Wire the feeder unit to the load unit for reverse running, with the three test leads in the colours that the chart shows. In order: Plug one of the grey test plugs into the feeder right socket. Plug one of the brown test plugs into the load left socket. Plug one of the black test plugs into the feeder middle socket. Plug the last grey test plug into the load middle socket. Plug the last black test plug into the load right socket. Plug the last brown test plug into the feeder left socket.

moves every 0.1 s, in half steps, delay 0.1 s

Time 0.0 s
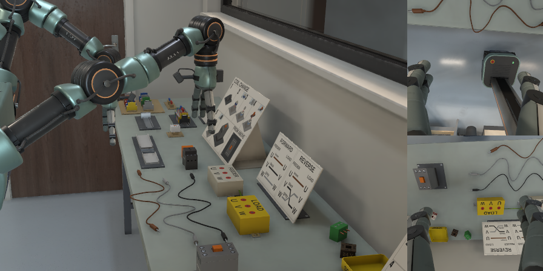C518 R502608593500600500477500597126t500425646i512574647m488574647e440573548 L427640661500600500523500403126t500575645i512426647m488426647e359540666

R495500496 L498498497
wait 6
R497498495
hold
hold
hold
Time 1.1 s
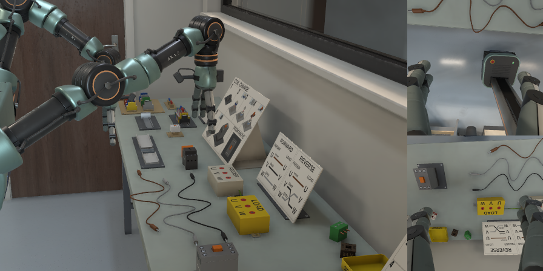C518 R502607593500600500477500597126t500425646i512574647m488574647e440574548 L427640661500600500523500403126t500575645i512426647m488426647e359540666

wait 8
R495496496e497492499 L497494499
R495486496e497482499 L497484499e504486500
R495470496e500472500 L499470498e504472500
R495458496e504470500 L498456497e505458497
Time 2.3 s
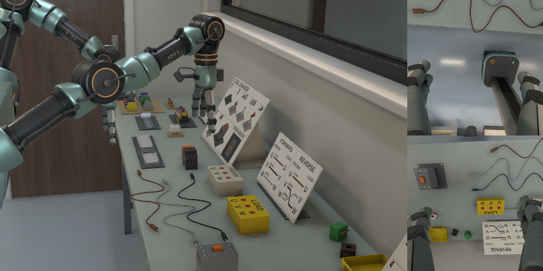C518 R502606593500600500477500597126t500425646i512574647m488574647e440570548 L427638661500600500523500403126t500575645i512426647m488426647e359538666

R495446496e508470502 L498444497e501450495
R497442495e508470502 L498440497e501448495
R497444495e504464500 L499444498e502450496
R497448495e502456499 L499446498e502450496
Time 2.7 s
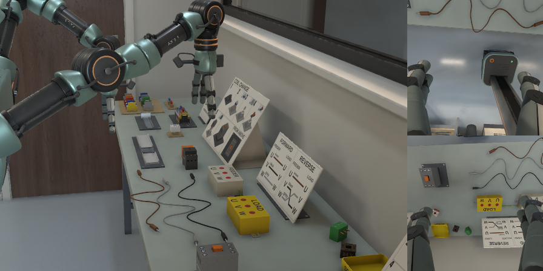C518 R502595593500600500477500597126t500425646i512574647m488574647e441563548 L427627661500600500523500403126t500575645i512426647m488426647e358527666

R495450496e500454500 L497448499e503452498
R495454496e500454500 L496452498e504454500
R496450498e500454500 L498450497e503452498
R495452496e500454500 L498452497e505452497
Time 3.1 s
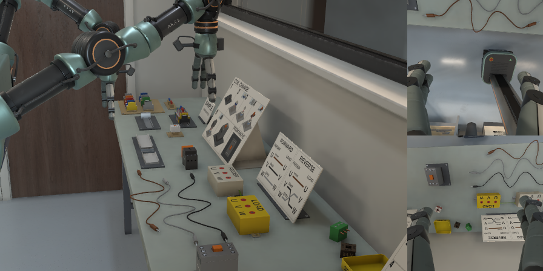C518 R502585593500600500477500597126t500425646i512574647m488574647e441553548 L427617661500600500523500403126t500575645i512426647m488426647e358517666

R497452495e500454500 L498450497e505452497
R497454495e500452500 L498452497e504454500
R497458495e497446499 L497458499e508456502
R495470496e492446498 L497470499e509466504
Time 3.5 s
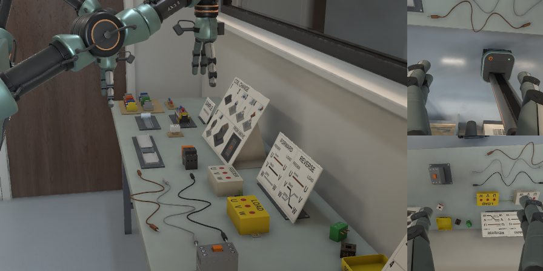C518 R502576593500600500477500597126t500425646i512574647m488574647e441545548 L427609661500600500523500403126t500575645i512426647m488426647e358510666

R495486496e495468499 Le507482501
L498496497
hold
hold
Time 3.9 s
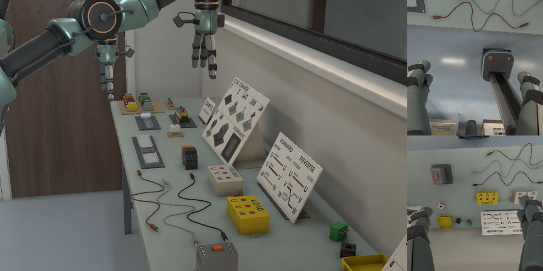C518 R502572593500600500476500597126t500425646i512574647m488574647e440538548 L427605661500600500523500403126t500575645i512426647m488426647e359505666

hold
hold
B504506500
B510517499
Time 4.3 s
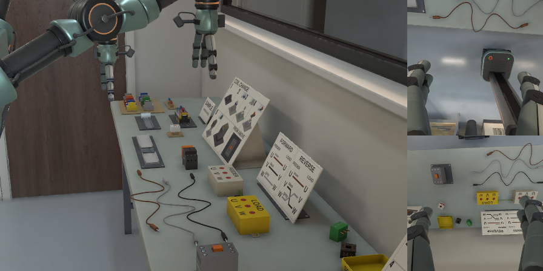C518 R502572593500600500477500597126t500425646i512574647m488574647e440538548 L427605661500600500523500403126t500575645i512426647m488426647e359505666

B518530497
B526541496
B531549496
B534554496
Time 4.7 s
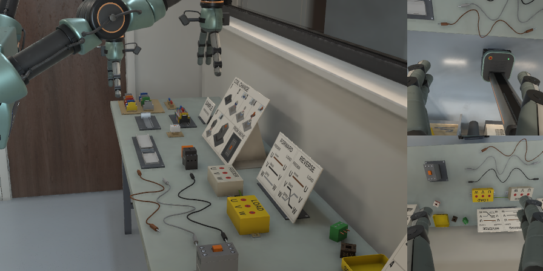C518 R507573608500600500477500597126t500425646i512574647m488574647e446539564 L434605677500600500522500403126t500575645i512426647m488426647e366505683

B534555496
B531551496
B526542496
B520532497
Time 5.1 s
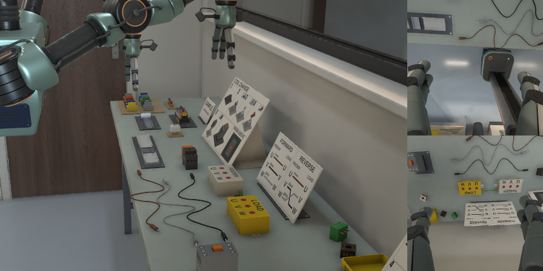C518 R516573632500600499479501598126t500425646i512574647m488574647e453538587 L443606701500600499521499402126t500575645i512426647m488426647e375505706

B512520499
hold
hold
hold
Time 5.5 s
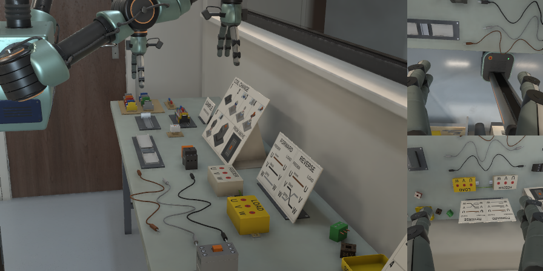C518 R519572636500600500479500598126t500425646i512574647m488574647e455537592 L445605706500600500521500402126t500575645i512426647m488426647e377505711

hold
hold
hold
hold
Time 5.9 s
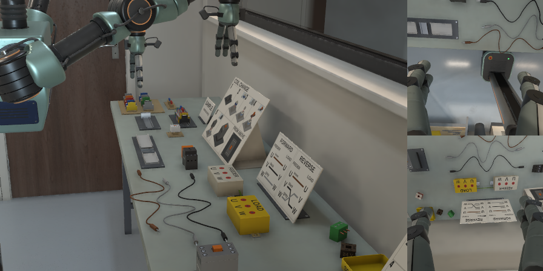C518 R518573635500600500479500598126t500425646i512574647m488574647e455538592 L445605705500600500521500402126t500575645i512426647m488426647e377505712

hold
hold
hold
R508502477505502501500t500501500i500499500m500499500 L504510491493488499500t500498500i500502500m500502500
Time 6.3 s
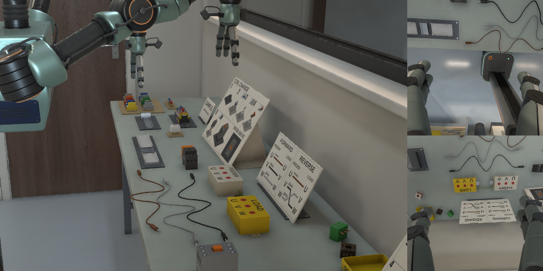C518 R518572635500600500479500598126t500425646i512574647m488574647e455538592 L445605705500600500521500402126t500575645i512426647m488426647e377505712

R526504460509506504500t500510500i500490500m500490500 L512526489484476500500t500490500i500510500m500510500
R545508438512510505500t500512500i500488500m500488500 L522542483473460501500t500488500i500512500m500512500
R552512426515510505500t500511499i500489499m500489499 L529552479465448504500t500489500i500511500m500511500
R551512423516510504500t500508499i500490499m500490499 L532558475461440504500t500492500i500511500m500511500
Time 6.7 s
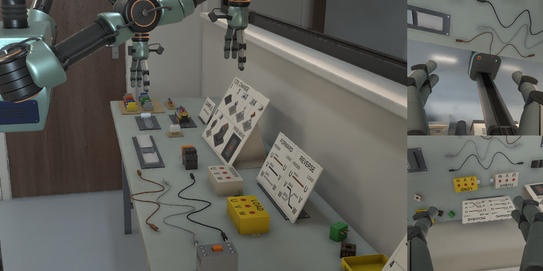C518 R526574625497600508484492598107t500437646i512562647m488562647e460539585 L449613702501599483545484412108t500563646i512438647m488438647e382511718

R543512422516512504500t500506500i500489500m500489500 L531562473458436503500t500494500i500511500m500511500
R540516420518514504500t500506500i500488500m500488500 L527558478461436504500t500495500i500511500m500511500
R543524414519514505500t500506500i500488499m500488499 L522556483461438504500t500494500i500511500m500511500
R545534417519514505500t500507500i500488494m500488494 L522552485464440505500t500493499i500511495m500511495
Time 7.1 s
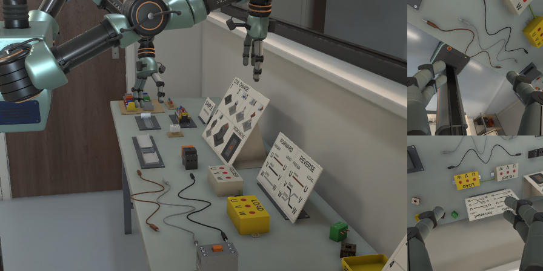C518 R536577610495598521494479598086t500445646i512548646m488548646e466539573 L456625697511590458578466448087t500556646i512451647m488451647e386524729

R541544431518514504500t500508500i500487489m500487489 L522550485464440505500t500492500i500511491m500511491
R531544453514514504500t500509500i500487486m500487486e528570468 L516544488468446504500t500492500i500513485m500513485
R516542472509514504500t500509496i500489490m500489490e524588482 L509536492474456503500t500491496i500511488m500511488
R509542483506512503500t500509492i500490495m500490495e518580487 L506528494479462503500t500491493i500511493m500511493
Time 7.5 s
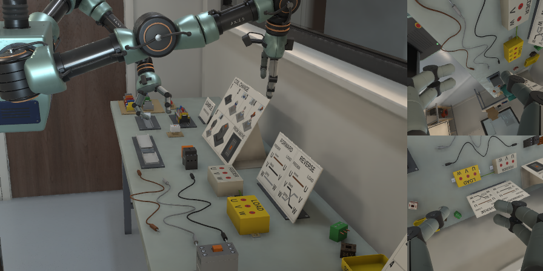C518 R544585600494595530503470595061t500453645i512532634m488532634e471548566 L460634695526580446591461486064t500547646i512466635m488466635e385534736

R511546482507514501500t500509488i500491498m500491498e513558486 L506530494474458503500t500491489i500510497m500510497e487548521
R514560476507520501500t500512487i500494499m500494499 L504538495466444505500t500488487i500511499m500511499e470572528
R511572475506526503500t500510491i500494499m500494499 L501544495463436507500t500490491i500505500m500505500e460582530
R508570477505528501500t500508496i500495500m500495500 L499540498463434507500t500492495i500505500m500505500
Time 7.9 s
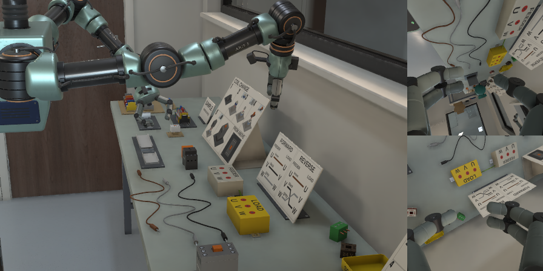C518 R547598596497593536517465592036t500469630i512522631m488522631e475570562 L463643694545568442589468532035t500531631i512479630m488479630e379549742

R504562479504526500500t500506499 L497534499466440508500t500494498i500502500m500502500
R500546479503520498500t500505500 L494526501472448507500t500495500i500502500m500502500
R499530482503516498500t500503500i500500499m500500499 L492522502476454507500t500492500
R497524483503514498500t500506498i500497498m500497498 L489516501478458506500t500494499i500503499m500503499e459552505
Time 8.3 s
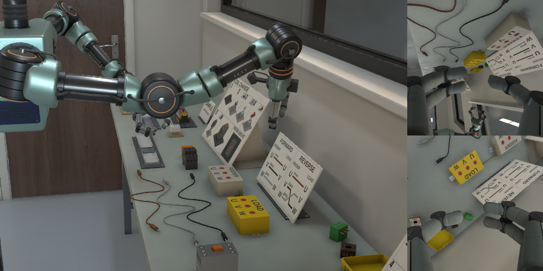C518 R549608593503592538530463588026t500475629i512519631m488519631e474583560 L463649695562560449573481566027t500525629i512481631m488481631e372559745

R496518489501512497500t500504500i500499500m500499500 L490512503481466506500t500496500i500501500m500501500e469536502
R494516490501510497500t500505498i500496499m500496499 L490508503485472506500t500496498i500504498m500504498e472532500
R494514490501510497500t500509496i500492497m500492497 L492508502487474505500t500491496i500507497m500507497
R494512490502508499500t500501501i500502501m500502501 L492506502486476503500t500500501i500498501m500498501
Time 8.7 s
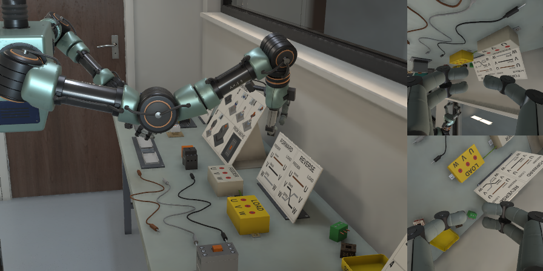C518 R548612591508592539537461584015t500482627i512514629m488514629e472593558 L462652696571556458554494584014t500517627i512485629m488485629e362571745

R494512490502508499500i500504502m500504502 L492506502486476503500i500496502m500496502e453558490
R494510490502508499500 L494506501487476505500
R493512488499508498500 L493506499487478505500e460556486
R491510489499508498500 L491506500489478504500e475534489
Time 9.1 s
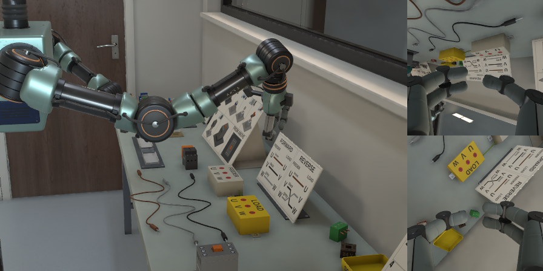C518 R548615590511592539541460582019t500481629i512518631m488518631e471596557 L462654696575555464541504591020t500519630i512482631m488482631e355580744

R491512489501508497500 L492504502489480504500e487516494
R491512489502508499500 L492504502489480504500e487518494
R491512489502510499500 L493506504489478504500e483524491
R490510490501510497500 L492504502489478504500
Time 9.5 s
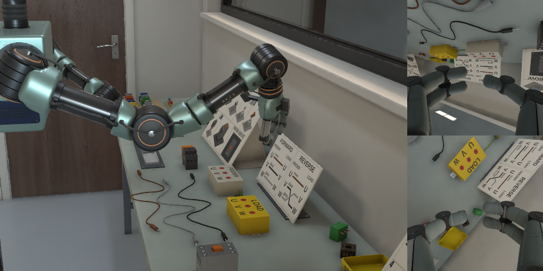C518 R546618588514591538546460579020t500481629i512518631m488518631e469602555 L461656697579554470527512595021t500519630i512482631m488482631e350586741

R484516484501512497500 L489508504481466506500
R475526477501518497500 L484516509469448511500
R467534470501526495500 L484522512462436515500
R458538466503530494500 L485522511459434517500
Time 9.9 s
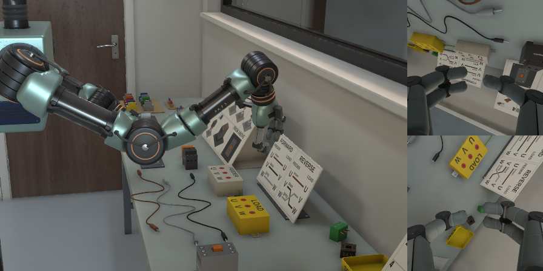C518 R542623584522591536555458572020t500481629i512518631m488518631e463613552 L459660700582556487492532594021t500520630i512482631m488482631e340601734

R453540462502532492500 L490526510457432518500
R451540463501530493500 L493532508456432520500
R450540464501530495500 L498536504455434521500
R448538465503530494500 L503536501456436520500
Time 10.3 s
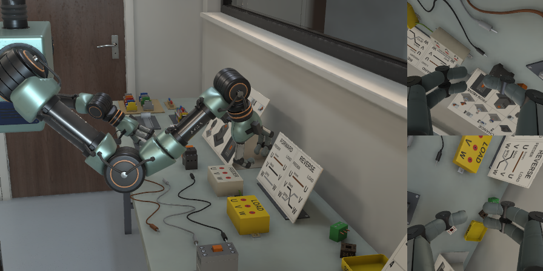C518 R534630577533589532565454560020t500481629i512518631m488518631e455625547 L458665702576565505452552570021t500520630i512482631m488482631e335619720

R446540462502532492500 L510536497459438521500
R441540460502534492500 L513538490458440524500
R438540459502534492500 L516538484458442524500
R437540462502534492500 L519538477459442525500
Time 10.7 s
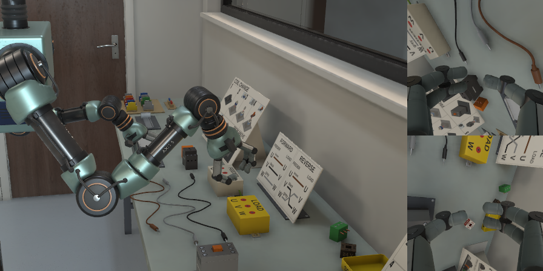C518 R523638570545586524575449543020t500481629i512518631m488518631e440636538 L460674701561578513422557525021t500520630i512482631m488482631e343639698

R437542462503532494500 L524538470461440529500
R440544463503530494500 L526538460460436532500
R450540469504526495500 L521530460468446529500
R458532475502520496500 L514520469479462524500
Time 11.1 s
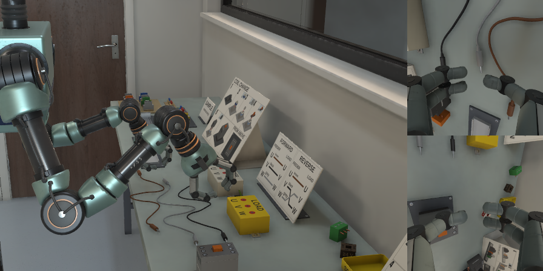C518 R510648561554583514580444522020t500481629i512518631m488518631e418644527 L465683694536593510412537470021t500520630i512482631m488482631e368650675

R473518485501512497500 L506510483487480514500
R486506496 L501504493494492506500
hold
hold
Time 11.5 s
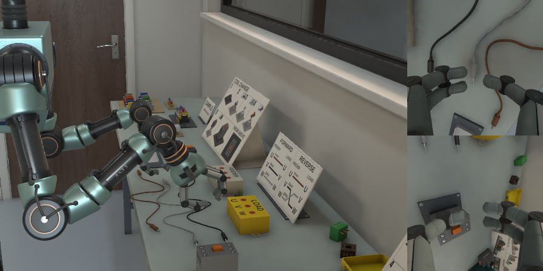C518 R507651559556582512580443518020t500481629i512518631m488518631e413645524 L466684691529595508413529460021t500520630i512482631m488482631e374650672

hold
L498498501
hold
R497496499 L497496502
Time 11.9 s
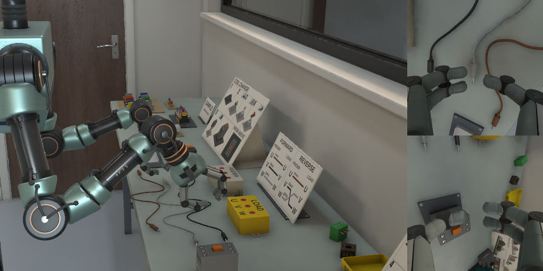C518 R507651559556582512580443518020t500481629i512518631m488518631e413645525 L466684691529595508413529460021t500520630i512482631m488482631e374650672

hold
hold
hold
L508508502497500511500
L516516504493500525500
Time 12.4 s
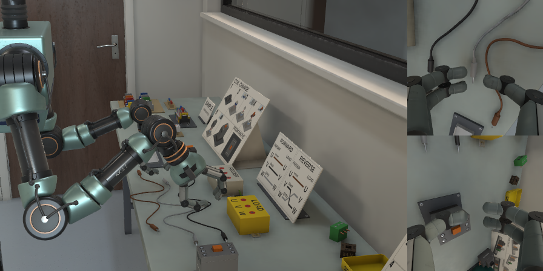C518 R507651559556582512580443518020t500481629i512518631m488518631e413645524 L466685691526596507413527460021t500520630i512482631m488482631e375650673

L519522505490500535500
L516524504490500538500
L510532501491500533500
L504540500493500525500
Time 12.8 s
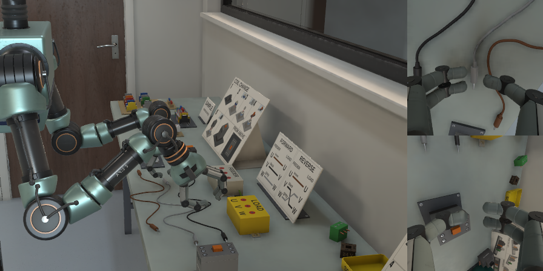C518 R507651559556582512580443518020t500481629i512518631m488518631e413645524 L469690692505600501409505459021t500520630i512482631m488482631e388648675

L498538501496500514500
L498528501
L498514501
hold
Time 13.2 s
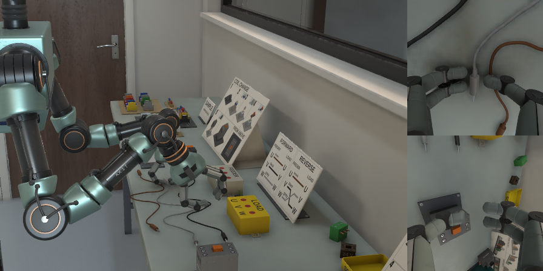C518 R507651559556582512580443518020t500481629i512518631m488518631e413645524 L469696692496600499409496459021t500520629i512482631m488482631e394646676

hold
hold
Lt500494500i500504500m500504500
Li500505500m500505500
Lt500499500i500505500m500505500
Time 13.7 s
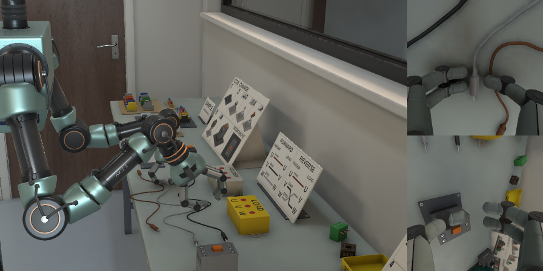C518 R507651559556582512580443518020t500481629i512518631m488518631e413645524 L469696692496600499409496459017t500518629i512483631m488483631e394646676

Li500505500m500505500
Li500505500m500505500
L497502499i500505500m500505500
Li500505500m500505500
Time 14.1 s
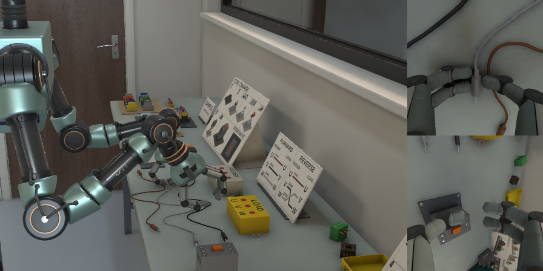C518 R507651559556582512580443518020t500481629i512518631m488518631e413645524 L469697692496600499409496459011t500517628i512489631m488488631e394646676

Li500505500m500501500
Li500505500m500499500
Lt500497500i500502499m500502499
Lt500493498i500504497m500507497
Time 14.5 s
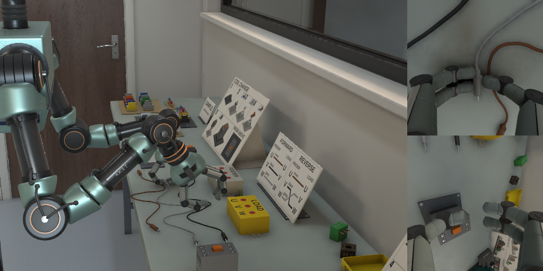C518 R507651559556582512580443518020t500481629i512518631m488518631e413645524 L469697692496600499409496459008t500517628i512493631m488491631e394646676

Lt500489495i500507495m500510495
L498500501t500488494i500509494m500511494
L500486500i500509495m500510495
L500468500499500498500
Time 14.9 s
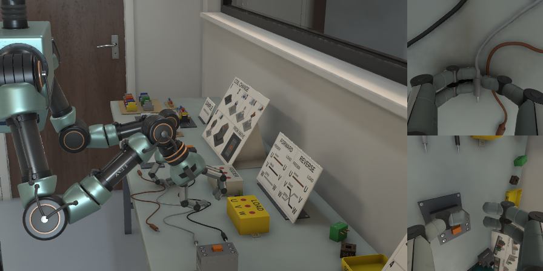C518 R507651559556582512580443518020t500481629i512518631m488518631e413645524 L469697692496600499409496459005t500515628i512494630m488492630e394646676

L502446499495496491500
L503436501488492484500t500488494m500511494
L509438500480486472500
L513444499473482465500
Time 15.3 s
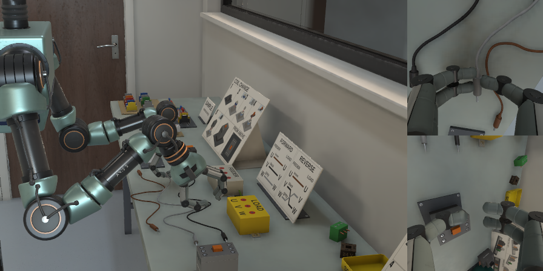C518 R507651559556582512580443518020t500481629i512518631m488518631e413645524 L470686692504600493410501455004t500515629i512494631m488492631e391646681

L519452496470478460500
L522458494470478460500
L525464491471480461500
L526470490471482461500
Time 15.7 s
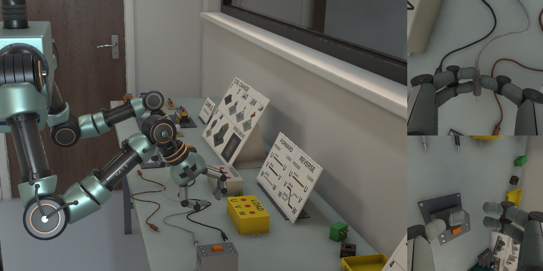C518 R507651559556582512580443518020t500481629i512518631m488518631e413645524 L475677691533592477420514441004t500515629i512494631m488492631e379645693

L531474489470480460500
L534476490470480460500
L537476488470480460500
L540478486470480460500
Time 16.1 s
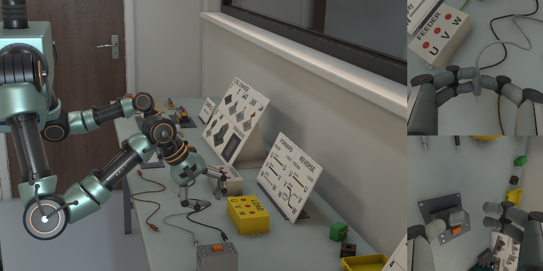C518 R507651559556582512580443518020t500481629i512518631m488518631e413645524 L482672688556576467432520429004t500515629i512494631m488492631e371644698

L544482484473480460500
L547484482473478460500
L552484482473480460500
L555488480473480460500
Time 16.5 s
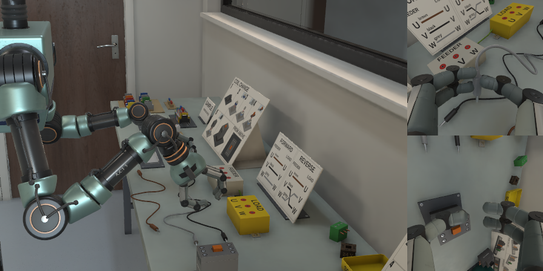C518 R507651559556582512580443518020t500481629i512518631m488518631e413645524 L491667685579549464449521416004t500515629i512494631m488492631e367645694

L563490481473480460500
L564492480475480464500
L568494478477482467500
L570498477480484472500
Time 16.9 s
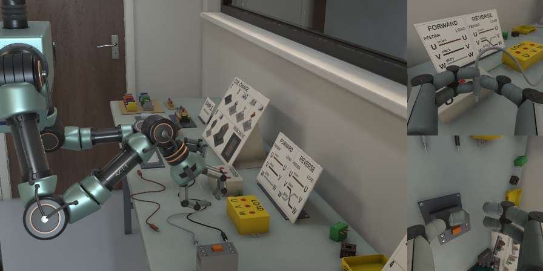C518 R507651559556582512580443518020t500481629i512518631m488518631e413645524 L506665681594516471468514406004t500515629i512494631m488492631e375649679

L568502478485490478500
L566504479489492485500
L553508484495496491500
L540510489
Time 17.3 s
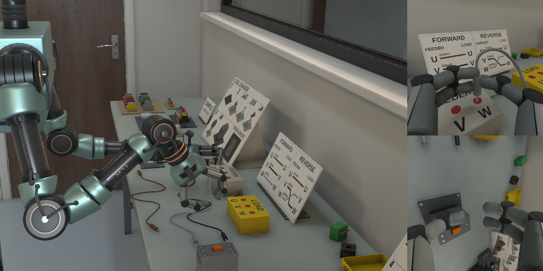C518 R507651559556582512580443518020t500481629i512518631m488518631e413645524 L519665677597501476476508403004t500515629i512494631m488492631e386649673

L520508495
hold
L496498500
hold
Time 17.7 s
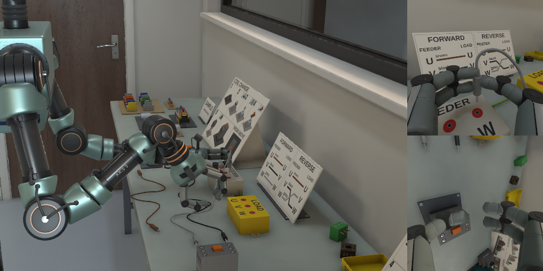C518 R507651559556582512580443518020t500481629i512518631m488518631e413645524 L525667676597500477477508403004t500515629i512494631m488492631e392647672

hold
L497510502498500504500
L496520505495500507500
L496522505
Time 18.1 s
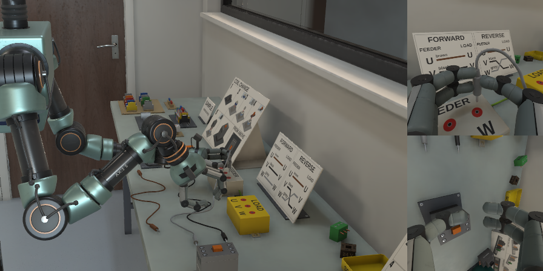C518 R507651559556582512580443518020t500481629i512518631m488518631e413645524 L524669676597501477477507403004t500515629i512494631m488492631e392647672

L498516501499500503500
L497516499
L499514498
L497512499
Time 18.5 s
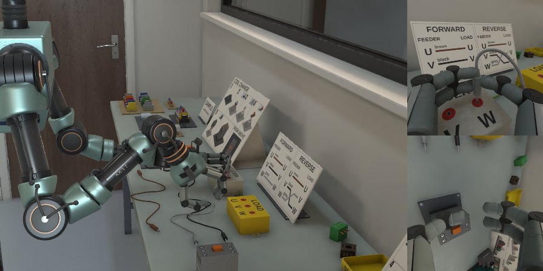C518 R507651559556582512580443518020t500481629i512518631m488518631e413645524 L524672676597503477477505403004t500515629i512494631m488492631e393647673

L497510499
hold
hold
hold
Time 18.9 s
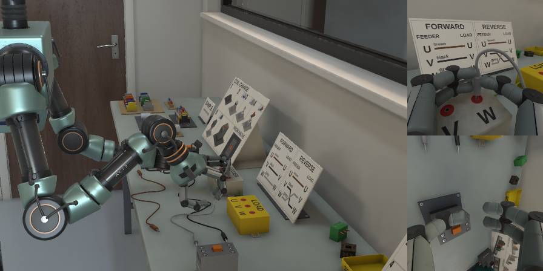C518 R507651559556582512580443518020t500481629i512518631m488518631e413645524 L524674676597503477477505403004t500514629i512494631m488492631e394647673

L497518502499500503500t500486492i500512493m500514492
L494530501t500485491i500513492
L492536502
L490540503502500503500m500514492
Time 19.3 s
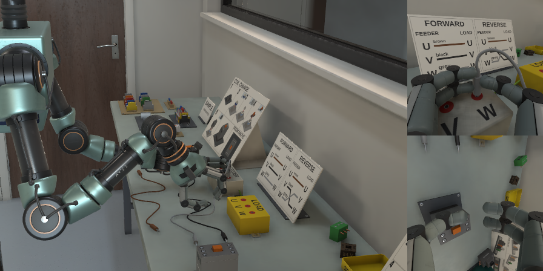C518 R507651559556582512580443518020t500481629i512518631m488518631e413645524 L524676676597503477476505403004t500514629i512494631m488492631e395647673

L492536502
L492540502501498506500
hold
hold
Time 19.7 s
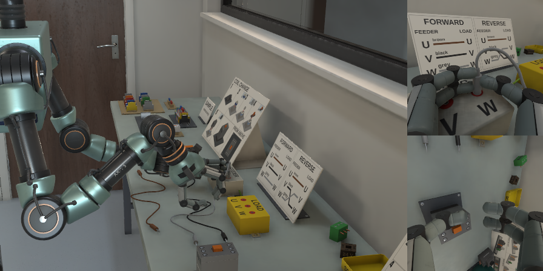C518 R506650559556582512580443518020t500481629i512518631m488518631e413645524 L524677676597502476476505403004t500514629i512494630m488492631e396646673

L492530502
L494518501500500504500
L498510501499500503500
L500502500500500500500
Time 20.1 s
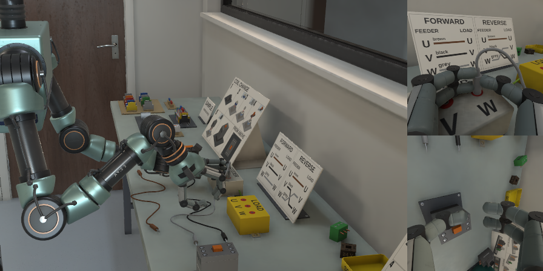C518 R507651559556582512580443518020t500481629i512518631m488518631e413645524 L524677676597503476476505403004t500514629i512494630m488492631e395646673

hold
L500502500
hold
hold
Lt500486492i500510494m500512493
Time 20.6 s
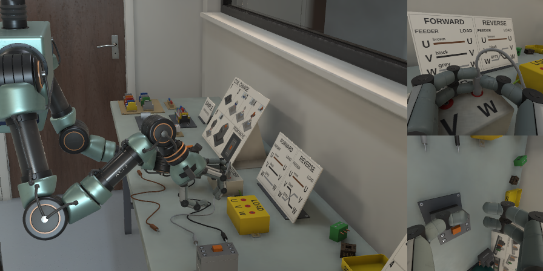C518 R507651559556582512580443518020t500481629i512518631m488518631e413645524 L524677676597503477476505403004t500514629i512494630m488492631e395647673

Lt500493496i500501497m500503496
Lt500502500i500491500m500493499
Lt500505500i500488500m500490499
L498502501t500506502i500488501m500490500
Lt500505501i500493500
L497496499499500498500t500502500i500497500m500498500
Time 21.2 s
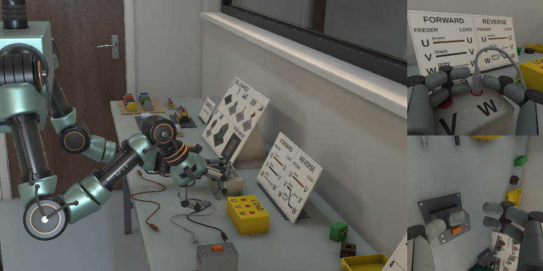C518 R507651559556582512580443518020t500481629i512518631m488518631e413645524 L524677676597504477476505403020t500519630i512482631m488482631e395647673

hold
R489498501499498503500 L483496503t500499500
R480500505497494506500 L462492510
R461508508492486509500 L444486516510508501500
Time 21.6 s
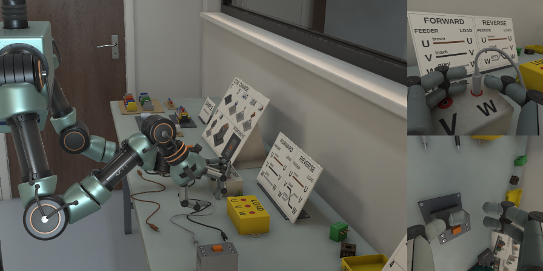C518 R506651559554583512581444519020t500481629i512518631m488518631e413645524 L522677677597503477477505403022t500520629i512481630m488481631e391648673

R445522513487480514500 L441476518526520501500
R434534514486478515500 L449472515540530502500
R433542515485478518500 L460474514546536504500
R434548514485476518500 L469472511548538503500
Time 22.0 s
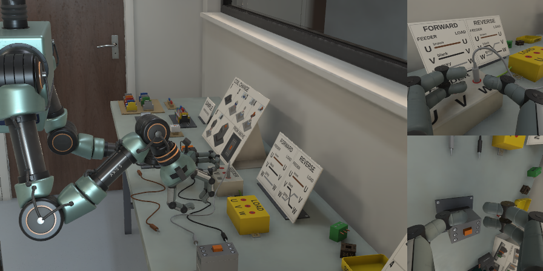C518 R497655561546588512582453532020t500481629i512518631m488518631e409647528 L513674679594509466465520408021t500520630i512481630m488481630e383649679

R437552515485478518500 L473472509548538503500
R434558514487478517500 L471468510548536503500
R436560513487480514500 L468464509546536504500
R446558510490484510500 L468460509539530503500
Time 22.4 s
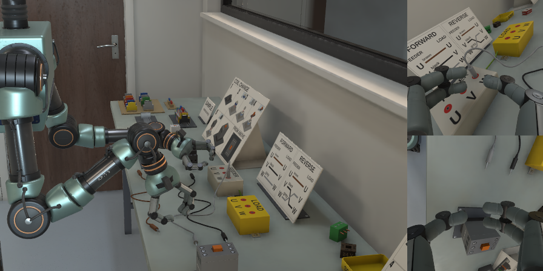C518 R482667565532594508580468551020t500481629i512518631m488518631e394650541 L506668681580528448441548435021t500520630i512481630m488481630e382645692

R463550507493492508500 L470460508527522503500
R479536503496496505500 L475470505515512503500
L487484501507506501500
R496504498
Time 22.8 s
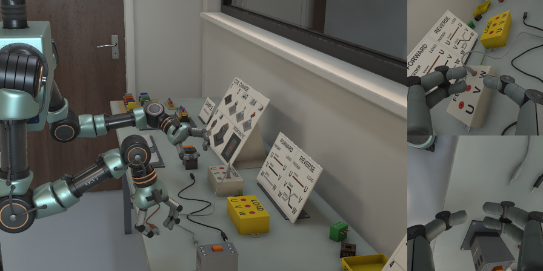C518 R475677566527596506578475557020t500481629i512518631m488518631e387650547 L500661683572540443432557454021t500520630i512481630m488481630e380644697

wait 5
L499498498
hold
hold
hold
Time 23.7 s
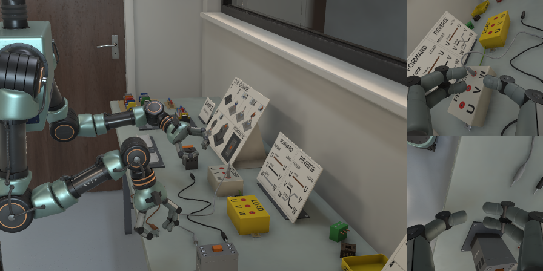C518 R475677566527596506578475557020t500481629i512518631m488518631e387650547 L500661682572539443432557454021t500520630i512481630m488481630e381644697

B500504500
B499514500
B497530500
B495545500
B493555501
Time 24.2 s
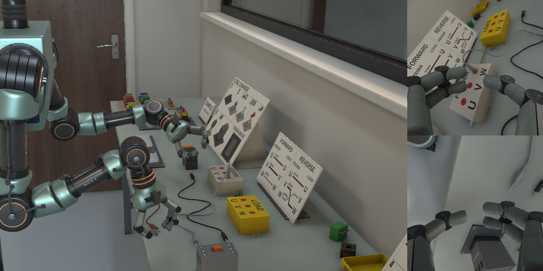C518 R474677570527596506578474557020t500481629i512518631m488518631e385650552 L499661686572540443432557454021t500520630i512481630m488481630e379644702

B492561501
L497498502 B493561501
B494557500
B495548500
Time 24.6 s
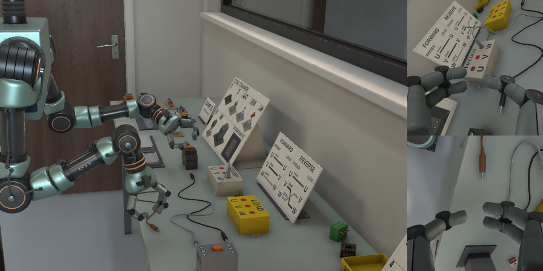C518 R464677597527596505578475558020t500481629i512518631m488518631e376650580 L489661714572539443432557453021t500520630i512481630m488481630e369644730

B496533500
B498517501
hold
hold
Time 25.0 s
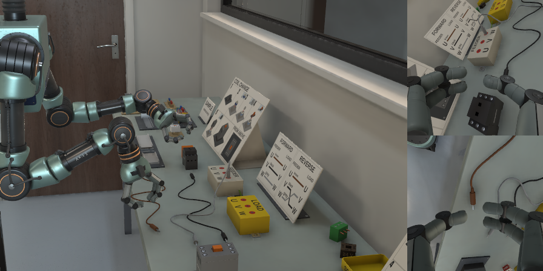C518 R460677610527596505578475558020t500481629i512518631m488518631e373650588 L485662726572539443432557453021t500520630i512481630m488481630e366644739

hold
hold
hold
hold
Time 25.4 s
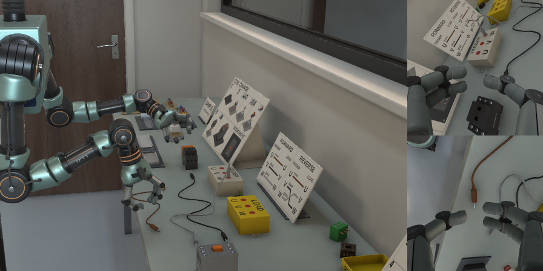C518 R461677607527596506578475558020t500481629i512518631m488518631e373650588 L486661724572539443432557454021t500520630i512481630m488481630e366644739

hold
hold
R501502497501500502500
R508516502497500511500
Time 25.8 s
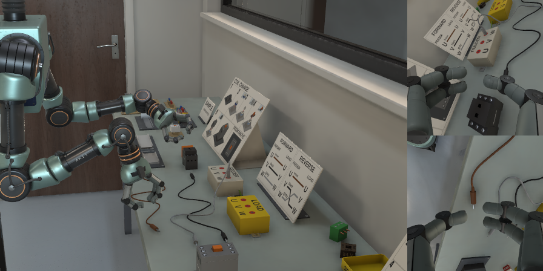C518 R461677608527596506578475558020t500481629i512518631m488518631e373650589 L485661725572539443432557454021t500520630i512481630m488481630e366644739

R517532506495500524500
R518544508494500531500
R515552505494500533500
R505560501496500525500
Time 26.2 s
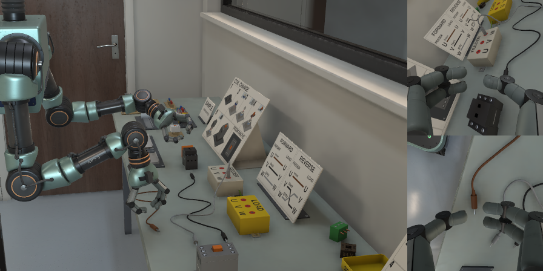C518 R464684609511599502581490558020t500481629i512518631m488518631e385651592 L486661725572539443432557453021t500520630i512481630m488481630e366644739

R502564499497500515500
R499554498498500508500
R498534501
R498516501
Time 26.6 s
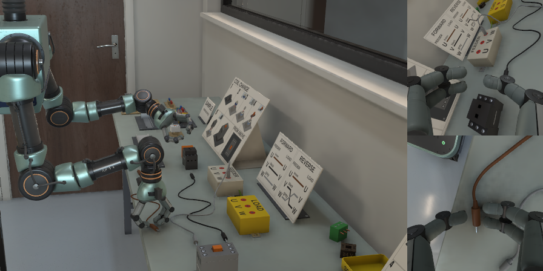C518 R464696610499600500581501558020t500481629i512518631m488518631e388651593 L485661725572539443432557454021t500520630i512481630m488481630e366644739

hold
hold
Rt500505501i500496501m500497501
Rt500506501m500496501
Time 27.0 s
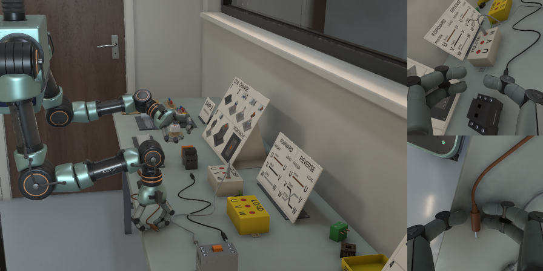C518 R464697610500600500581500558018t500482629i512517630m488517630e388651593 L485661725572539443432557454021t500520630i512481630m488481630e366644739

Ri500495500m500496500
Rt500503500i500495500m500495500
Rt500503500i500495500m500495500
Rt500498500i500496500m500501500
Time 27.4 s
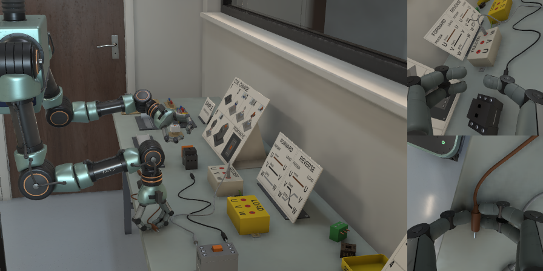C518 R464697610500600500581500558009t500487629i512512630m488513630e388651593 L485661725572539443432557454021t500520630i512481630m488481630e366644739

Rt500500499i500499499m500499499
Rt500504497i500497498m500496498
Rt500509495i500494497m500493497
Rt500510495m500492497
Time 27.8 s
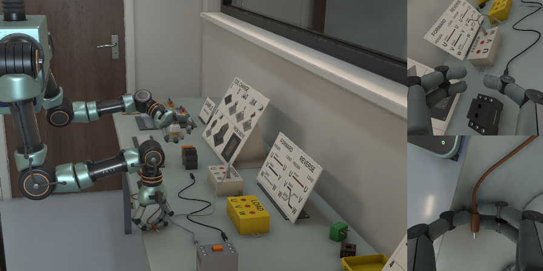C518 R464697610500600500581500558007t500487628i512510629m488512629e388651593 L485661725572539443432557454021t500520630i512481630m488481630e366644739

R496500498i500492497m500492497
R494484497501500495500t500509495
R491468496502500487500m500491496
R488450495507500473500t500510495i500492496
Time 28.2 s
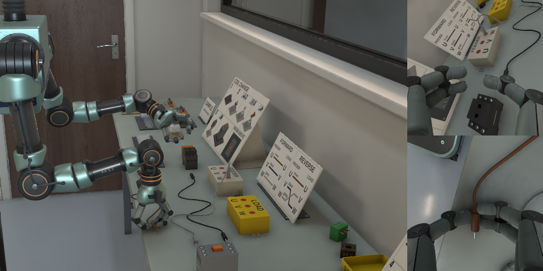C518 R464694610504600501581496558005t500488628i512510630m488512630e385651592 L486661725572539443432557454021t500520630i512481630m488481630e366644739

R482442496509500463500i500491496m500491496
R479440496508500466500
R481448495505500476500
R491470496503500489500
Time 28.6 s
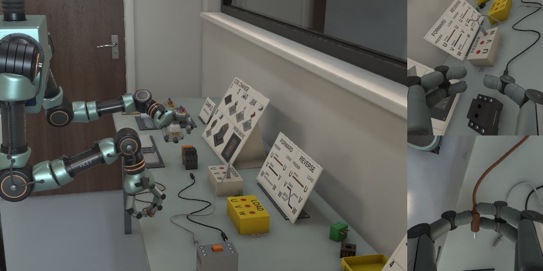C518 R461683609526597506578476558005t500488629i512510630m488511630e372650589 L485661725572539443432557454021t500520630i512481630m488481630e366644739

hold
hold
hold
R497498499
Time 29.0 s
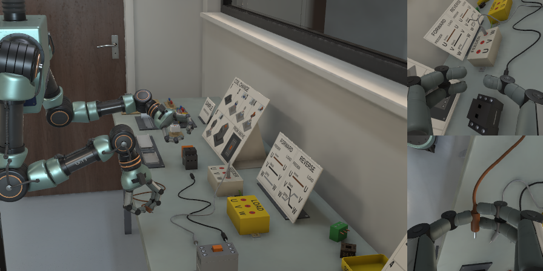C518 R461682609527596506578474558005t500488629i512510630m488511630e371650588 L486661725572539443432557454021t500520630i512481630m488481630e366644739

B502493500
B507480500
B512464501
B516454501
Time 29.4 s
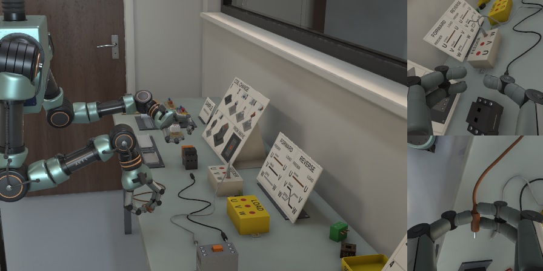C518 R464681604527596506578475558005t500488629i512510630m488511630e375650582 L488661720572539443433557453021t500520630i512481630m488481630e370644732

B517451500
B515456500
B510470500
B505486500
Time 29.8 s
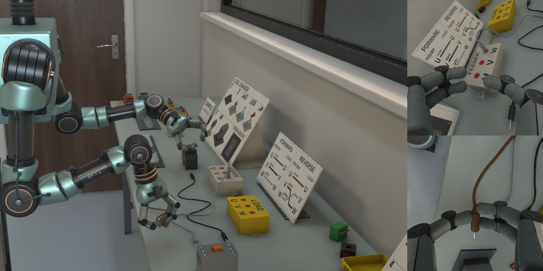C518 R475683585526596507578474557005t500488629i512510630m488511630e385650566 L500661701572540444432557454021t500520630i512481630m488481630e379644716

hold
hold
hold
hold
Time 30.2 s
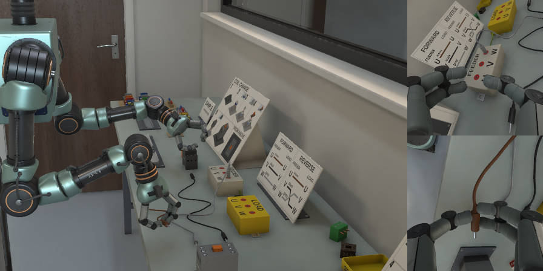C518 R474681587527596506578475558005t500488629i512510630m488511630e385650566 L499661703572539443433557453021t500520630i512481630m488481630e379644716

hold
hold
hold
hold
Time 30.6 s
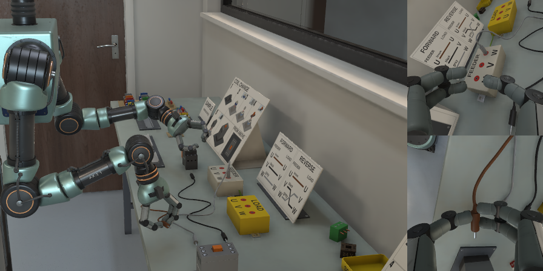C518 R475682586527596507578475558005t500488629i512510630m488511630e385650566 L500661702572539443432557454021t500520630i512481630m488481630e380644716

hold
hold
R501488497506502499500
R502476499513506499500
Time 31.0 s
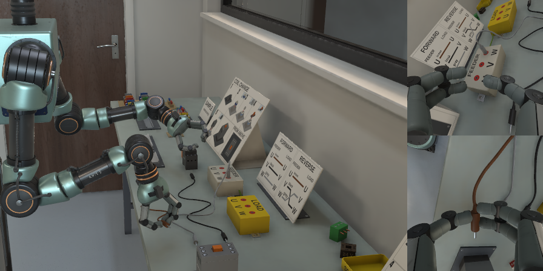C518 R475681586527596508578474557005t500488629i512510630m488511630e385650565 L499661702572539443432557453021t500520630i512481630m488481630e380644716

R504470500525512500500
R508472502535516501500
R513472506545520502500
R518474511551524501500
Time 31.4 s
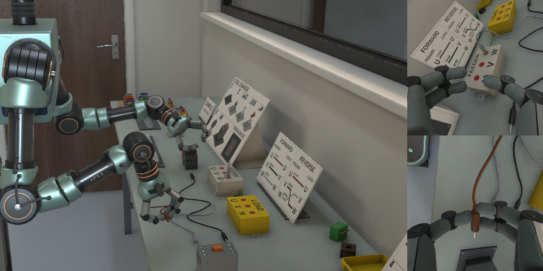C518 R476676587528593522582465545005t500488629i512510630m488511630e388649552 L499661702572539443432557453021t500520630i512481630m488481630e380644716

R523476517556526501500
R528480521556526501500
R533482525556524501500
R536482528556524501500
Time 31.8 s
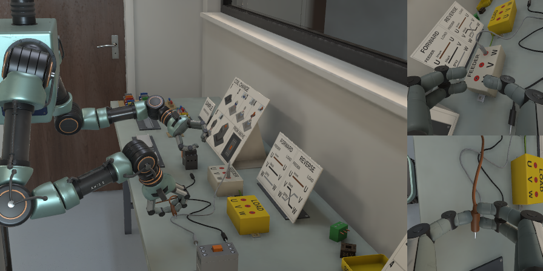C518 R482672592534580549588454514005t500488629i512510630m488511630e392640529 L499661702572539443432557454021t500520630i512481630m488481630e380644716

R540484530555524499500
R544486533552524498500
R545488534550524499500
R547488538548524500500
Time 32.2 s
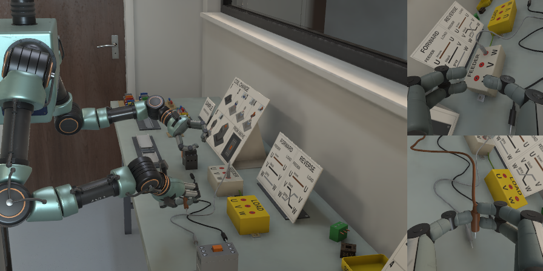C518 R492668599545555570587456478005t500488629i512510630m488511630e392640528 L499661702572539443432557453021t500520630i512481630m488481630e380644716

R549490541547522501500
R553490545546522499500
R556492546544520500500
R557492548541520500500
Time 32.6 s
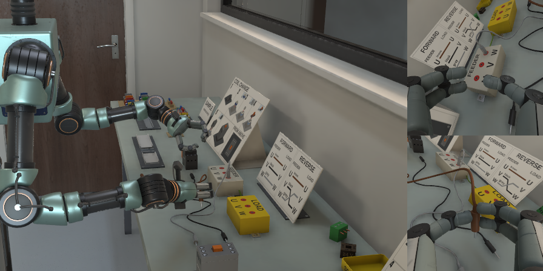C518 R503666608556531577582468452005t500488629i512510630m488511630e394646542 L499661702572539443432557453021t500520630i512481630m488481630e380644716

R563494554543520499500
R568496558541520500500
R574498561537518500500
R575500563532516500500
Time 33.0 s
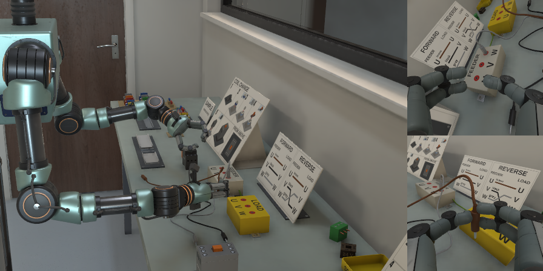C518 R518665620567509574574485435005t500488629i512510630m488511630e402650561 L499661702572539443432557453021t500520630i512481630m488481630e380644716

R569504560525512500500
R562506552516508500500
R550510543507504501500
R533512530
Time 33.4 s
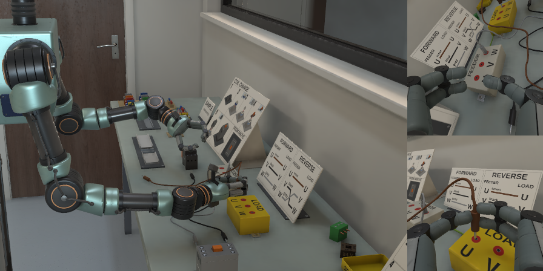C518 R530666631571499570570494429005t500488629i512510630m488511630e411649571 L499661702572539443432557453021t500520630i512481630m488481630e380644716

R515508514
hold
R499498498
hold
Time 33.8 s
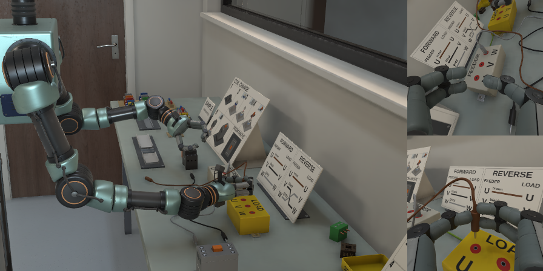C518 R534667634571499570570494429005t500488629i512510630m488511630e417648575 L499661702572539443432557453021t500520630i512481630m488481630e380644716

R499500498
R498508497503500501500
R497516495
R496520493
R498516497
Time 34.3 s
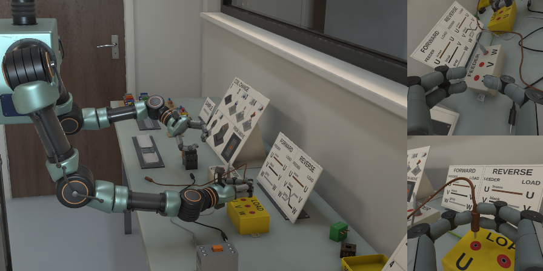C518 R534670633571499570570495429005t500488629i512510630m488511630e417647575 L499661702572539443432557453021t500520630i512481630m488481630e380644716

R499516498
R497514499
R497514499
R496510498
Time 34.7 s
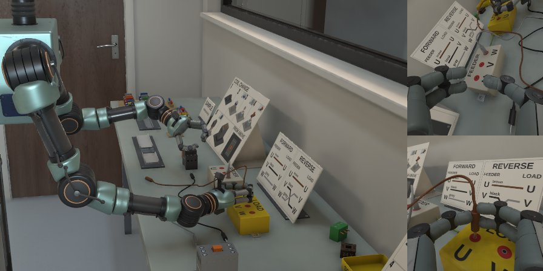C518 R533673633571499570570495429005t500488629i512510630m488511630e419647575 L499661702572539443432557453021t500520630i512481630m488481630e380644716

R498508497
R498506497
hold
hold
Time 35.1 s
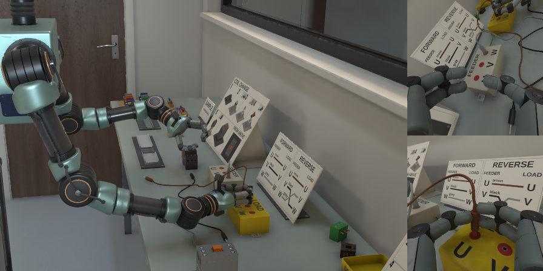C518 R533674633571498570570495429005t500488629i512510630m488511630e419647575 L499661702572539443432557453021t500520630i512481630m488481630e380644716

R496518498t500512492i500489494m500489494
R495530496498500501500t500514491i500488493m500488493
R493536495498500504500
R492538493m500487493
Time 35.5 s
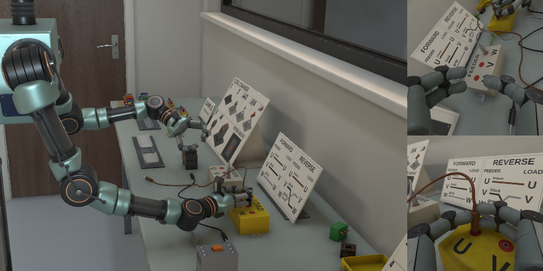C518 R534676633571498570570494429005t500488628i512510630m488511630e421646575 L499661702572539443433557453021t500520630i512481630m488481630e380644716

R492542493
R493540492498500504500
hold
hold
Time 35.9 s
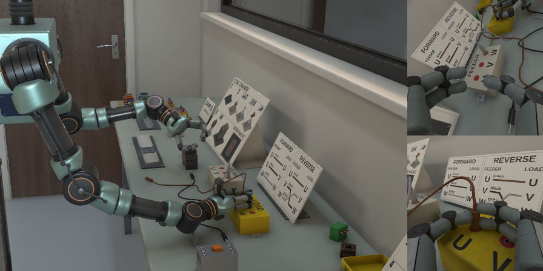C518 R533677633571498570570494429005t500489629i512510631m488511630e422646575 L499661702572539443433557453021t500520630i512481630m488481630e380644716

R493528492
R494516494499502503500
R496508498
R499502498
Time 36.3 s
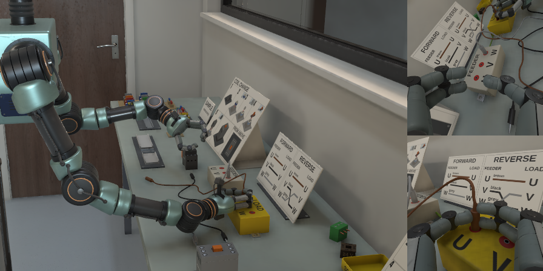C518 R533677633571499570570494429005t500489629i512510631m488511630e421646575 L499661702572539443433557453021t500520630i512481630m488481630e380644716

R498500497502500499500
hold
hold
hold
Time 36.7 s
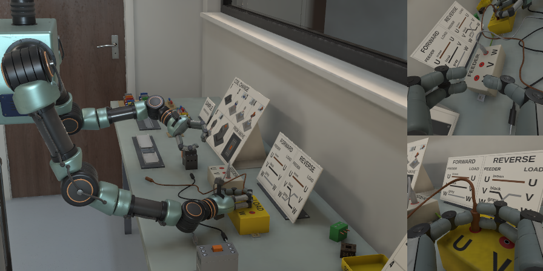C518 R533677633571498570570495429004t500489629i512510630m488511630e420647575 L499661702572539443432557453021t500520630i512481630m488481630e380644716

Rt500512492i500490494m500489494
Rt500504497i500497497m500496497
Rt500495500i500506499m500504499
Rt500492501i500509500m500507500
Rt500492502i500509501m500507501
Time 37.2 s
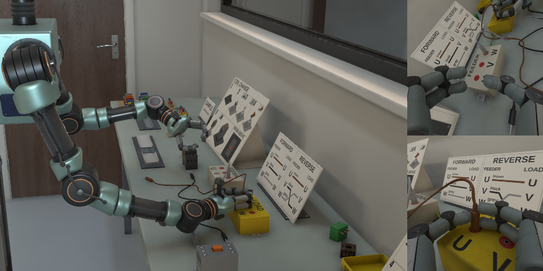C518 R533677633571499570570495429013t500484629i512514630m488514630e420646575 L499661702572539443432557453021t500520630i512481630m488481630e380644716

Rt500495501i500505501m500505501
Rt500499500m500502500
hold
R488496491 L497496499503500501500
R471494473498500501500 L495494499507500505500
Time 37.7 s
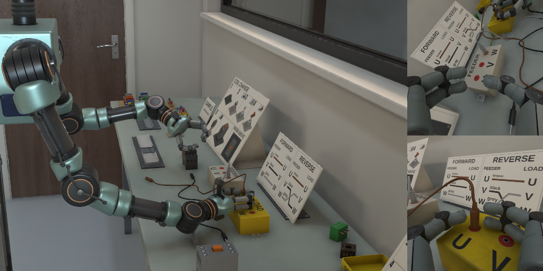C518 R533677633571498570570495429021t500480629i512519631m488519630e420647575 L499661702572539443432557454021t500520630i512481630m488481630e380644716

R456490458490496503500 L492496498513498511500
R450484453477492504500 L488500500521496516500
R453482453466488505500 L486506499524496518500
R460486458460488507500 L487512501525496520500
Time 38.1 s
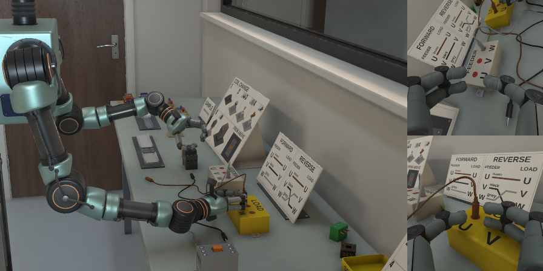C518 R525676625569508572573489432021t500480629i512519631m488519630e408650566 L498662702569551449428556459021t500520630i512481630m488481630e380644715

R463490463457486509500 L487516501525494520500
R461490464451484512500 L487518501525494520500
R458490459445484513500 L487518501525496520500
R455492457441484513500 L487518501525496520500
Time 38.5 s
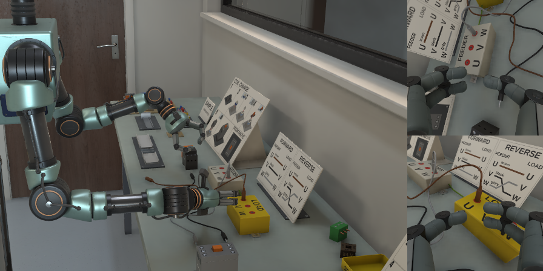C518 R517674617560536572580474446021t500480629i512519631m488519630e404650557 L495666703562568462422552465021t500520630i512481630m488481630e383645710

R456494456440482511500 L487520501525496520500
R457498457444482511500 L487522501525496520500
R458500459444484511500 L487522501528496521500
R456502458442484512500 L487524501525496520500
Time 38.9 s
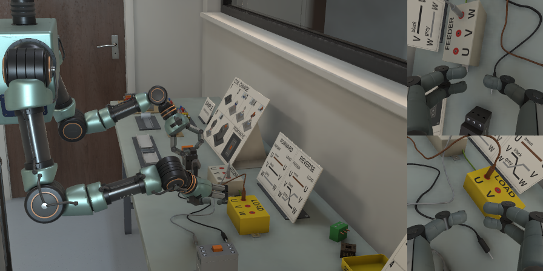C518 R509674609549563559587464466021t500480629i512519631m488519630e404649555 L493670704554581475417547471021t500520630i512481630m488481630e386647704

R454504459442482512500 L487524501524496518500
R454508459442482512500 L487528501524496518500
R454514459445482513500 L487530501524496518500
R454524459447484512500 L485534502523496519500
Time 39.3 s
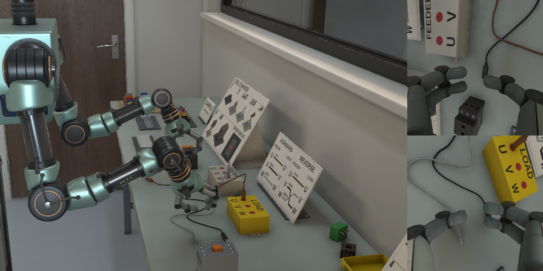C518 R499676599537588530593463495021t500480629i512519631m488519630e404650563 L490677704541591494411539477021t500520630i512481630m488481630e392647690

R461534464455486510500 L487536501518496515500
R474542475470490508500 L488532500512498509500
R487536485484494504500 L493524499
hold
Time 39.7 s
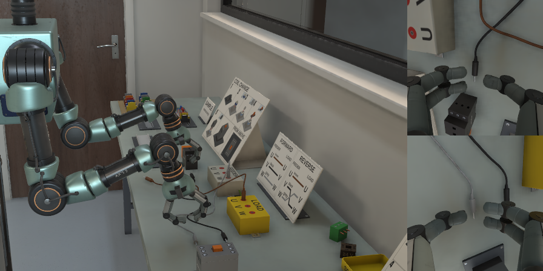C518 R492682592530595509595470511021t500480629i512519631m488519630e401651570 L487683705533594504408533479021t500520630i512481630m488481630e393647685

R497504499
L497498499
hold
R504504502499500505500 L505504501499500507500
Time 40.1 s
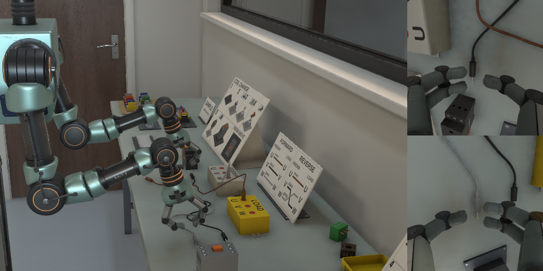C518 R492685591529596507595471513021t500480629i512519631m488519630e400651571 L487685705533594505408533479021t500520630i512481630m488481630e392647685

R515512505496500516500 L517510502498498517500
R520518507494500526500 L524516502495498528500
R520522507493500532500 L523520503495500535500
R512528505493500532500 L515526503495500535500
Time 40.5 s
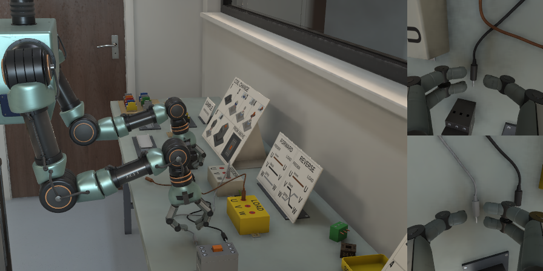C518 R495689592513599503598487514021t500480629i512519631m488519630e411649574 L491688705515599503404516478021t500520630i512481630m488481630e405643687

R506536503493500525500 L507536501496500530500
R500538500496500516500 L502538499496500521500
R497530499 L500530500
R497518499 L497520499
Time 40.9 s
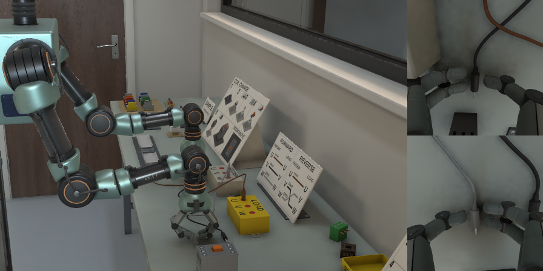C518 R495696592500600500599500514021t500480629i512519631m488519630e418647575 L492695705500600500402500478021t500520630i512481630m488481630e413638689

R498508501
hold
Li500501500
hold
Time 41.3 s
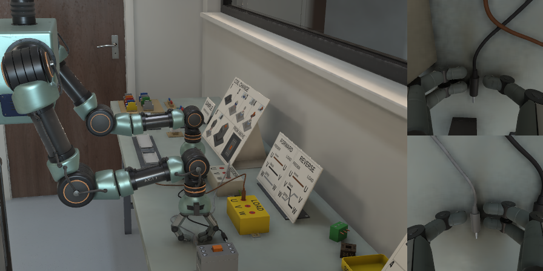C518 R495697593500600500599500514021t500481629i512519630m488519630e418647575 L492697705500600500402500478020t500519629i512481630m488482630e414637690

Rt500505501i500496501m500496501 Lt500496500i500505500m500505500
hold
Ri500495500m500495500 Li500504500
Rt500503500i500495500m500495500 Lt500497500i500504500m500504500
Ri500495500m500495500 Li500504501m500504501
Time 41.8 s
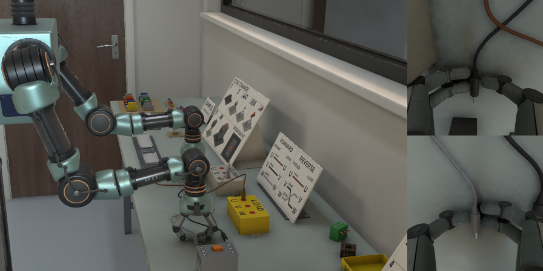C518 R496697593500600500599500514011t500486629i512514630m488514630e418647575 L492697705500600500402500478011t500515629i512486630m488487630e414637690

Rt500500501i500495500m500498500 Lt500497501i500504501m500504501
Rt500497500i500495500m500501500 Lt500502500i500504500m500499500
Rt500501499i500499499m500498499 Li500505500
R497502499t500506497i500496498m500494498 Lt500498499i500501499m500503499
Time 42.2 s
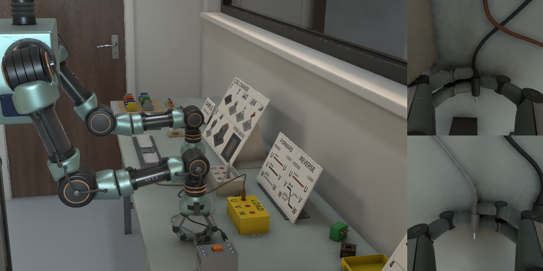C518 R496697593500600500599500514009t500485629i512510630m488512630e418647575 L492697705500600500402500478009t500515629i512490631m488488631e414637690

Rt500511495i500494496m500491496 Lt500492497i500503498m500507498
Rt500511494i500493496m500491496 Lt500488494i500505496m500510496
Ri500492496 Lt500489493i500508495m500510495
R497492499m500491496 L498492501t500489494
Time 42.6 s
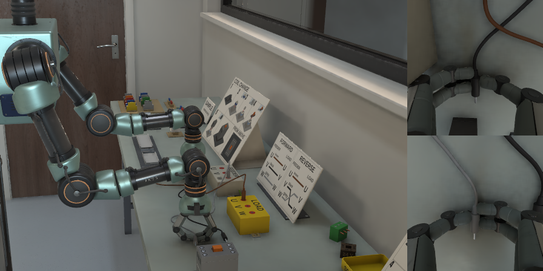C518 R496697593500600500599500514005t500488628i512510629m488511630e418647575 L492697705500600500402500478005t500513628i512491630m488489630e414637690

R497476499 L498478501i500508496
R500456500505502497500t500510495 L500458500498498497500
R503440501515506494500 L499442498491494492500
R503438501524512489500 L499438498483488482500
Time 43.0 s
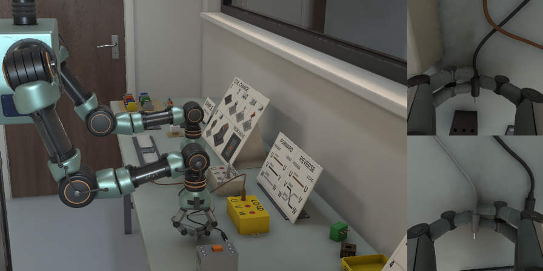C518 R496691593501600502599498513005t500488628i512509630m488511630e418647575 L492692705502600499403501477005t500512628i512491630m488489630e413638690

R506442503533518486500 L501442497474484475500
R511450507540520482500 L504450495470482471500
R514456508545522481500 L507458496467480470500
R518462511546522480500 L508464493465480467500
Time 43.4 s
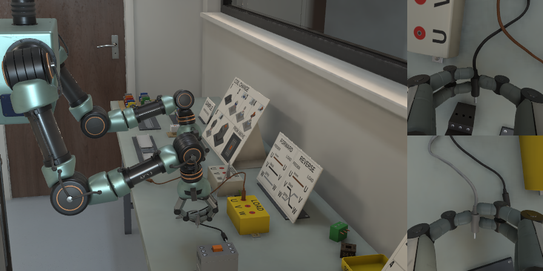C518 R498680594514596525599486499005t500488629i512509630m488511630e417648564 L493680704520596483407513465005t500512628i512491630m488489630e407641696

R519468512545522481500 L508466491465478467500
R520472514544522480500 L508470491465478467500
R521474516545522479500 L510472490465480467500
R523476517545522479500 L512478489465480467500
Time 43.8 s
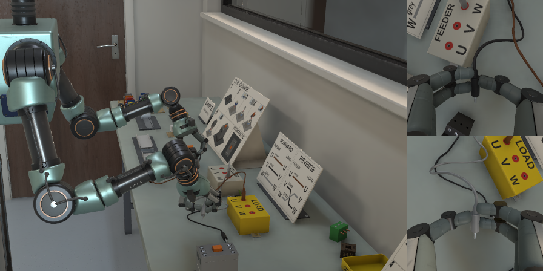C518 R504673598535578552594476474005t500488629i512509630m488511630e409646545 L497673702548580464420523445005t500512628i512491630m488489630e393644706

R527478519545522479500 L515480487465480467500
R531480522545522479500 L517480486465478467500
R532482523545522479500 L521480484464478465500
R533484525544522480500 L520484482467478466500
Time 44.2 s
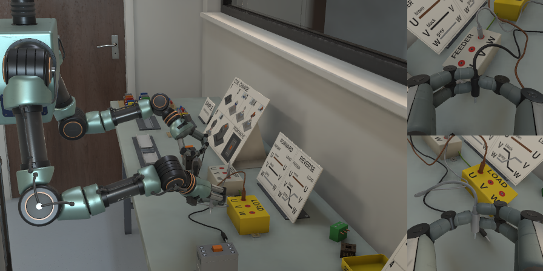C518 R509669602551556565586474455005t500488629i512509630m488511630e405646542 L500669699567560456433524430005t500512628i512491630m488489630e385646708

R536486528542522481500 L521486481467480466500
R540486530540520482500 L525488479468480468500
R545490534542520481500 L530490476465478467500
R548492535540522482500 L534492474468480468500
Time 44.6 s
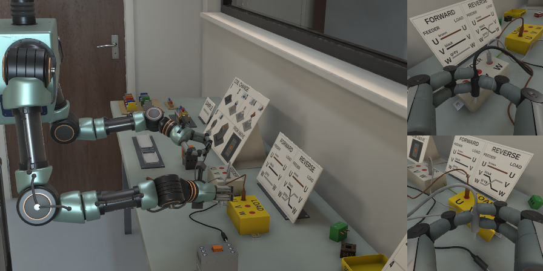C518 R519665609568524569573481434005t500488629i512509630m488511630e402649551 L507665694586527457452518414005t500512628i512491630m488489630e379649701

R550496539537520484500 L537494472469480469500
R552498542531516485500 L541498472474482474500
R552504542524512489500 L545504470479486480500
R547508538515508494500 L544508473488492486500
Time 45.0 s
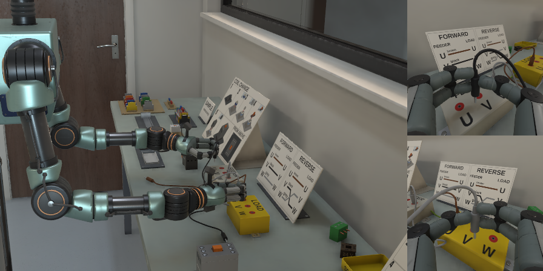C518 R530665617577502563563491423005t500488629i512509630m488511630e408650565 L516665689594504466465509407005t500512628i512491630m488489630e384649691

R537512529 L538512478
R524508518 L524508486
R509504508
L499498498
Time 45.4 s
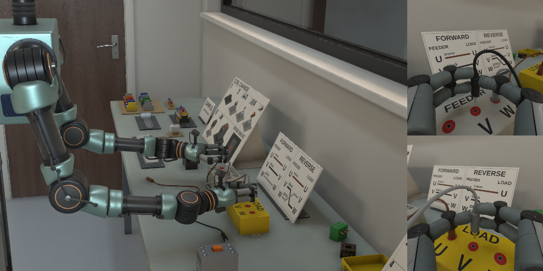C518 R536667622578500562562492422005t500488629i512509630m488511630e414649569 L522667686594500467467508406005t500512628i512491630m488489630e390648689

hold
hold
R498506501499500503500 L499506503496500500500
R499514503500500504500 L500516504494500501500
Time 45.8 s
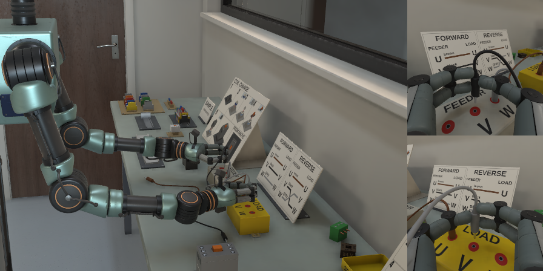C518 R536667622578500562562492422005t500488629i512509630m488511630e414649570 L522667686594500467467508406005t500512628i512491630m488489630e391648689

R499518503 L499520503
R498516501501500502500 L500516500
R497514499 L497516499
R497514499 L497514499
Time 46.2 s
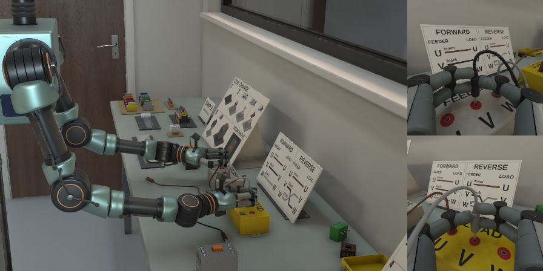C518 R536671622578502562562494422005t500488629i512509630m488511630e415648570 L522671686594500467467505406005t500512628i512491630m488489630e392647689

R497514499 L497514499
R497512499 L500510500
hold
L497506499
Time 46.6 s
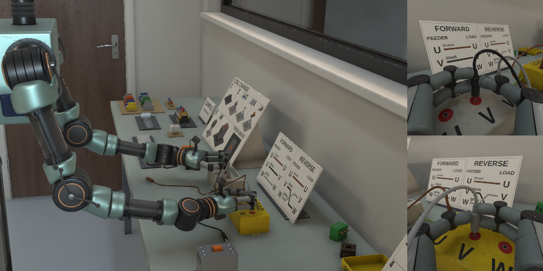C518 R536674622578501562562494422005t500488629i512509630m488511630e416648570 L522674686594500467467505406005t500512628i512491630m488489630e394647690

R500502500
hold
hold
R499514498498500501500t500512493i500490495m500488494 L497516499499500503500t500488493i500510494m500512494
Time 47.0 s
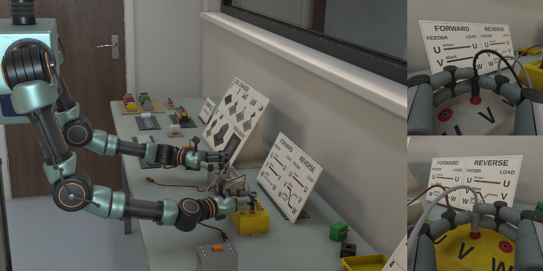C518 R536674622578501562562494422005t500488629i512509630m488511630e416648570 L522674686594500467467505406005t500512628i512491630m488489630e394647690

R499526498t500513492i500489494m500487493 L497528502t500487492i500511494
R499532498499500503500t500514491i500488494 L497536502502500503500t500486491m500513493
R496536498498500504500 L497538502i500512493
R499534498 L497542502501498506500
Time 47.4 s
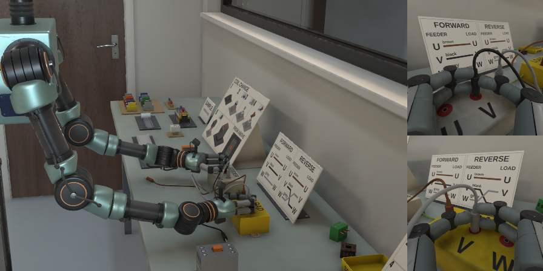C518 R536677622578502563562494422005t500488628i512509630m488511630e419647571 L522677686594500466466506406005t500512628i512491630m488489630e396646690

R499538498 L497538502
R499538498
hold
R499526498 L497526502500500504500
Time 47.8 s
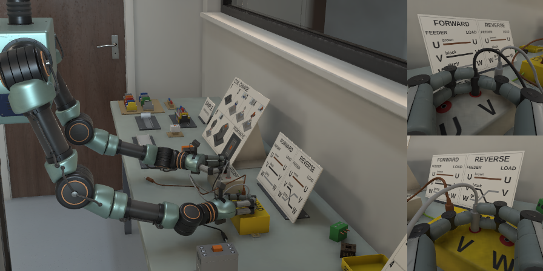C518 R536677622578501563563493422005t500488628i512509630m488511630e420647571 L522677686594500467467505406005t500512628i512491630m488489630e397646690

R499514498 L498516501
R499506498499502503500 L498508501498500501500
R500500500502500499500 L498500501
R500500500502500499500
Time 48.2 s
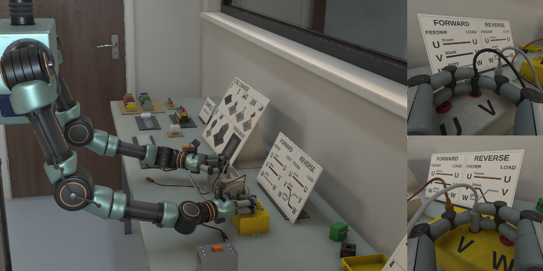C518 R536677622578502562562494422004t500488628i512509630m488511630e418648571 L522677686594501467467505406005t500512628i512491630m488489631e395647690

L498500501
R498500501
hold
Li500511494
Rt500509494i500493495m500492495 Lt500491494i500506496m500508495
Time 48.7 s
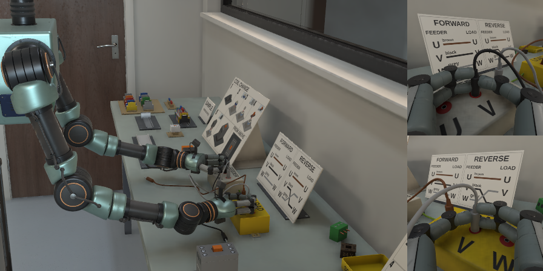C518 R536677622578502562562494422004t500488628i512509630m488511630e417648571 L522677686594501467467505406005t500512628i512491630m488489631e395647690

Rt500500499i500502499m500501499 Lt500500499i500497499m500499498
Rt500493501i500509500m500507500 Lt500507502i500491501m500493500
Rt500492502i500509501m500507500 Lt500507502i500490501m500492500
Rt500492501i500508501m500507500 Lt500507502
Rt500497500i500503500m500503500 Lt500503500i500497500
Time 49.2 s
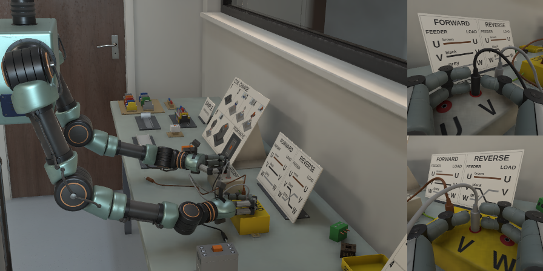C518 R536677622578502562562494422018t500482630i512517630m488517630e417648571 L522677687594501467467505406018t500518630i512483631m488483630e394647690

Ri500501500 Lm500499500
R494496497t500501500 L495496499t500499499
R478494482499498498500 L481496504
R463490468494496497500 L464494509
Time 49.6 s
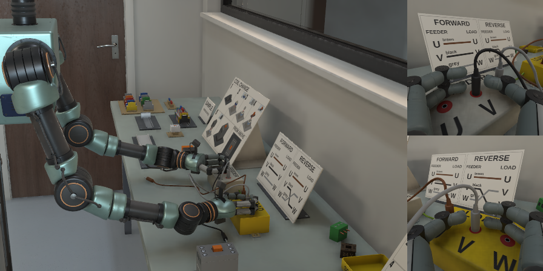C518 R536677622578502562562494422022t500480629i512519630m488519630e417648571 L522677687594501467467505406022t500520630i512481631m488481630e394647690

R458486462479484491500 L448490514505500504500
R460484463463472484500 L442486515510502510500
R470486467452464481500 L445488513513504515500
R477488472448462481500 L455490510514504517500
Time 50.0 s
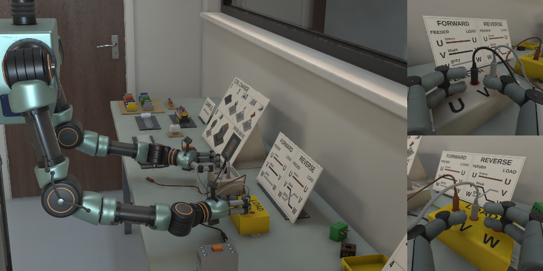C518 R527675615569509571571476434021t500480629i512519630m488519630e411649558 L511675689594507466466507406021t500519629i512481631m488481630e380650691

R483488475448462481500 L461490508515504519500
R484490477448460481500 L463490507515504519500
R484490479450460480500 L460492507516504521500
R483490482450462480500 L459492505517504522500
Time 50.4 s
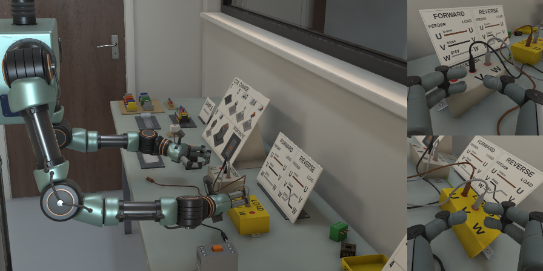C518 R524674610553526580579450464021t500480629i512519630m488519630e415646551 L504674691591521465462512408021t500519629i512481630m488481630e374650693

R486490483451462482500 L455492505519504526500
R486494483451462482500 L451494507522504527500
R487494482450462480500 L447496507523504528500
R485494481447460480500 L446496506524506530500
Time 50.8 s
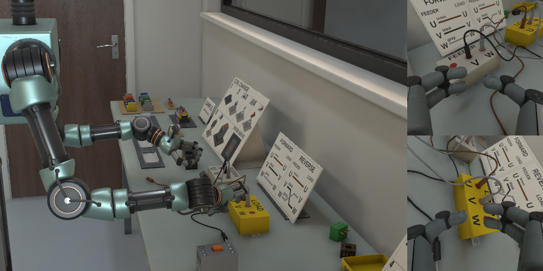C518 R520673606534552578574433512021t500480629i512519630m488519630e422643548 L494674692584544468456518412021t500519629i512481630m488481630e366650695

R486494483448462481500 L446494506524506530500
R487494485451462482500 L446496506524504530500
R487498485451462482500 L446498506523504528500
R487498485448460481500 L447500505523506528500
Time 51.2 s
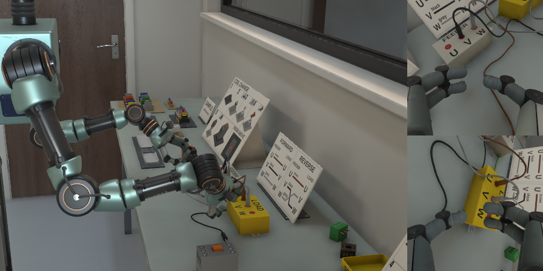C518 R518673602524574563555436554021t500480629i512519630m488519630e427642551 L483673693571565475449523417021t500519629i512481630m488481630e364650695

R485500486448462481500 L447502505523506528500
R487498485451464482500 L445502504523506528500
R486502483451464482500 L440504504524504530500
R486504483448462481500 L437506503524504530500
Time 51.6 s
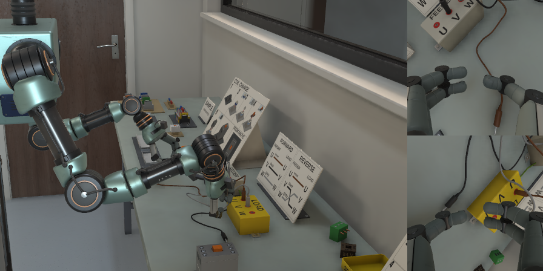C518 R515673598521589540530456585021t500480629i512519630m488519630e428643560 L471674695556581484442525423021t500519629i512481630m488481630e364651689

R486508483447462480500 L439510502523506528500
R487512482447462480500 L439514502521506529500
R488518479448462481500 L440520504520504528500
R490524478451464482500 L442526503519504526500
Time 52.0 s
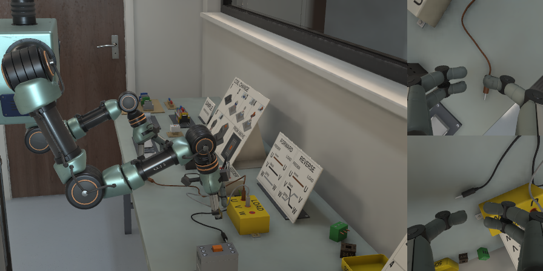C518 R513676594527596512500488599021t500480629i512519630m488519630e423646572 L459677696538592496434524429021t500519629i512481630m488481630e364650679

R495532480464472486500 L455534502514504517500
R500536484476482491500 L473534501508502509500
R504524491 L489524501505500504500
hold
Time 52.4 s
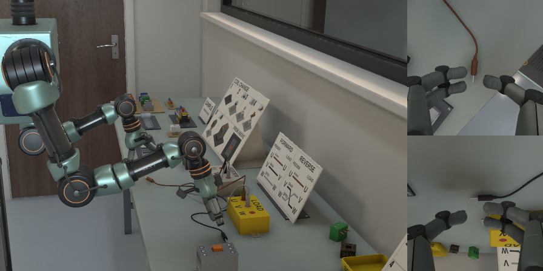C518 R513682590534594495482511598021t500480629i512519630m488519630e417647576 L451684696528596503430523432021t500519629i512481630m488481630e361650673

R500500500
hold
R500500500498500501500
R511506499497500511500
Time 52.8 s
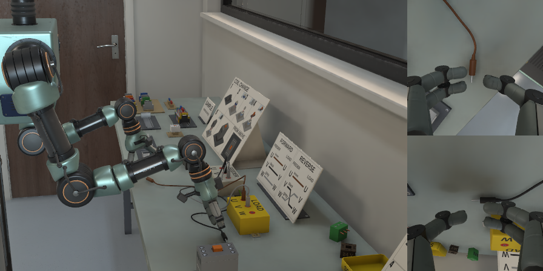C518 R513683590534594495482512598021t500480629i512519630m488519630e418647576 L451685696527596504430523432021t500519629i512481630m488481630e361650673

R521514497497500523500
R525520495495500532500
R519524496493500536500
R511530499495500532500
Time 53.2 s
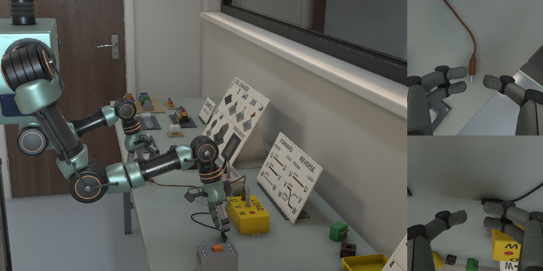C518 R516686589521597492481512597021t500480629i512519630m488519630e428644577 L451685696528596504430523432021t500519629i512481630m488481630e361650673

R504538500496500525500
R502536499497500515500
R497528499
R492514498
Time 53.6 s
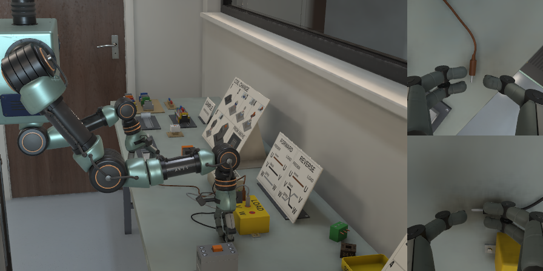C518 R518694589502599489478511597021t500480629i512519630m488519630e439637578 L451685696527596504430523432021t500519629i512481630m488481630e361650673

R482506496
R471504493
R466504492m500501502
R467504491i500500501
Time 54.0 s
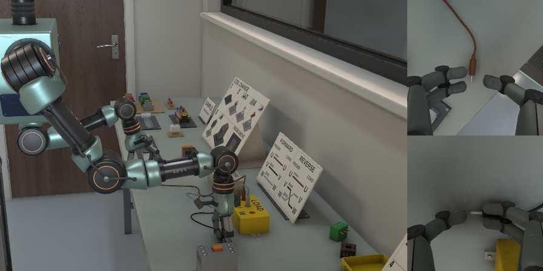C518 R515695588503599489479511597020t500480629i512518630m488518629e435640577 L451685696528596504430523432021t500519629i512481630m488481630e361650673

R474502494m500501503
R482490496m500502503
R490478499500502500500i500501501
R494468501502510496500
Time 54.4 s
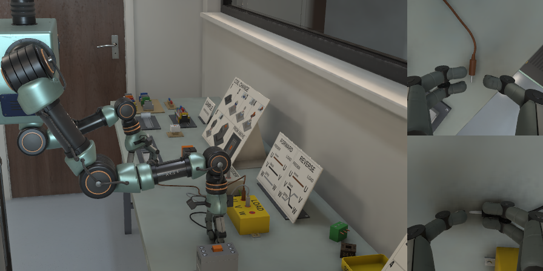C518 R511694587502599489479511597020t500481630i512518631m488518631e432642576 L451685696527596504430523432021t500519629i512481630m488481630e361650673

R493464504507524496500m500500499
R491470508510540494500
R489476509514552492500
R489484509516560491500
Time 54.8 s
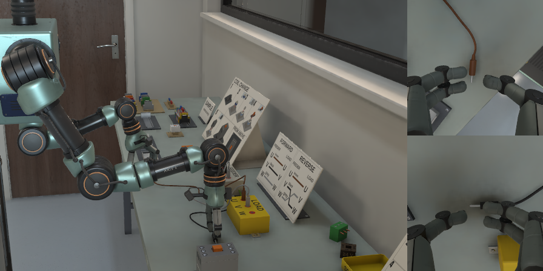C518 R509688589504600494499506600021t500481629i512518631m488518631e430643575 L451685696527596504430523432021t500519629i512481630m488481630e361650673

R491488508516562488500
R489490509516562488500
R488490511517564490500
R490492510517564490500
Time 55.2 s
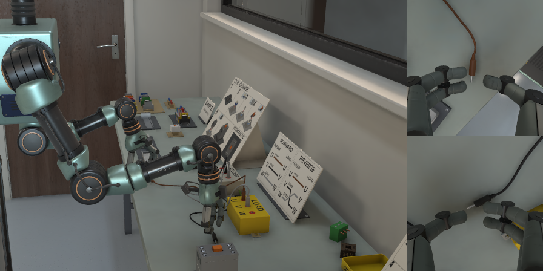C518 R508686591511599502541493591021t500481629i512518631m488518631e425645572 L451685696527596504430523432021t500519629i512481630m488481630e361650673

R490494510517564490500
R489496509517566490500
R487496510517564490500
R489498509516562488500
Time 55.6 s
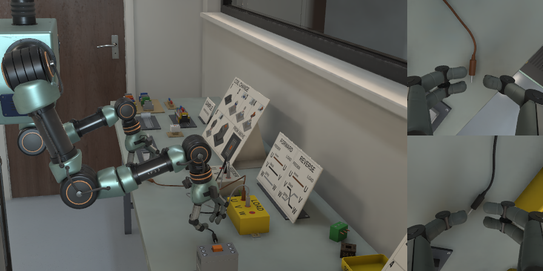C518 R506685593519598507573481566021t500481629i512518631m488518631e420647572 L451685696527596504430523432021t500519629i512481630m488481630e361650673

R490498510515560489500
R491500508514550492500
R492502507510538494500
R497502502505520497500
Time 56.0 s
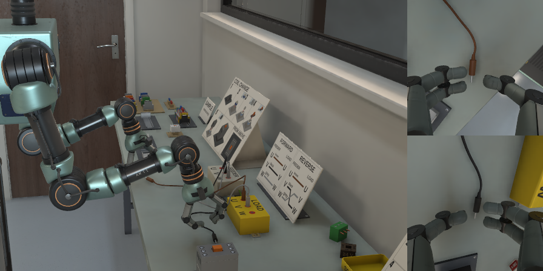C518 R505685595529595508591470527021t500481629i512518631m488518631e412649574 L451685696527596504430523432021t500519629i512481630m488481630e361650673

hold
hold
hold
R511506503499502510500 L510506501499500510500
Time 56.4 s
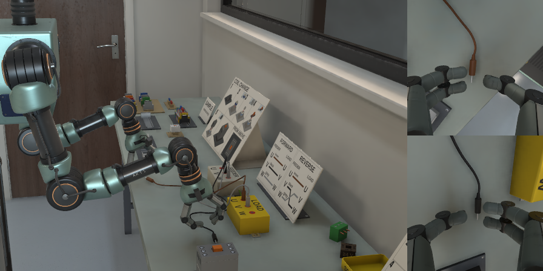C518 R505685595531595507593469521021t500481629i512518631m488518631e411649574 L451685696527596504430523432021t500519629i512481630m488481630e361650673

R522514506497506523500 L522516502496502521500
R526520506493510532500 L527522503496502530500
R520524503492510534500 L520526503495502532500
R511530503494508531500 L510532501495502528500
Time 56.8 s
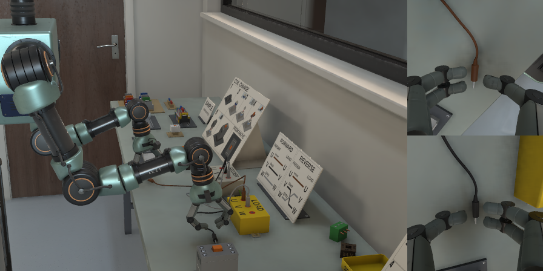C518 R508689596515599503597485517021t500481629i512518631m488518631e421646576 L455688697513599502427511433021t500519629i512481630m488481630e371650676

R503536501496506525500 L502540499497502520500
R500534500 L497536499499502510500
R499526498 L499524498
R497514499 L497512499500500500500
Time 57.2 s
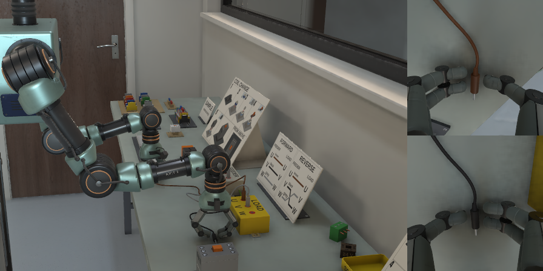C518 R509696596500600500599500514021t500481629i512519631m488518631e431642578 L456696697500600500425500434021t500519629i512481630m488481630e379650679

R497504499500500500500
hold
L500500500
Rt500504500i500496500m500496500 Lt500496500i500504500m500504500
Rt500505500i500495500m500495500 Li500505500m500505500
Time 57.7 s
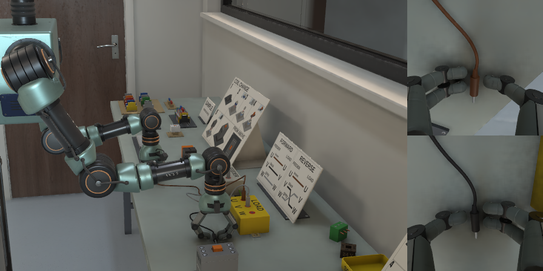C518 R509697596500600500599500513020t500481629i512518630m488518630e432641578 L455697697500600500425500433021t500519629i512482630m488481630e379650678

Ri500495500 Lt500496500
Rt500503500i500495500m500495500 Lt500497500i500505500m500505500
Rt500502500i500495500m500496500 Li500504500m500504500
Rt500500501i500496500m500498500 Lt500497500i500504500m500504500
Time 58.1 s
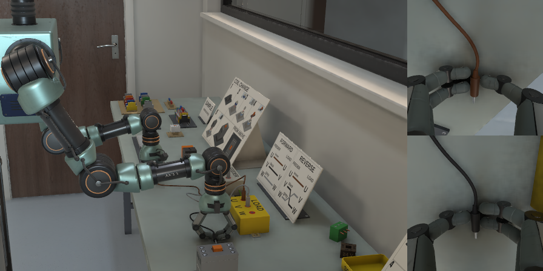C518 R509697596500600500599500513010t500486629i512512630m488513630e432641578 L456697697500600500425500433010t500515629i512487630m488487630e379650679

Rt500498500i500495500m500501500 Lt500502500i500504500m500499500
Rt500503498i500498499m500497499 Lt500501500i500500501m500500501
Rt500507496i500496497m500494497 Lt500497498i500502499m500503499
Rt500511494i500494496m500491496 Lt500491496i500505497m500507497
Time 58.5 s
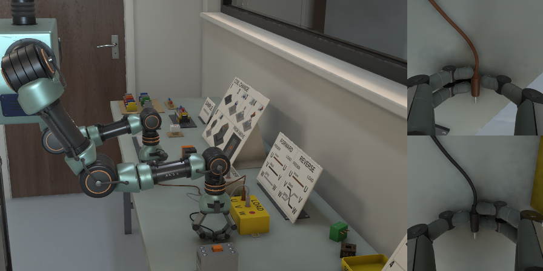C518 R509697596500600500599500513008t500485629i512509630m488512630e432641578 L456697697500600500425500433009t500515629i512490630m488487630e379650679

R497498499t500511494i500492496m500491496 L497498499t500489493i500507495m500509495
R497484499 L497484499t500489494i500509495m500509495
R498466501502502499500m500491496 L500466500499500498500
R500448500509504495500 L503446501495498491500
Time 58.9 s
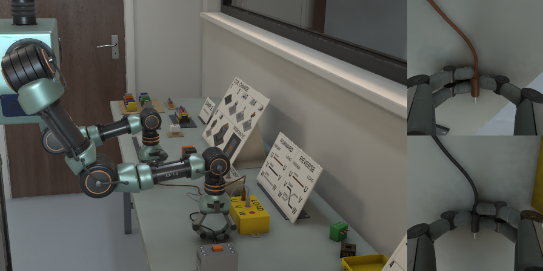C518 R509696596500600500599500514005t500488628i512509630m488511630e431642578 L455696697500600500425500433005t500512628i512491630m488489630e379650678

R502440499517508493500i500492496m500490496 L506436503489494481500
R503440498528514489500 L514436504482490469500m500510496
R504444500537518484500 L519442505480488461500
R506452499542520481500 L524452502478488457500
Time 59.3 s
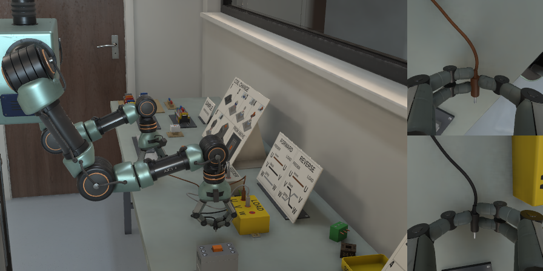C518 R510685596506599511600494507005t500487628i512509630m488511631e430643573 L458684697513599493428505430005t500512628i512491630m488489630e376651684

R507458501544522480500 L529460502475488457500
R510466501545522481500 L531466503474486455500
R512470505545522481500 L537468504474486455500
R512472505544522480500 L540472502474488455500
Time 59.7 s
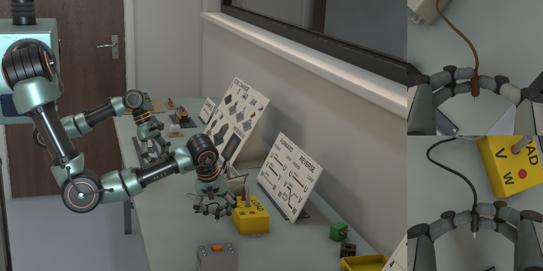C518 R513676597524588540597480486005t500487628i512509630m488511631e423645555 L465675697546586479439514422005t500512628i512491630m488489631e362649702

R512474505544522480500 L543476503475488457500
R515478505545520479500 L545480502477488456500
R518480508545522479500 L549480502477486456500
R518482508544522480500 L557482502477486456500
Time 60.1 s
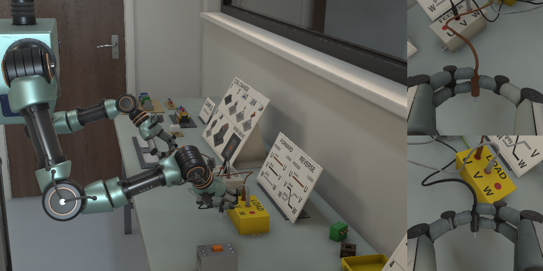C518 R516671599543568560590474464005t500487628i512509630m488511631e414645544 L475670698571564471451516415005t500512628i512491630m488489631e355646707

R519482510542520481500 L564484503477486456500
R522484510542520481500 L566486504477488456500
R526486513545522479500 L570488502478488457500
R529488515545522479500 L570490502480488461500
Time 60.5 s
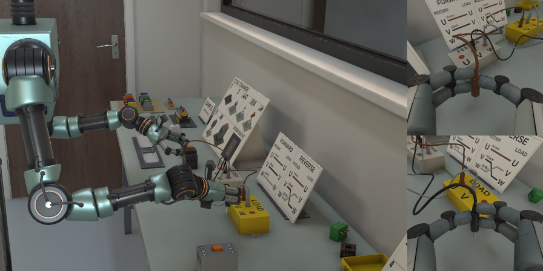C518 R521667601560541569580477444005t500487628i512509630m488511631e408646544 L489666698589534470464515408005t500512628i512491630m488489631e360648701

R532490516542522481500 L570492502481488467500
R536492519540522482500 L572496501483490470500
R538496522537520484500 L573498500487492473500
R540502526529516486500 L572502498490494478500
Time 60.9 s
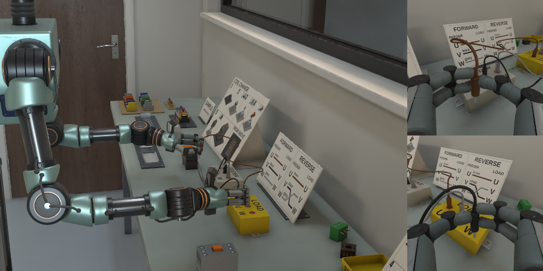C518 R529665605574512566567486427005t500487628i512509630m488511631e408648553 L504665698596509474474510404005t500512628i512491630m488489631e373650695

R540504526520510491500 L570504497494496485500
R534508524510504494500 L555508496496498493500
R525510520 L538510494
R514506513 L518506495
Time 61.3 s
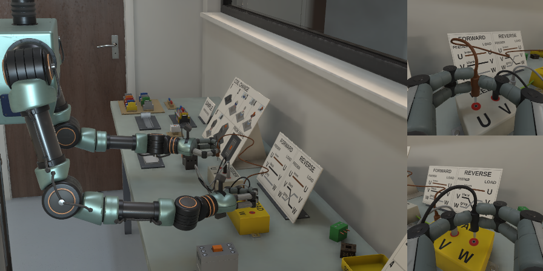C518 R537666609578500562562492422005t500487628i512509630m488511631e414648560 L517666698597500477477508403005t500512628i512491630m488489631e384649693

L505500497
hold
hold
R497498499
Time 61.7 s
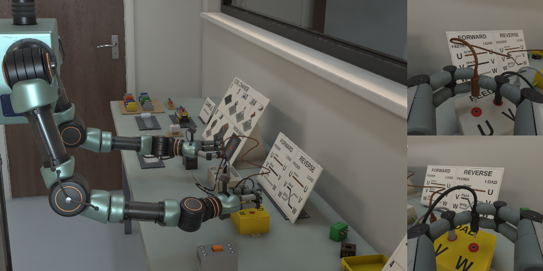C518 R538667611578500562562492422005t500487628i512509630m488511631e416648562 L519667698597500477477507403005t500512628i512491630m488489631e387648693

hold
hold
hold
hold
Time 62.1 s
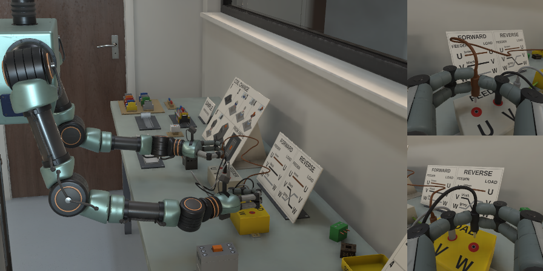C518 R538667611578500562562492422005t500487628i512509630m488511631e416648562 L520667698597500477477507403005t500512628i512491630m488489631e387648693

R497508499502500503500 L497506499499500503500
R497516499501500506500 L497516499499500505500
R497520499501500506500 L497520499
R500516500 L497516499
R498516501 L497516499
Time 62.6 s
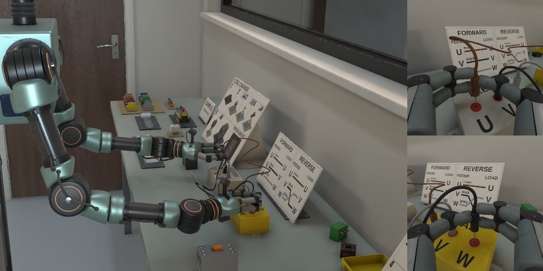C518 R538671611578502562562494422005t500487628i512509630m488511631e417648562 L519670698597502477477506403005t500512628i512491630m488489631e388648693

R498514501 L497516499
R497516499 L498514501
R497510499 L497510499501500502500
R497506499 L497506499
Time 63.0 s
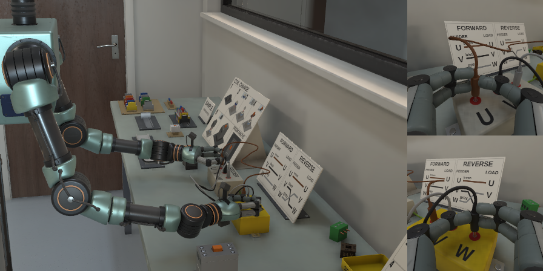C518 R538673611578502562562495422005t500487628i512509630m488511631e418647563 L519673697597502477477506403005t500512628i512491630m488489631e389648693

hold
hold
hold
R497516499t500513492i500489494m500488493 L498516501t500487492i500511494m500512493
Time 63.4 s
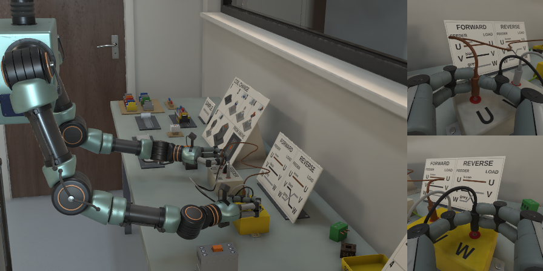C518 R538674611578501562562494422005t500487628i512509630m488511631e418647563 L519674697597502477476507403005t500512628i512491630m488489631e389648693

R497528499499502503500t500514492m500487493 L498528501t500486492m500513493
R497536499i500488494 L498536501499498503500i500512494
R498536497498500504500m500487492 L496536500500498504500
R498540497 L496540500501500506500
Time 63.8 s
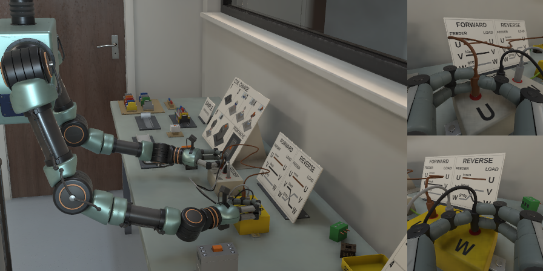C518 R538676611578501562562495422005t500488629i512509630m488511631e420647564 L519677697597502477477506403005t500512628i512491630m488489631e391647693

R498538497 L497538502
R496538498496502505500 L497538502
R498536497
R498526497499500505500 L498526501500498504500
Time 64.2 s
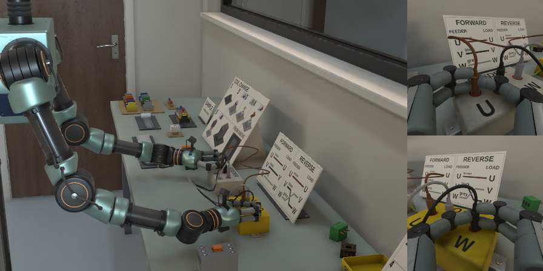C518 R538677611578501562562494422004t500488629i512509631m488511631e421646564 L519677697597502476476507403005t500511628i512490630m488489631e392647693

R498514497500500504500 L498516501
R499506498501500502500t500514491i500487493m500486492 L498506501499500503500
R499500498 L498500501499500498500
R497498499 L498500501
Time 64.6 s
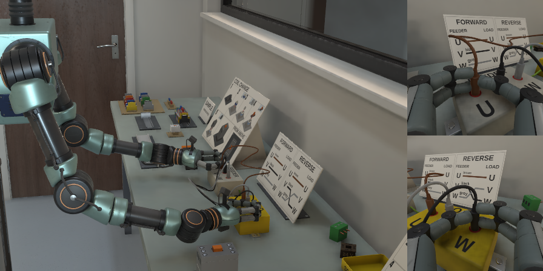C518 R538677611578502562562495422004t500488629i512509631m488511631e420647564 L519677697597503477477507403004t500512629i512491630m488489631e390648693

hold
hold
Ri500488493 Lm500513492
Rt500510494i500493495m500491494 Lt500491494i500507495m500508494
Rt500500499i500502499m500501498 Lt500500499i500498499m500499498
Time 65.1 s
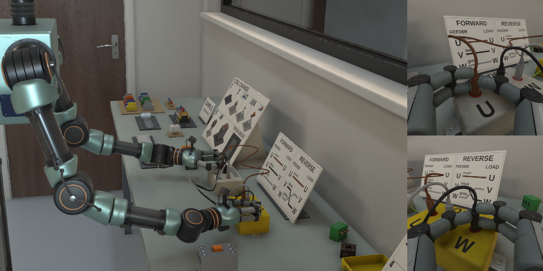C518 R538677611578502562562495422004t500488629i512509631m488511631e419647563 L519677697597502477477507403005t500512629i512491630m488489631e390648693

Rt500493500i500509500m500507499 Lt500507500i500492500m500493499
Rt500492500i500510500m500508499 Lt500508502i500491501m500493500
Rt500493501m500507500 Lt500508502i500492501m500494501
R499496498501500497500t500497500i500504500m500503500 L499496498t500503501i500496501
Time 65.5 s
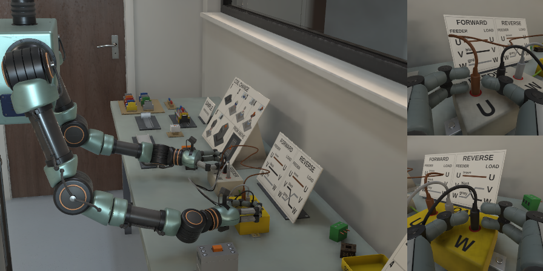C518 R538677611578502562562495422020t500480629i512518630m488518630e419647563 L519677698597502477477507403020t500519630i512482631m488482630e390648693

Ri500501500 Li500499500m500499500
R494498497t500501500 L493496499
R477494483 L469492506
R451484463 L442484515
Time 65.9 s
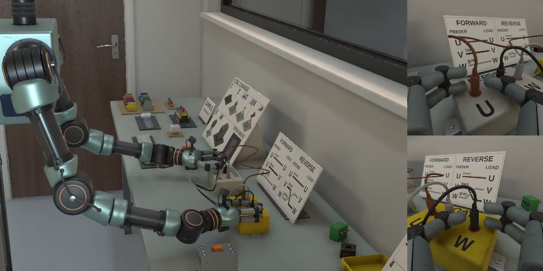C518 R538677610578501562562494422022t500480629i512519630m488519630e419647563 L519677698597502477477507403022t500520630i512481631m488481631e390648693

R429458444 L411460521
R414434434500500500500 L394434524
R423426442 L406426521
R448438461 L438438512
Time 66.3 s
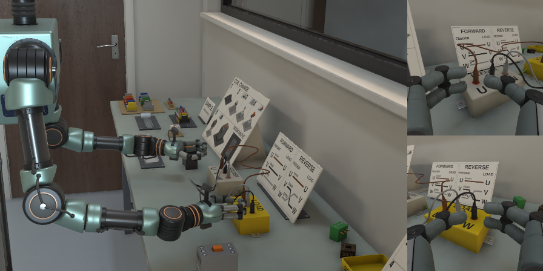C518 R522666598578502562562494422021t500481629i512519630m488519630e400648547 L499666702597503477477507403022t500520630i512481631m488482631e366650698

R477464481 L472462507
R494486494 L490486503
R500498500
hold
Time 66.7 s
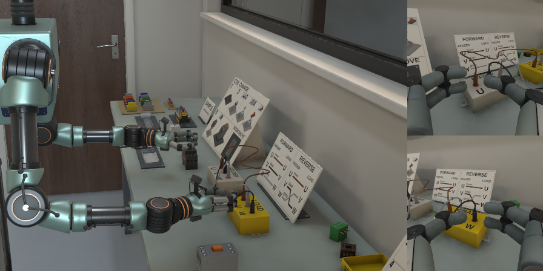C518 R519662595578502562562495422021t500481629i512519630m488519630e396646542 L495662703597502477477507403022t500520630i512481631m488482631e361649700

L497496499
hold
hold
R497498499
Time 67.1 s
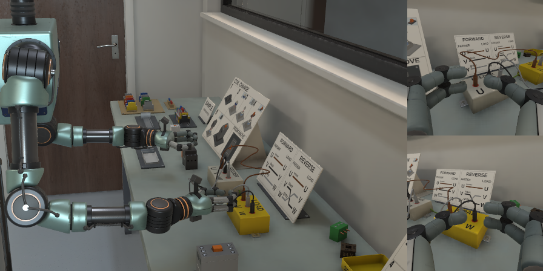C518 R519661595578502562562494422021t500481629i512519630m488519630e396646542 L495661703597502477477507403022t500520630i512481631m488482631e361649700

hold
hold
hold
hold
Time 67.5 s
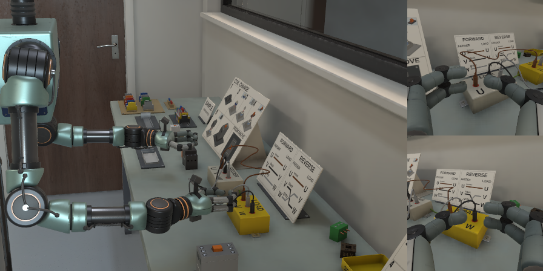C518 R519661595578502562562495422021t500481629i512519630m488519630e396646542 L495661703597502477477507403022t500520630i512481631m488482631e361649700

hold
hold
hold
hold
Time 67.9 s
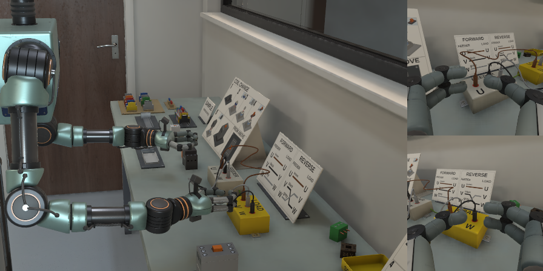C518 R519661595578502562562495422021t500481629i512519630m488519630e396646542 L495661703597502477477507403022t500520630i512481631m488482631e361649700

done
